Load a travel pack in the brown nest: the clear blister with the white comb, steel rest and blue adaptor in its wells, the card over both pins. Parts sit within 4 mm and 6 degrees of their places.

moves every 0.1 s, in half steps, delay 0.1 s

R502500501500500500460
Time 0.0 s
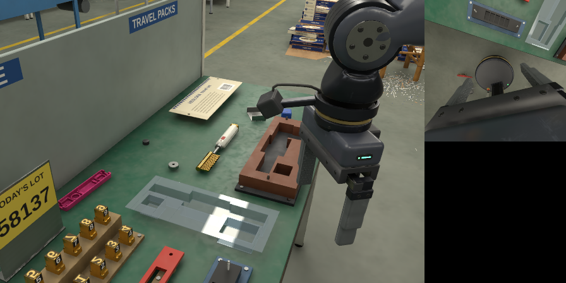C530 R540584348501600500480501598110e613485336

R499504507500502500460
R496514517500506500460
R492532538500510500460
R488550558500516500460
R483564577500522500460
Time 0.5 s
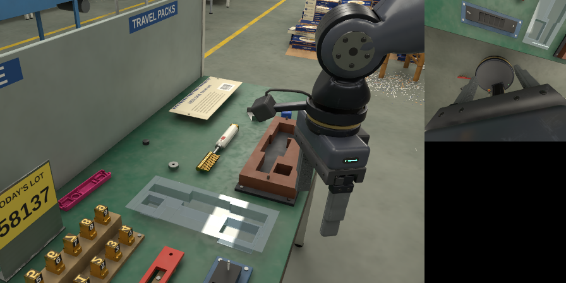C530 R539589354501600500486501599079e610486338

R481576588502526501460
R480582596502528501460
R480580596502528501468
R479578594502528501500
R480578593502528501500
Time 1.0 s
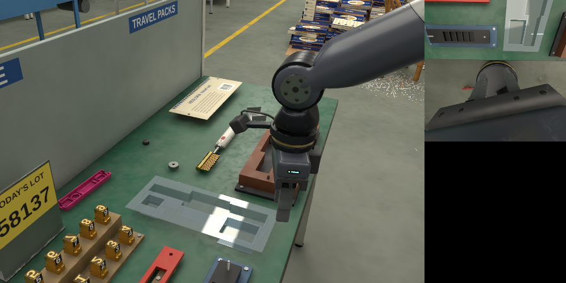C530 R533610378501600499511500599034e594496351

R481580591502528501500
R481578591502526501500
R483564577502522501500
R487550562500518503500
R491536545502514501500
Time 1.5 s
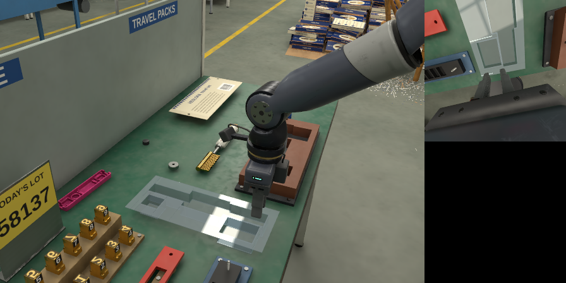C530 R528630401501600500534500594024e581512368

R495522527502508501500
R498510512502504501500
R499502504
R500500500500500500500
hold
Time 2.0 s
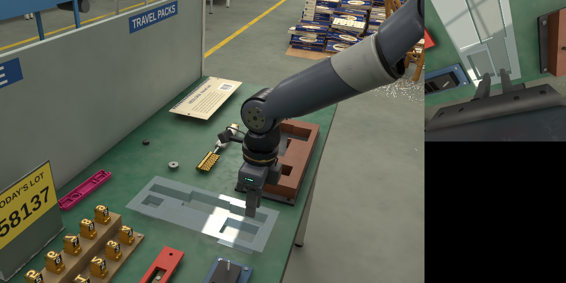C530 R527635407500600500539500592024e579518372

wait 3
R501498498
hold
R503496497
hold
hold
R500502500
R500510500
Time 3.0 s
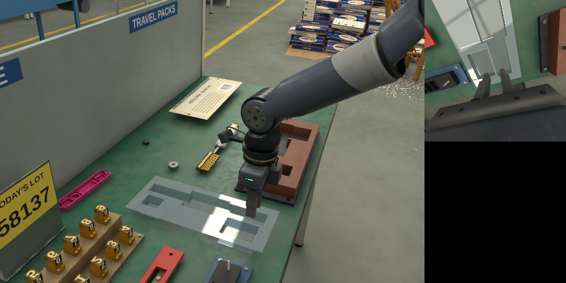C530 R527634406500600500539500592024e579518372

R501522498
R500532497500502500500
R500538497
R500540497
R501538498
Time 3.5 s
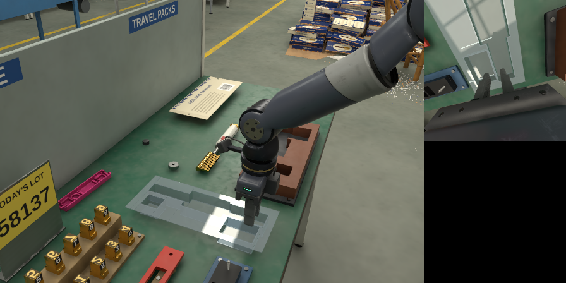C530 R527641406500600500540500592024e576522374

R501530498
R502520501
R500508500
hold
R501498498
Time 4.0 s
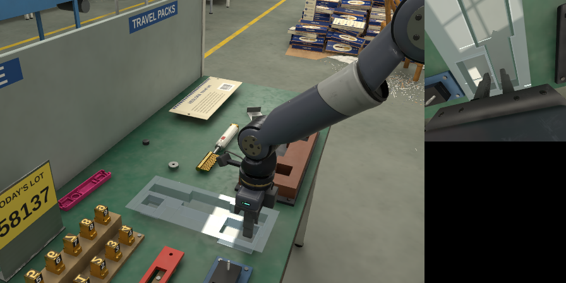C530 R527648406500600500540500592024e574527375

R503498500500500500476
hold
hold
hold
hold
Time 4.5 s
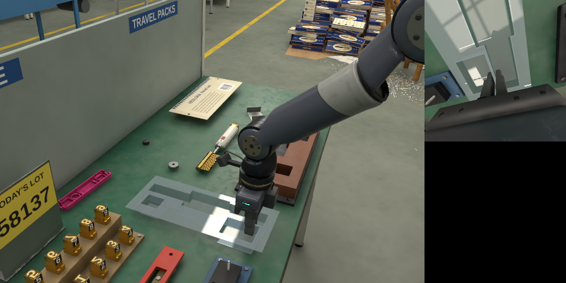C530 R527648406500600500540500592004e574527375

hold
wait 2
R500486500
R501470498
R501446498
R501424498
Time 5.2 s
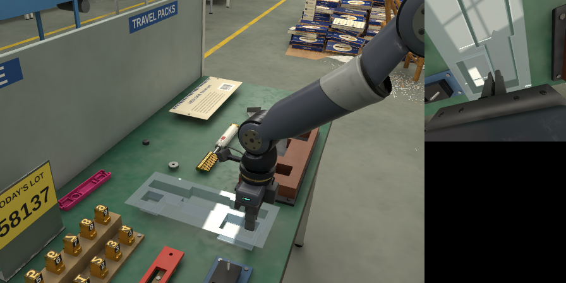C530 R527642406500600500540500592004e576523374

R503404497500498500500
R506398492500492500500
R515406473500472500500
R525426451500452500500
R536454431500440500500
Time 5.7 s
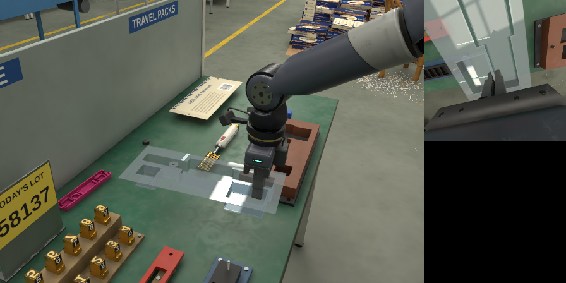C530 R529620402500600500526500597004e584510368

R540480424500440500500
R536494431500448500500
R529498443500458500500
R519500461500472500500
R512500476500484500500
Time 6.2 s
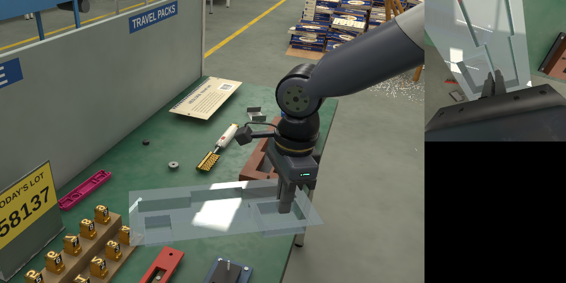C530 R538616385500600500479500598004e592499357

R506498489500492500500
hold
hold
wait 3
B499497499
B497491498
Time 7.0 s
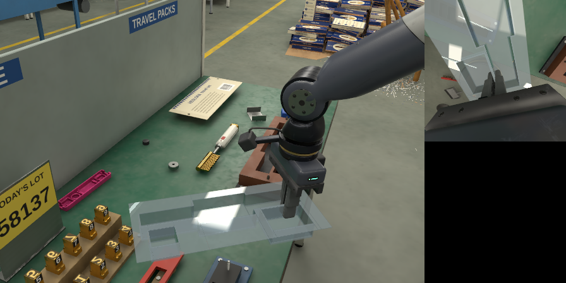C530 R539616383500600500474500596004e593498356

R502500501 B495484498
B493478497
B491473495
B489468494
B486462493
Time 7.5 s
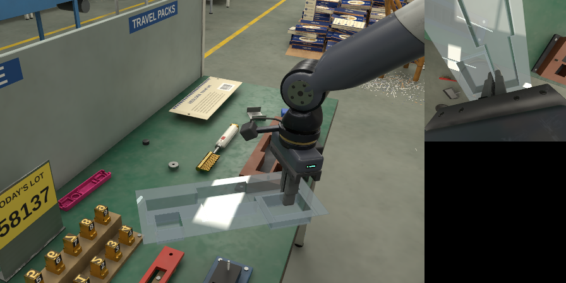C530 R540616393500600500475500597004e594498366

B485456493
B483451492
B482448491
B481444490
B479440489
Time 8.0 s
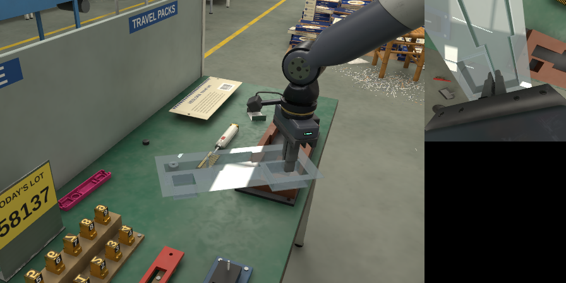C530 R546616422500600500478500597004e599498393

B478438489
B477435489
B477434488
B477433488
B476431488
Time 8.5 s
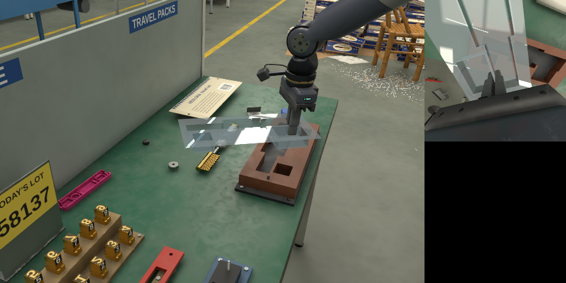C530 R555616463500600500482500598004e607498431

B476430488
B476431488
B476432488
B477435489
B478436489
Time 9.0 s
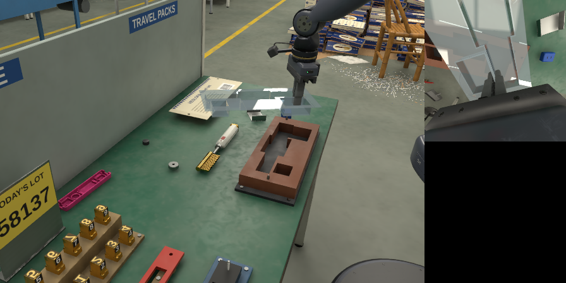C530 R567616507500600500486500599004e617498473

B479439489
B480443490
B482447491
B483450491
B485455492
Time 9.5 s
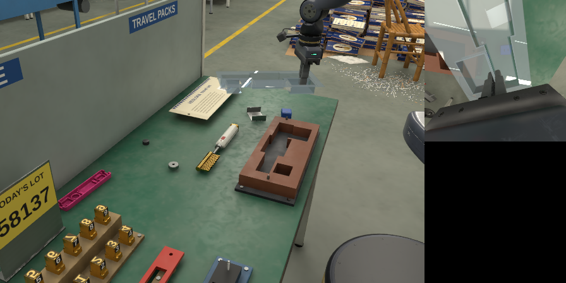C530 R580616547500600500490500600004e629498514

B486461493
B488466494
B490471495
B493477496
B494483497
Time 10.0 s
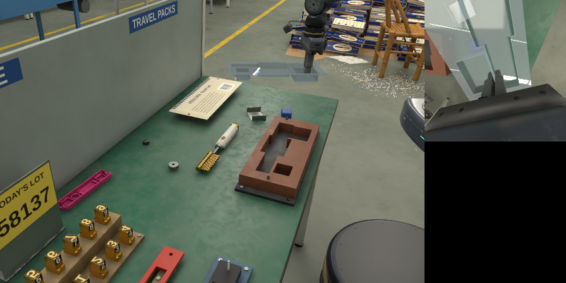C530 R588616569500600500493500600004e636498533

B496489498
hold
hold
hold
hold
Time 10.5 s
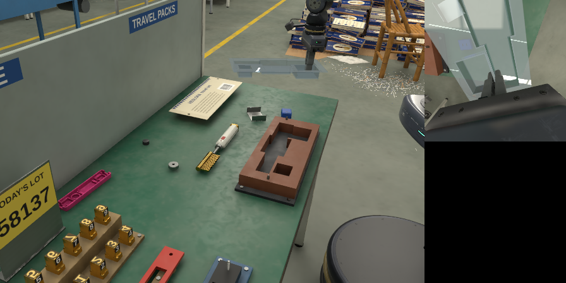C530 R589616573500600500493500600004e637498536

hold
E507502
E528507
E560514
E594522
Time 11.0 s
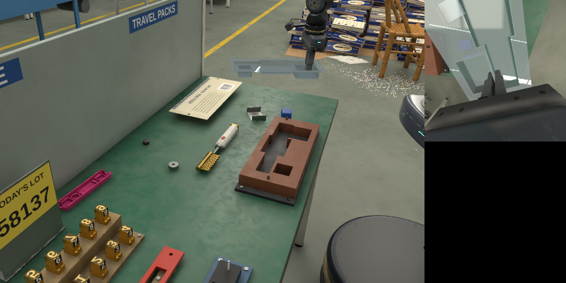C530 R589616573500600500493500600004e637498536

E618528
E628530
E621529
E597523
E561515
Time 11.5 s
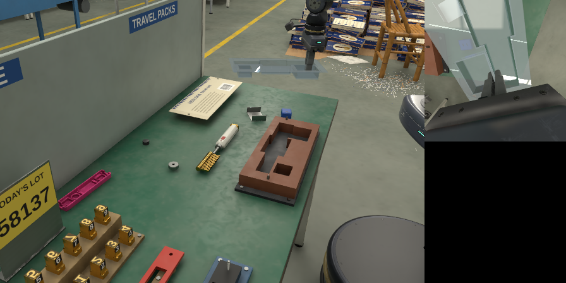C530 R589616573500600500493500600004e637498536

hold
hold
hold
hold
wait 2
R497502486500494500500
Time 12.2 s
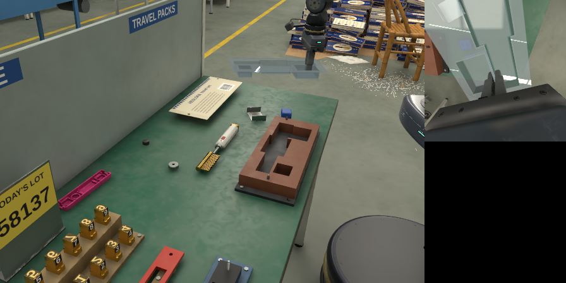C530 R589616573500600500493500600004e637498536

R491504471500484500500
R480508445500472500500
R472514421500460500500
R465518402500450502500
R460520392500444502500
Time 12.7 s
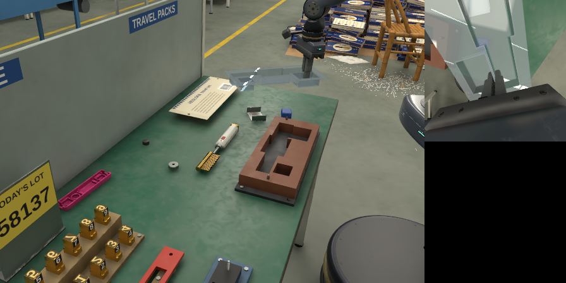C530 R583619556500600500464500593004e633498529

R459520385500440500500
R459520387498440500500
R459522387498440500500
R461522388498442500500
R464520400498448500500
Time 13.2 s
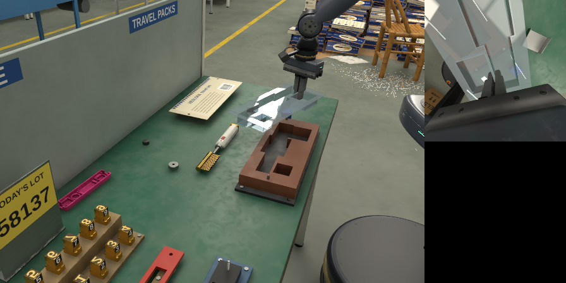C530 R573625528500600500423500563004e626500518

R471520419498458500500
R480530445500472500500
R490538469500484500500
R495534487
R500522498499498502500
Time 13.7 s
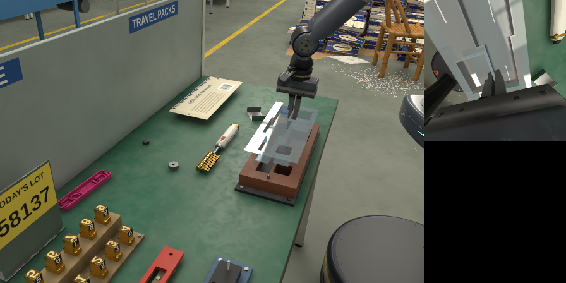C530 R567633512501600500408500538004e617505508

R502510501
R502502501
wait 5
R500498502
hold
hold
hold
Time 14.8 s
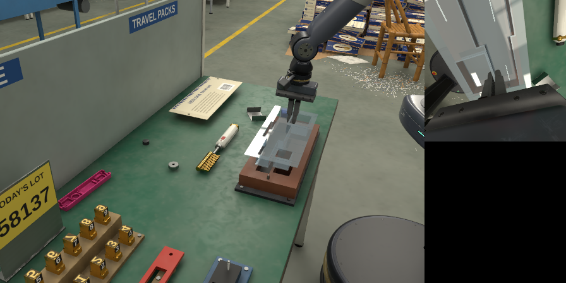C530 R567635512500600500407500538004e615507509

R503502495
R504502491
R506502490500500498500
R504502491
hold
hold
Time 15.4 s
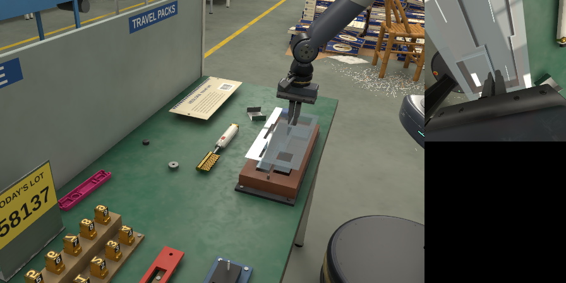C530 R568636510501600500408501538004e615507507

hold
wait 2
R502502500
R504504499
R504506499
R502508500
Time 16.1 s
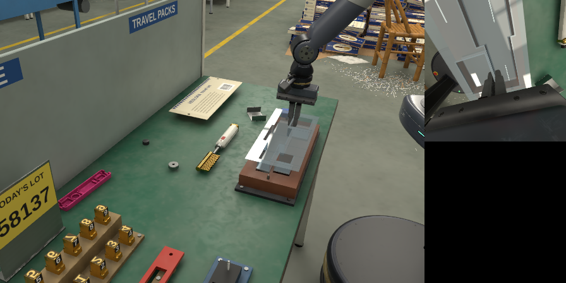C530 R568637510501600500408501538004e614508507

R500514500
R500518502
R502522501
R502524500
R500522500
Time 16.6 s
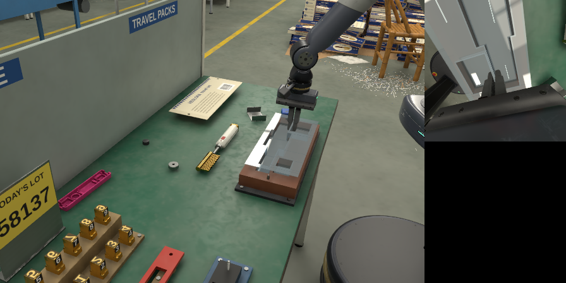C530 R568641510501600500408501538004e612510507

R500516502
R502508501
hold
hold
R502498500500500500513
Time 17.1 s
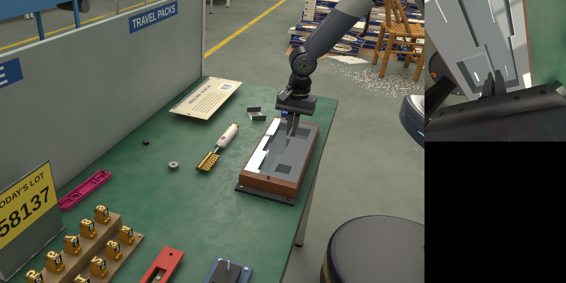C530 R568645510501600500408501538004e609513508

hold
hold
hold
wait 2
R500484502
R500466502
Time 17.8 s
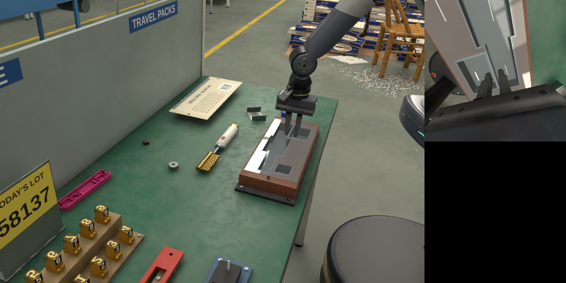C530 R568645510501600500408501538017e610512508

R502442500500502502500
R498428499500508502531
R487432497500522500500
R476450496500540498500
R463476493500562500500
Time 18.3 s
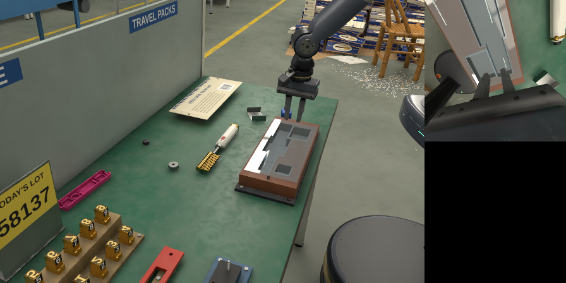C530 R566630509500600500411500545031e618504507

R452492491498580500500
R446498489498588500500
R446500489498588500500
R448500488500588500500
R448498488500590500500
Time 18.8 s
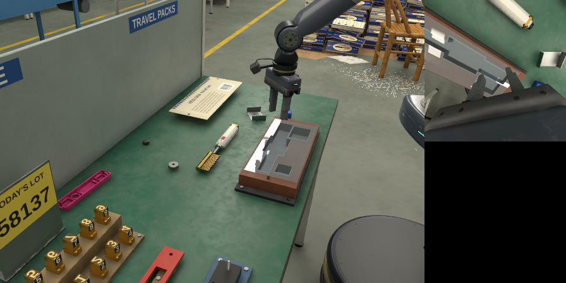C530 R553627507500600500463501593048e613509505

R446498489499592502500
R446500491499590502500
R446498491500590500500
R448498488500590500500
R446498489499590502500
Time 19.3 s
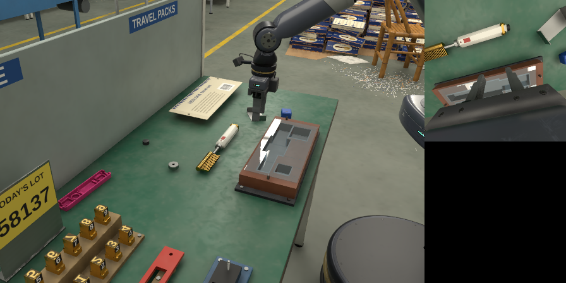C530 R538627504501600500545500589048e606518504

R448500488499590502500
R448502490498592500500
R450506490500592500500
R457512492500588502500
R463520493499584502500
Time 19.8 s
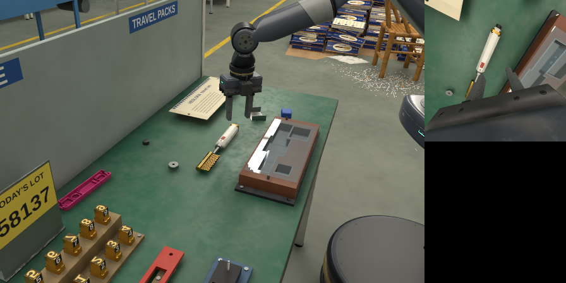C530 R523628501501600500597499525048e598530502

R472524495498576500500
R481524497500560500500
R489518497500540502500
R496510499500524502500
R498504500500512500500
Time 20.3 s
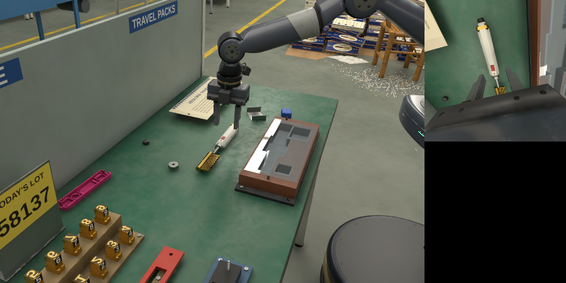C530 R516634499500600500593500463048e593540501

hold
hold
hold
hold
R500510498499500502500
R495524497
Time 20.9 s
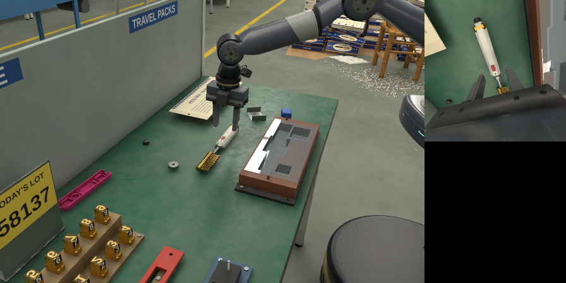C530 R516635499500600500592500460048e593541501

R495538495
R495544495500498500500
R497544497
R500540500
R502532500
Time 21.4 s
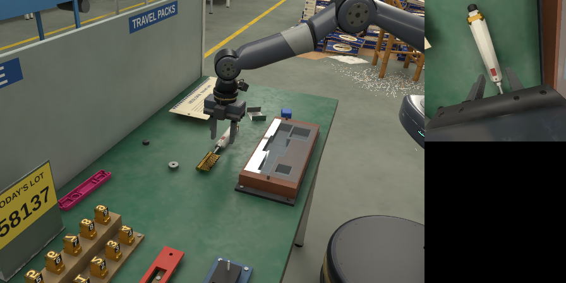C530 R514646498500600500592500461048e590549501

R502522501
R500510500
hold
hold
R502498501500500500460
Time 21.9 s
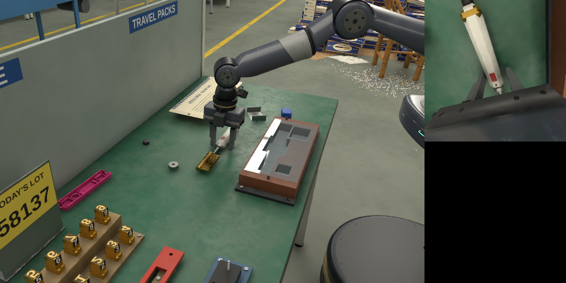C530 R514650498500600500592500460048e589553501

R502498501500500500460
R502498501499500502460
R502498501499500502465
R502498501500500500500
hold
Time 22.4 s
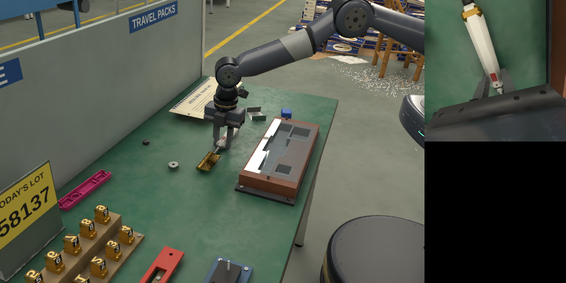C530 R514650498499600499592501461028e590552501

hold
hold
R500484500
R500468500
R502440500500496500500
R506422499500488500500
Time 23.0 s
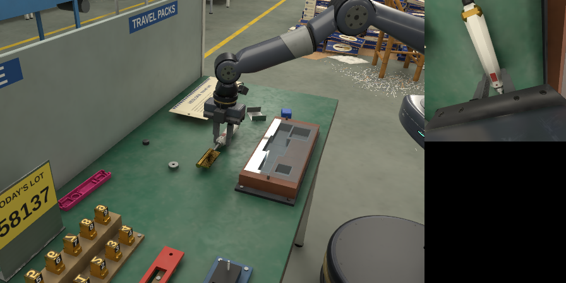C530 R514646498499600500592500461027e590550501

R512422497500470498500
R517436494499452496500
R523452492501434496500
R529464491501422496500
R532474488500416494500
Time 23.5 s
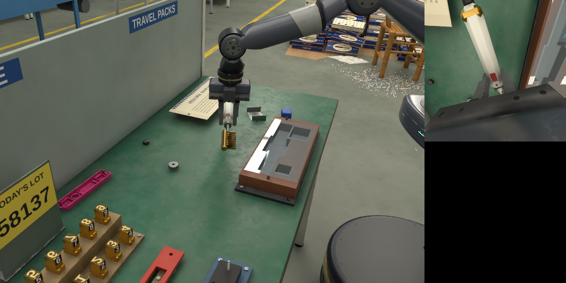C530 R518630496502600500600498503027e594538500

R534480487500414494500
R536488487503414495500
R538492486503414497500
R539496484505414497500
R539498484505416497500
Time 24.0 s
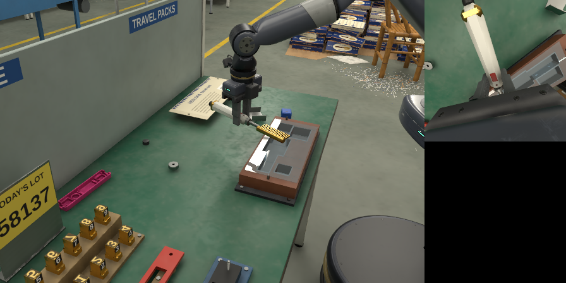C530 R527626492504600504567494574027e599529497

R539500484505414495500
R538498486505414497500
R537498484505412497500
R539498484506414499500
R537500484504416499500
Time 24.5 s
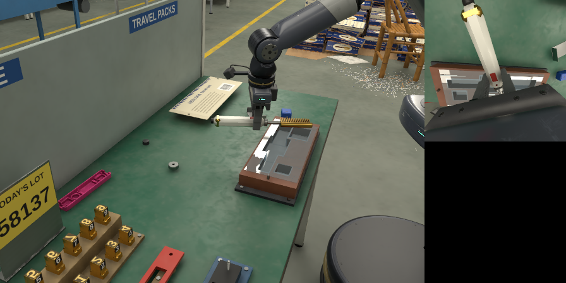C530 R537627488501599512491488599027e605520492

R537498482504416501500
R537498482504414501500
R535498483507418502500
R531500486505428503500
R526504487504440501500
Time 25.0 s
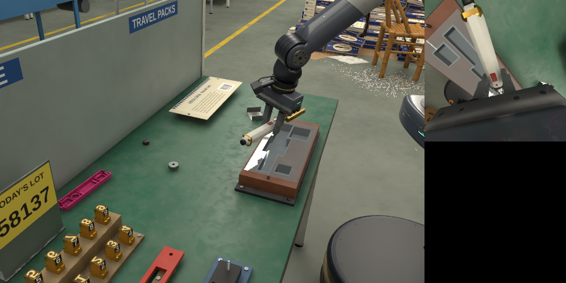C530 R547627483489599512424484563027e612511489

R518518491502456500500
R513532495502472500500
R508532498500486500500
R504522499
R502510501
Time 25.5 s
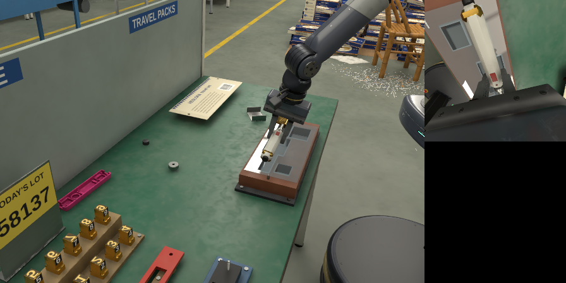C530 R550634481486598510409483537027e613511488

hold
hold
R500498502500500502500
hold
R502498501
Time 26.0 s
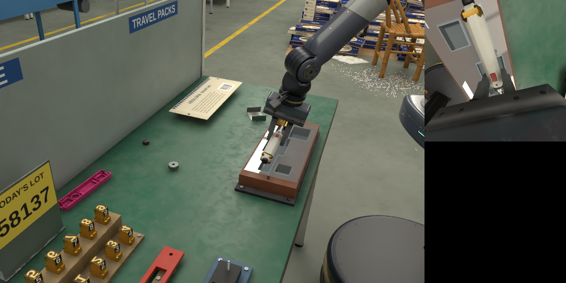C530 R550635481485598510409482537027e612512488

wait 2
R502502501
R503508503
R503512503
R503510503
R503508503498500500500
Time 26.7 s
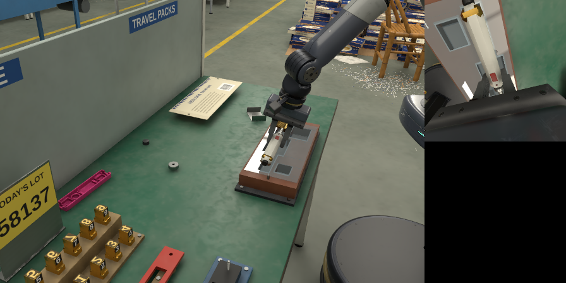C530 R550637481485598510409482537027e611513488

R502506501
R506504499
R508502498
R506504500499500496500
R502508501498498492500
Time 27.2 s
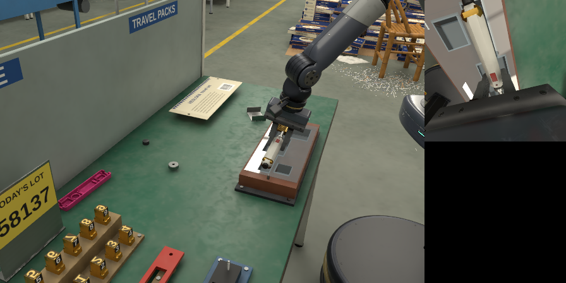C530 R551639481485598509409482538027e610514488

R502512501495498489500
R502512501493498487500
R502516501492498485500
R502520501493498487500
R502520501494498491500
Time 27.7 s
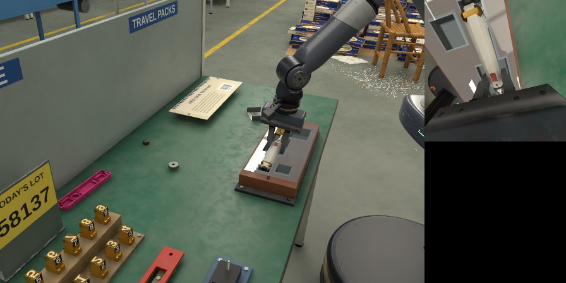C530 R551643481495600504408494538027e606518490

R502516501495500495500
R502508501495500497500
hold
R500500502
hold
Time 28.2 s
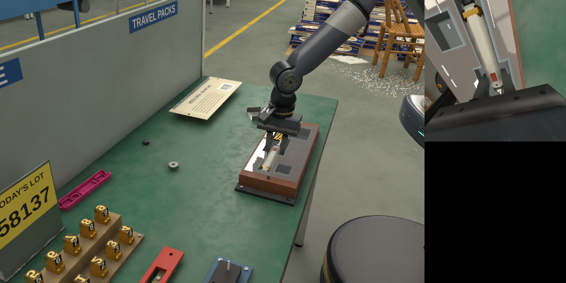C530 R551646481500600499408501538027e603522491

R500500502500500502510
R500500502500500502507
hold
hold
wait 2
R502484501
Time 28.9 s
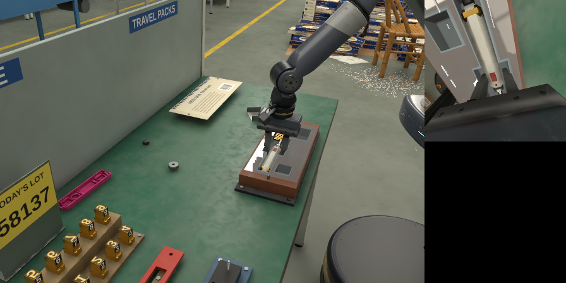C530 R551647481500600499408500538034e603522491

R502466501
R501440504
R501420512500504500540
R499428537500514500540
R498446565500524498540
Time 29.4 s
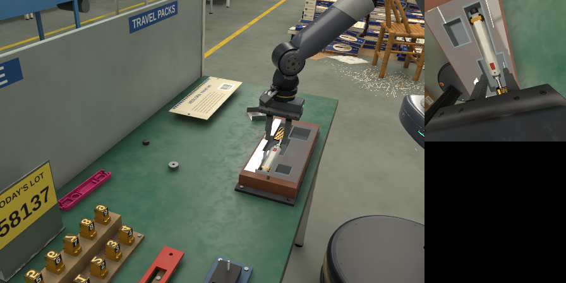C530 R551631485499600499409500542046e610513494

R495472596500536498540
R494488617500546500535
R494496630500550500500
R493498628502548500500
R494498630502548500500
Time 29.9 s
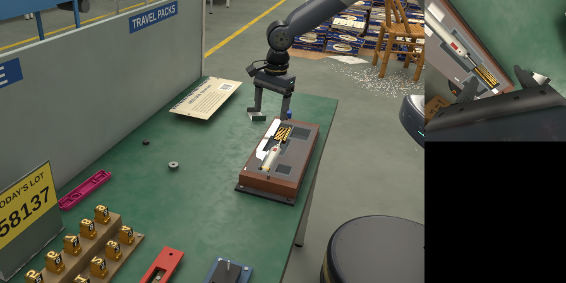C530 R548627516500600499434501575090e611512510

R494498625500548500500
R493504621500548502500
R493514613502548501500
R497528585502542500500
R498538558500532500500
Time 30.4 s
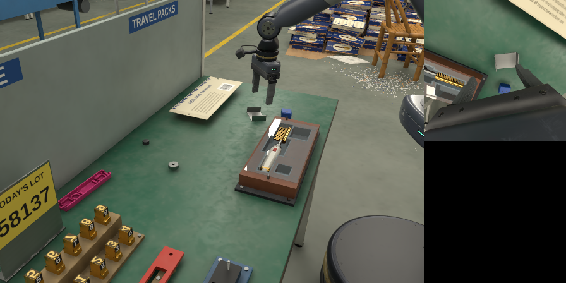C530 R546630544500600500469500595090e610516524

R500534533500520500500
R500522516500512500500
R500510506
R500502500502502501500
R502500500
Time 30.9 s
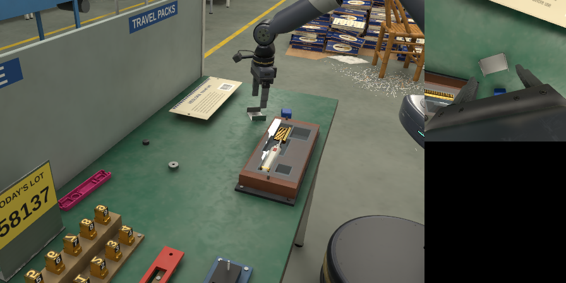C530 R546636551500600500483500599090e607523530

R502498500500500500500
R502498500
hold
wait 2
R500512498
R497526497
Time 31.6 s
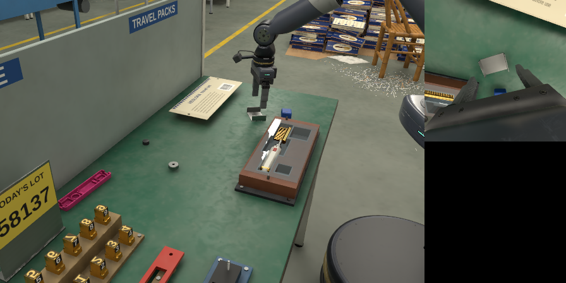C530 R546637551500600500483500599090e607523529

R495536497
R496538499
R498534499
R500524500
R502510500
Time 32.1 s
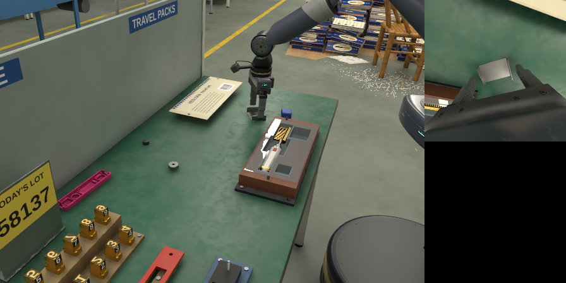C530 R545646550500600500483500599090e603529530

hold
R502498500500498502472
hold
R502498500500500500500
hold
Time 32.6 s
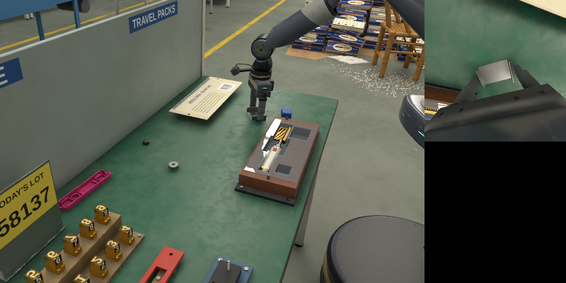C530 R545647550500600500483500598075e602530530

hold
hold
hold
R502498500500500500490
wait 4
R502484501
R502464501
R502434500
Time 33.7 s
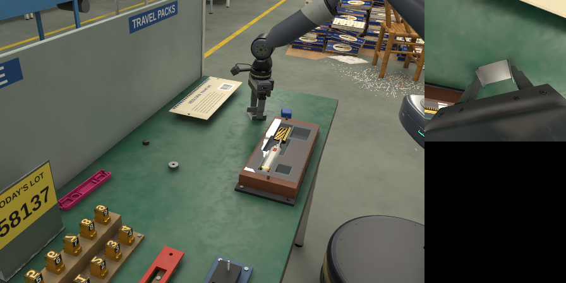C530 R545646550500600500483500599069e603529530

R504416493500502500500
R515416471501512504500
R528434448504522507500
R542458419506532509500
R553482398506536509500
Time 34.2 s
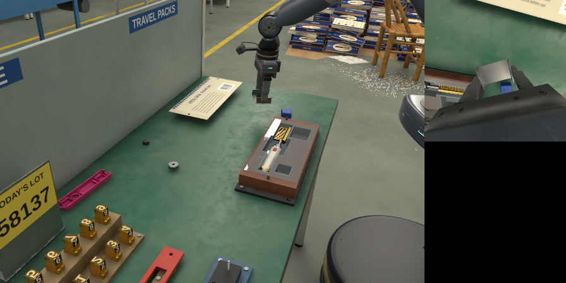C530 R548627544497600502492498600069e611514524

R558492386506538509500
R558494386507540511500
R556494395506538509500
R550498411506532507500
R535514435503524505500
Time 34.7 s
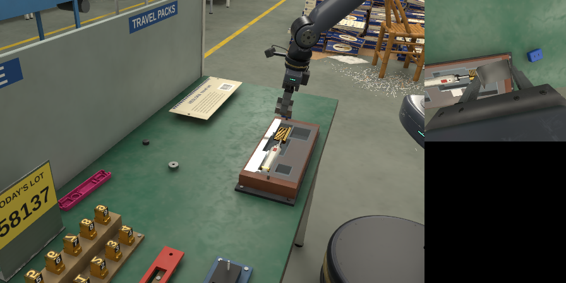C530 R562625516491599512527491596069e622501506

R521530460501516504500
R512532481
R505524495500502500500
R502514501
R500506502
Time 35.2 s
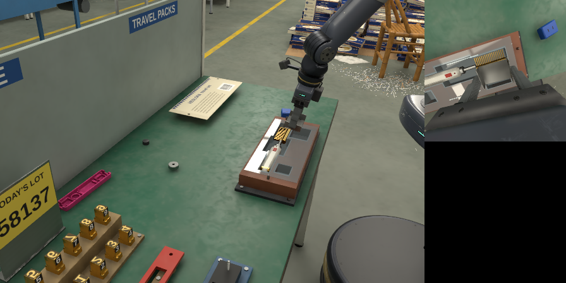C530 R568631506490598515539490591069e620502500

hold
hold
hold
R512502497
R521508493
R525510492
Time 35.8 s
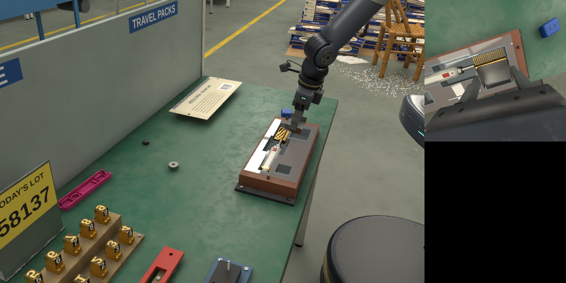C530 R569632505490598515539490591069e620503500

R521508493
R514510497
R508510498
R507506496
R506502492
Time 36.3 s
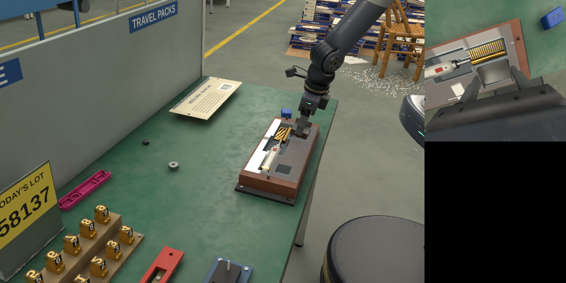C530 R573635504490598516539490591069e619503498

R505500495
R503500497
R502504501498500499500
R502510501495500495500
R501514506487500491500
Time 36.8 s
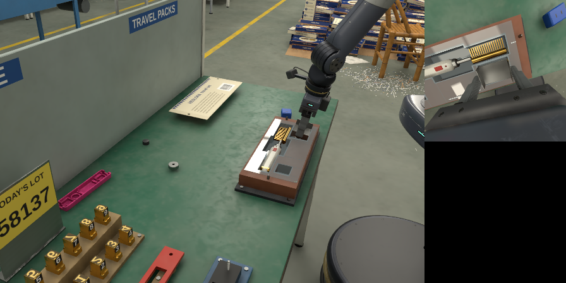C530 R573636503490598515539490592069e619503498

R500514506483500488500
R500512508483500488500
R500510506485498489500
R500504502490498494500
hold
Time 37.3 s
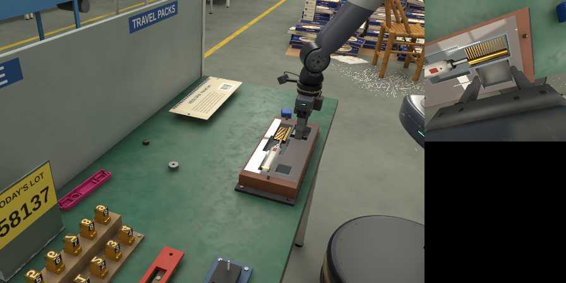C530 R573640504500600500538500593069e615507503

hold
R500500502500500500511
hold
hold
hold
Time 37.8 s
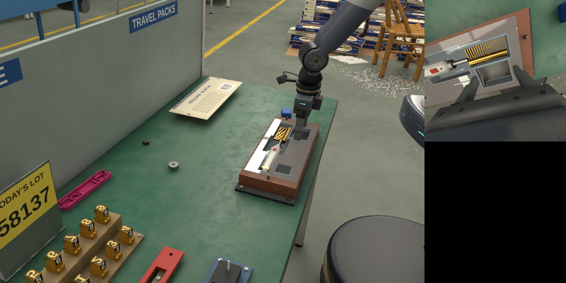C530 R573640504500600500538500593080e614507504

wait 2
R502486500
R502472500
R502452501
R502442508500500500480
R501452527500498500500
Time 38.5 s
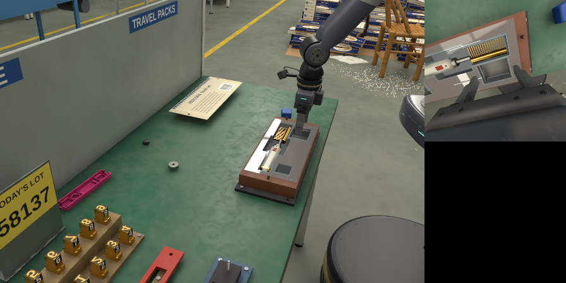C530 R573634504500600500538500593080e618504504

R501472551500496500500
R502490580500492500500
R501496603500490500500
R501500617500488500500
R500500622502488500500
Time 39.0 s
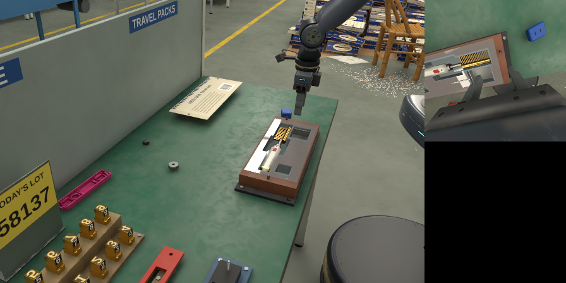C530 R573627520500600500533500595060e623501512

R502508615502488500500
R501516601502488500500
R499528579502490501500
R501538551500492502500
R501534529500494500500
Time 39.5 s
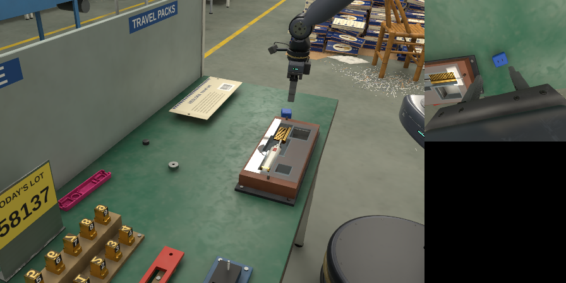C530 R572631548500600500522500598060e621506528

R501520514
R501508506
hold
R502500500
hold
hold
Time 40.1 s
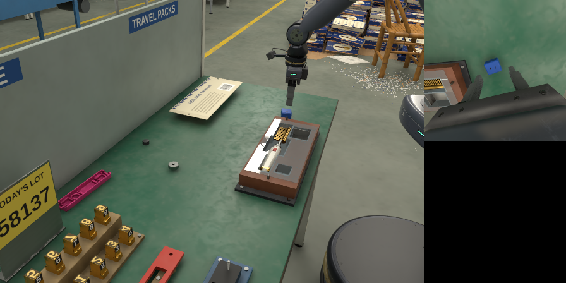C530 R572636553500600500519500598060e618510532

hold
hold
hold
R501500498
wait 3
R498512499500496500500
R495526497500492500500
R495536495500490500500
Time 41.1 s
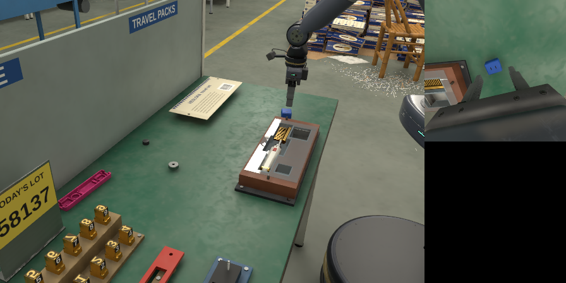C530 R572637552500600500518500598060e618511532

R495540495500492502500
R498534499
R500524500
R500510500
R502502500
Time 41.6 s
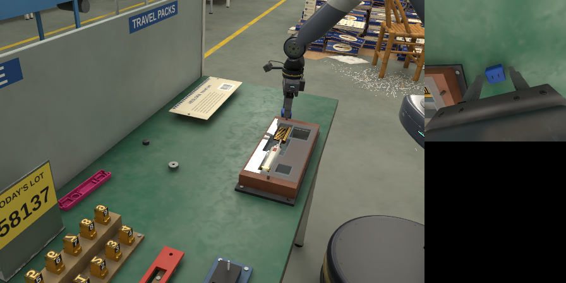C530 R571647552500600500513500599060e613517533

hold
R502500500500500500472
hold
hold
hold
hold
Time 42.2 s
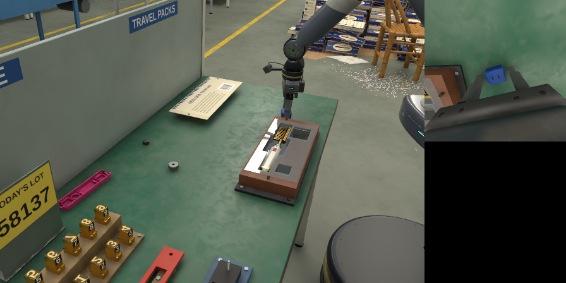C530 R571647551500600500513500599060e612517533

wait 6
R502498500500500500490
hold
hold
hold
hold
R500484502
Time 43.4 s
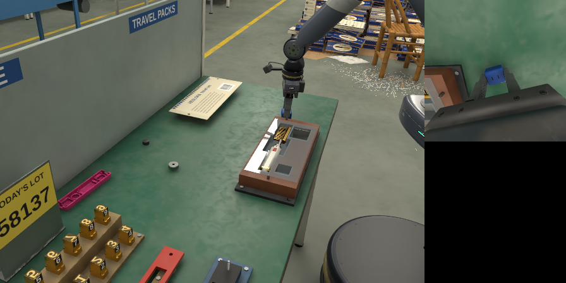C530 R571647551500600500513500599039e612517533

R500468502
R502442500
R501422496
R497418478502502501500
R491434455502504501500
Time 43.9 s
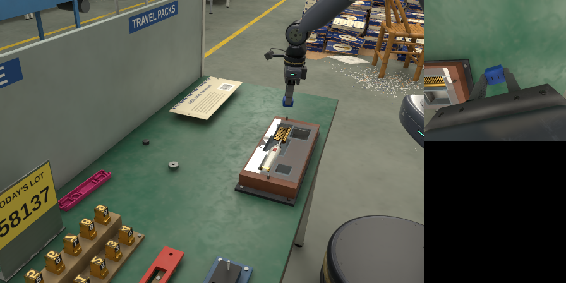C530 R571633551499600500513500599039e618510531

R483458424502506501500
R476480403503508503500
R472492388505508505500
R472498381505510505500
R472498379505510505500
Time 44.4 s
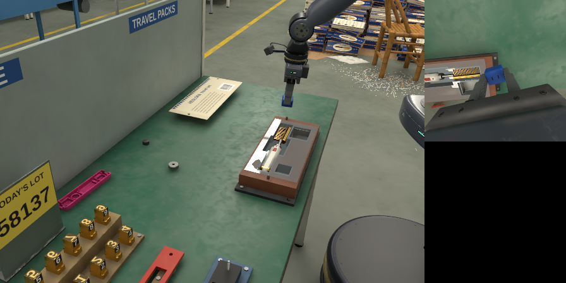C530 R565626527497600505520496598039e621503516

R472498379503510505500
R472498379503510505500
R472498381503510505500
R472496379503508505500
R472496381505508503500
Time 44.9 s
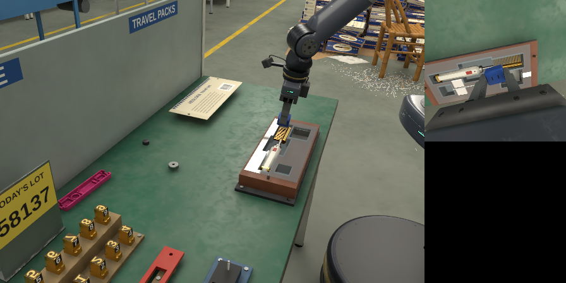C530 R556625491493599511530492595039e617505494

R472498381505510503500
R473498385503510505500
R476498399503508505500
R481502416503506503500
R485518442500504502500
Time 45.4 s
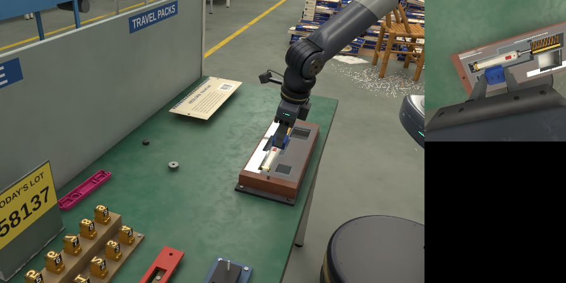C530 R549625464491598516537488592039e615512480

R491532465500504502500
R499532486
R501522496
R500510502
R501504504
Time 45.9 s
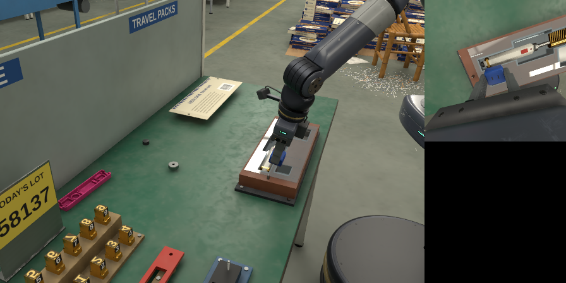C530 R547632457490598517540488591039e611519473

hold
hold
R502498501
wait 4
R501496504
hold
hold
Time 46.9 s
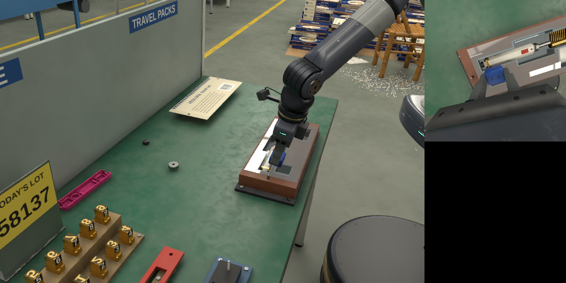C530 R547633457490598517540488591039e611519473

hold
R512502499
R521506495
R523506494
R521506495
R516508496
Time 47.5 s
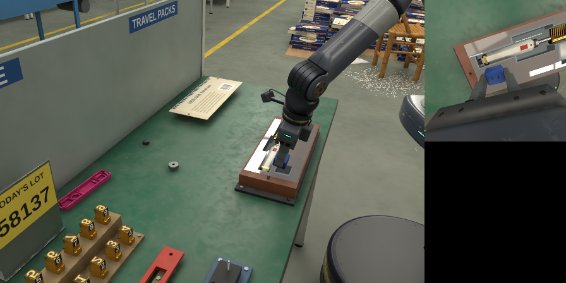C530 R551634456490598517540488591039e612518472

R507510496
R505506497
R507502494
hold
R504500499
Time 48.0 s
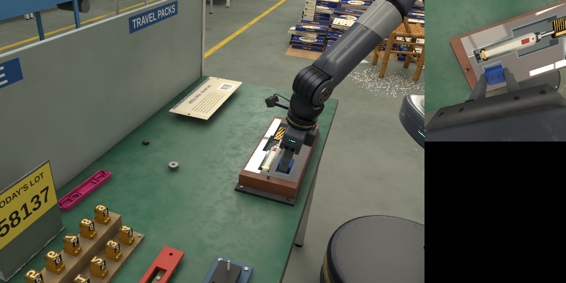C530 R553636455490598517540488591039e612518471

R502504501498500499500
R501508504493498496500
R500512506485498491500
R500516508483498488500
R502516508481498488500
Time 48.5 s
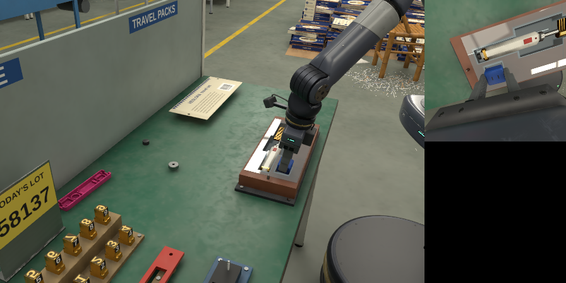C530 R552637455493599512539492592039e611519473

R501508506483500492500
R501502506490500494500
hold
hold
R503498503502500500511
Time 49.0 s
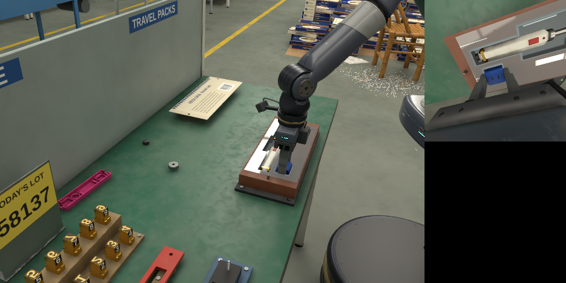C530 R552639455500600499538500593039e608521477

hold
hold
R500498502
hold
hold
R500486502
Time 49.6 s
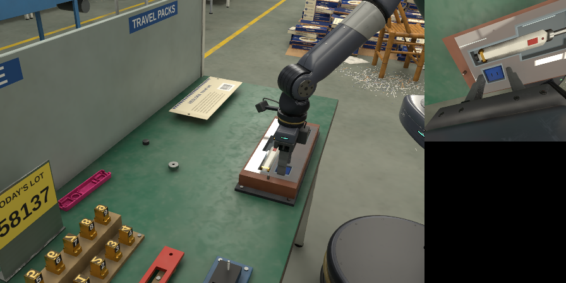C530 R552640456501600500538499593050e608521477

R503472503499500502474
R505450511
R510434522500500500500
R519430541
R524434554
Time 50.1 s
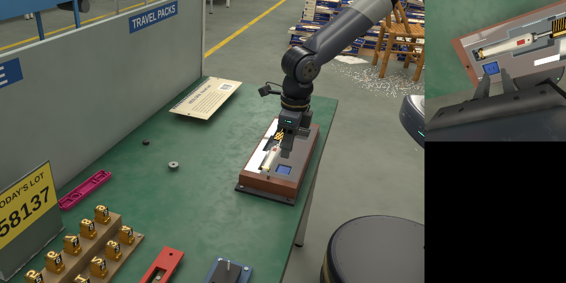C530 R554628459500600500538500593024e612514480

R524444554
R520458545
R514472530
R508482516
R504492507
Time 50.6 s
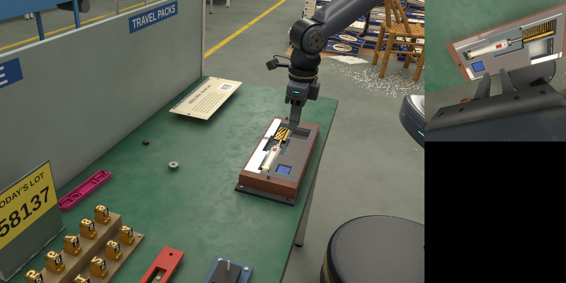C530 R558616470500600500538500593024e621504487

R501496504
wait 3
R500500502
R495502505499504502500
R482508511496512509500
R467514517491520515500
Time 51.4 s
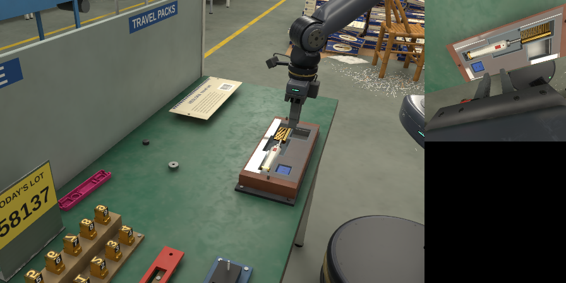C530 R558616471500600500539500592024e621503488

R453518524488526519500
R440520534488534526500
R431518544485542531500
R422516559482546535500
R418512574481552540500
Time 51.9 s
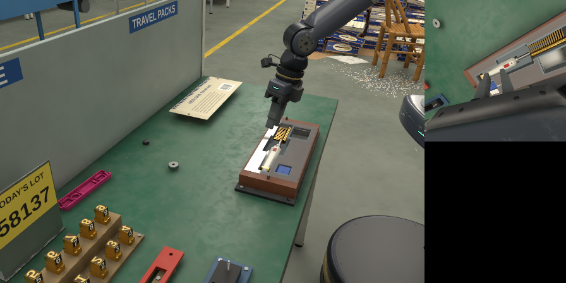C530 R544621478478597493561519577024e617506493

R417506589480556542500
R425498602480556544500
R432492616481558546500
R445486623483558546500
R457482633485556545500
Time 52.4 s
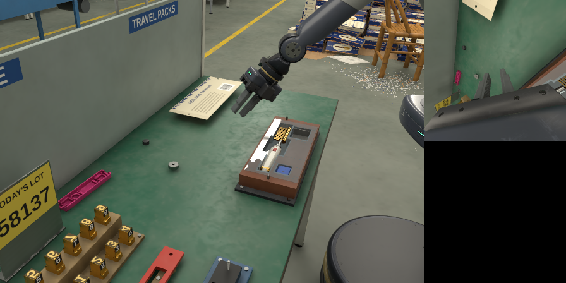C530 R522623503440580497575557533024e611511504

R472478633487552545500
R486474623487546540500
R495474613491542537500
R504478596495534530500
R509482576496526526500
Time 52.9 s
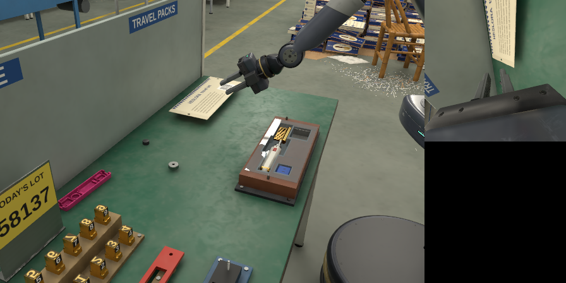C530 R514617538418551525551586491024e608516517

R509486553499518519500
R506490532499512511500
R503494514
hold
hold
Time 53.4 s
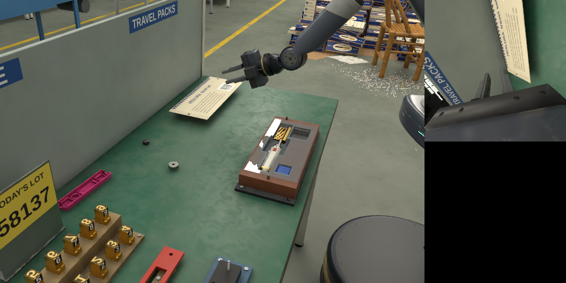C530 R516615549416543534539591484024e608517519

hold
hold
R501498498
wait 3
R500510500
R500526498
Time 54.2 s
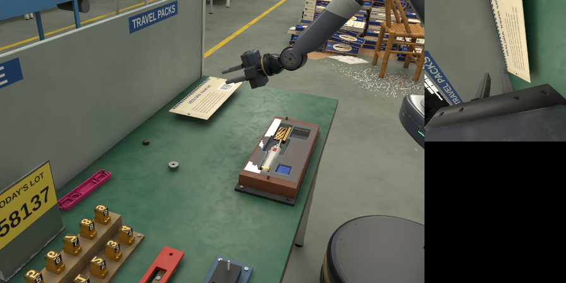C530 R516615548416542534539591484024e607517519

R497550497
R493570496
R492584494
R490586494
R489574499
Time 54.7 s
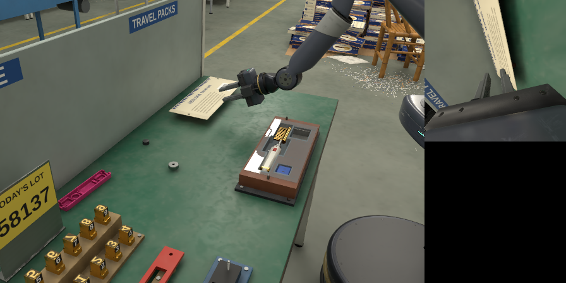C530 R514632547416543534539590484024e600529520

R486554501
R479534507
R472520511
R476508510
R482502509
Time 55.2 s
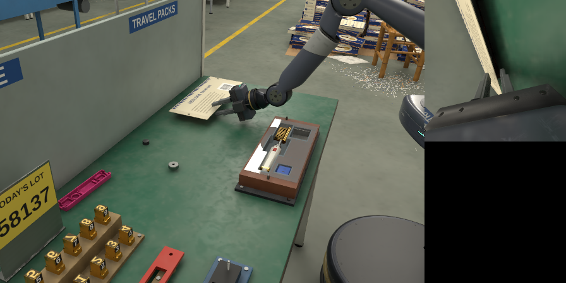C530 R507644549416542534539591484024e594544521

R491500504
hold
hold
hold
R502492501504502507500
R502486501506502515500
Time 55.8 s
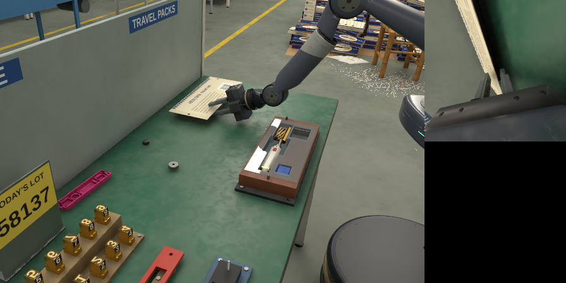C530 R505644550416540535537591485024e593545521

R504482501508500523500
R506478500511500526500
R506482500509500520500
R504486499506500515500
R502492500
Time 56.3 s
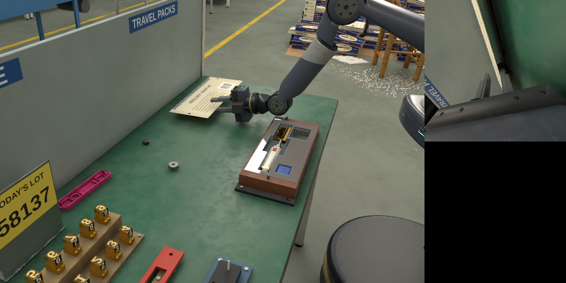C530 R506640550410522538520598492024e592549521

hold
hold
R502498500500500500476
hold
hold
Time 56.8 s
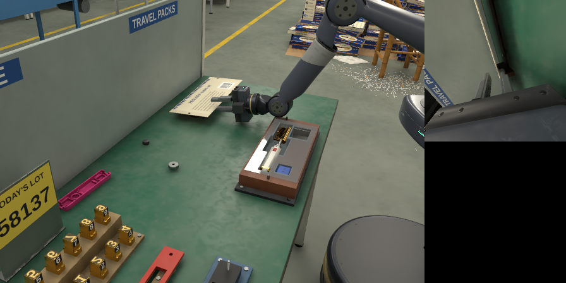C530 R506639549410521538519598492017e592549521

hold
hold
hold
R502502501500500500500
hold
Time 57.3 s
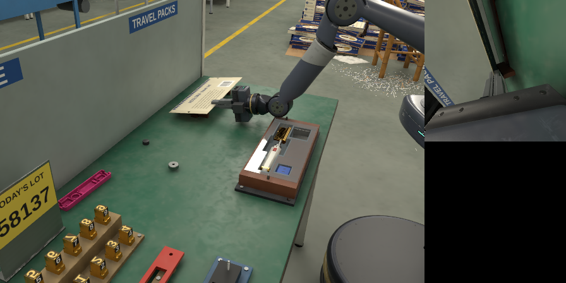C530 R506639549410520538518598492000e592549521

hold
hold
R502486501
R502468500
R507442488
R518428473500500502500
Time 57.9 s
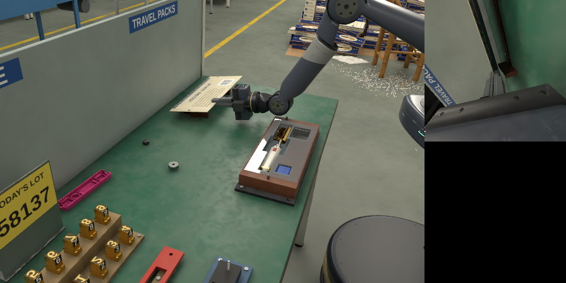C530 R506636550410520538518598492000e593547521

R535434444501500504500
R551450417501500506500
R559460400504500507500
R562466396504500507500
R566472393503500505500
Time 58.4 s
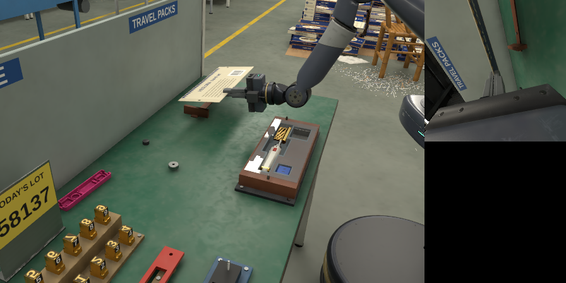C530 R517621533409516538515599493000e597532509

R566480393501500506500
R566486393
R565490391
R565494391
R567500390
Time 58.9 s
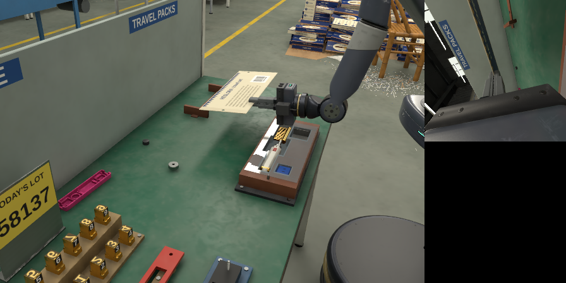C530 R534616504408513538512599495000e602526485

R567500390
R566500393
R564498395
R562500402
R551498417
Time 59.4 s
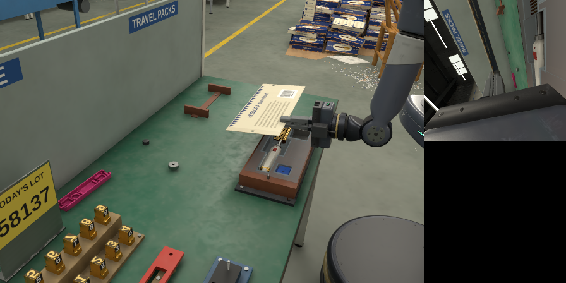C530 R554616471408512538511599495000e618525454

R541500434
R527500458
R516498475
R508498490
hold
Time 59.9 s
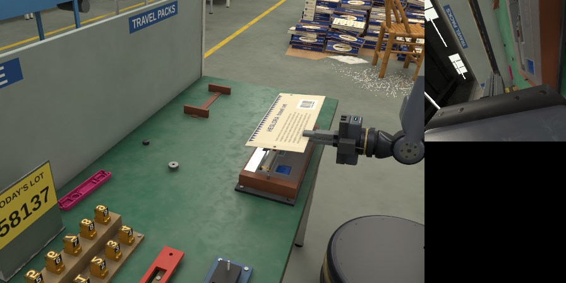C530 R562616458408512538511599495000e625526446

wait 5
R501500504
hold
hold
hold
R500510502500500502500
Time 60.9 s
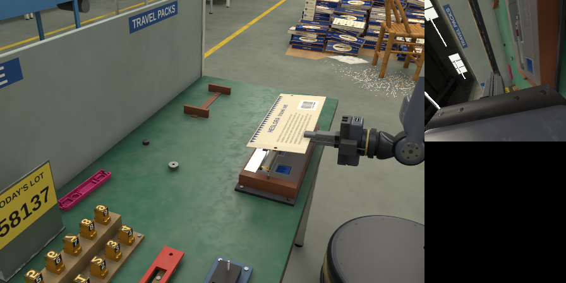C530 R562617458408512538511599495000e625526446

R499524502
R496542501502500501500
R496552501502500501500
R496558501
R498552500500500502500
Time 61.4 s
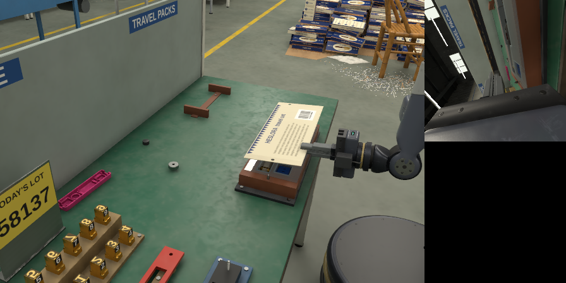C530 R561626458408511538510599496000e622535443

R498540500
R500524500
R500510502
hold
hold
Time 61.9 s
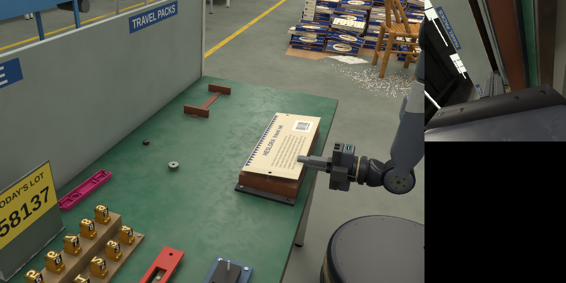C530 R561634457408510538509600497000e619544440

R500500500500502500500
hold
hold
R502498501
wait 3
R499502502
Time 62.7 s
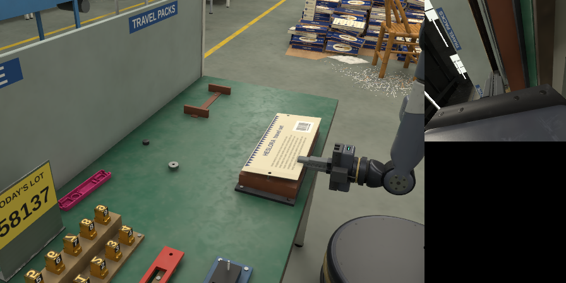C530 R561635457409510539509600497000e619545440

R496506501
R498506500
R500506502500500500512
hold
hold
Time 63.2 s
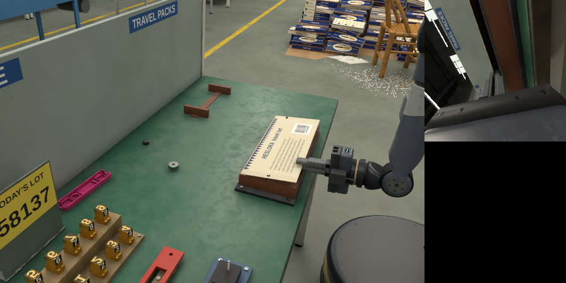C530 R560636457409510539509600497008e618546440

hold
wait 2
R506502499
R512502497
R519504495
R525502492
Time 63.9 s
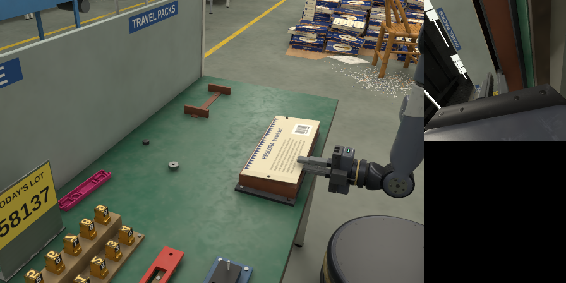C530 R561636457409509539508600497011e619546439

R532500490
R540494486500500498540
R538478486500500498540
R531456490498500500540
R519432495498500500536
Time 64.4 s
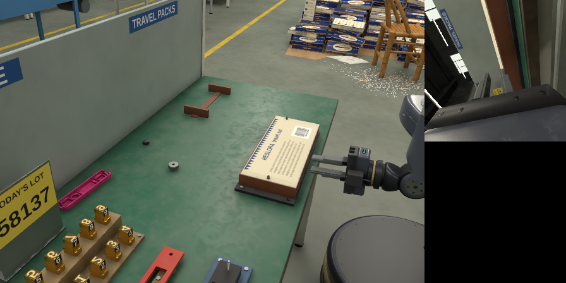C530 R569633453409510539509600497028e625544435

R510416498
R506420500
R504434501
R502454501
R502474501
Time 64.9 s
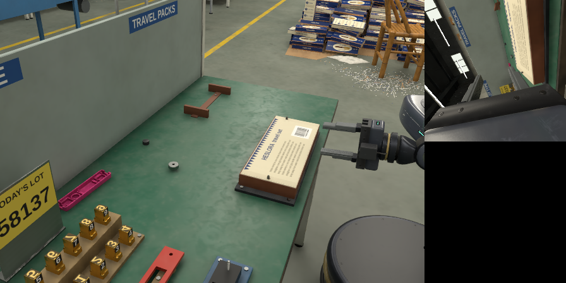C530 R571614452408510539509599496060e632525440

R500488502
hold
R500498502
hold
hold
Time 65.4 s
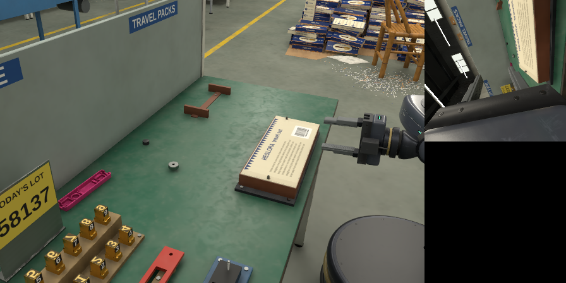C530 R572611452408510539509600496060e634522442

hold
hold
hold
hold
hold
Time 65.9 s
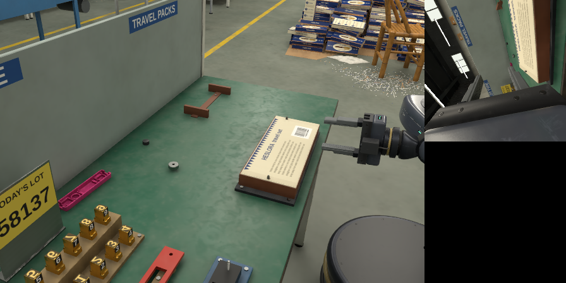C530 R572611452408510539509600496060e634522441

done
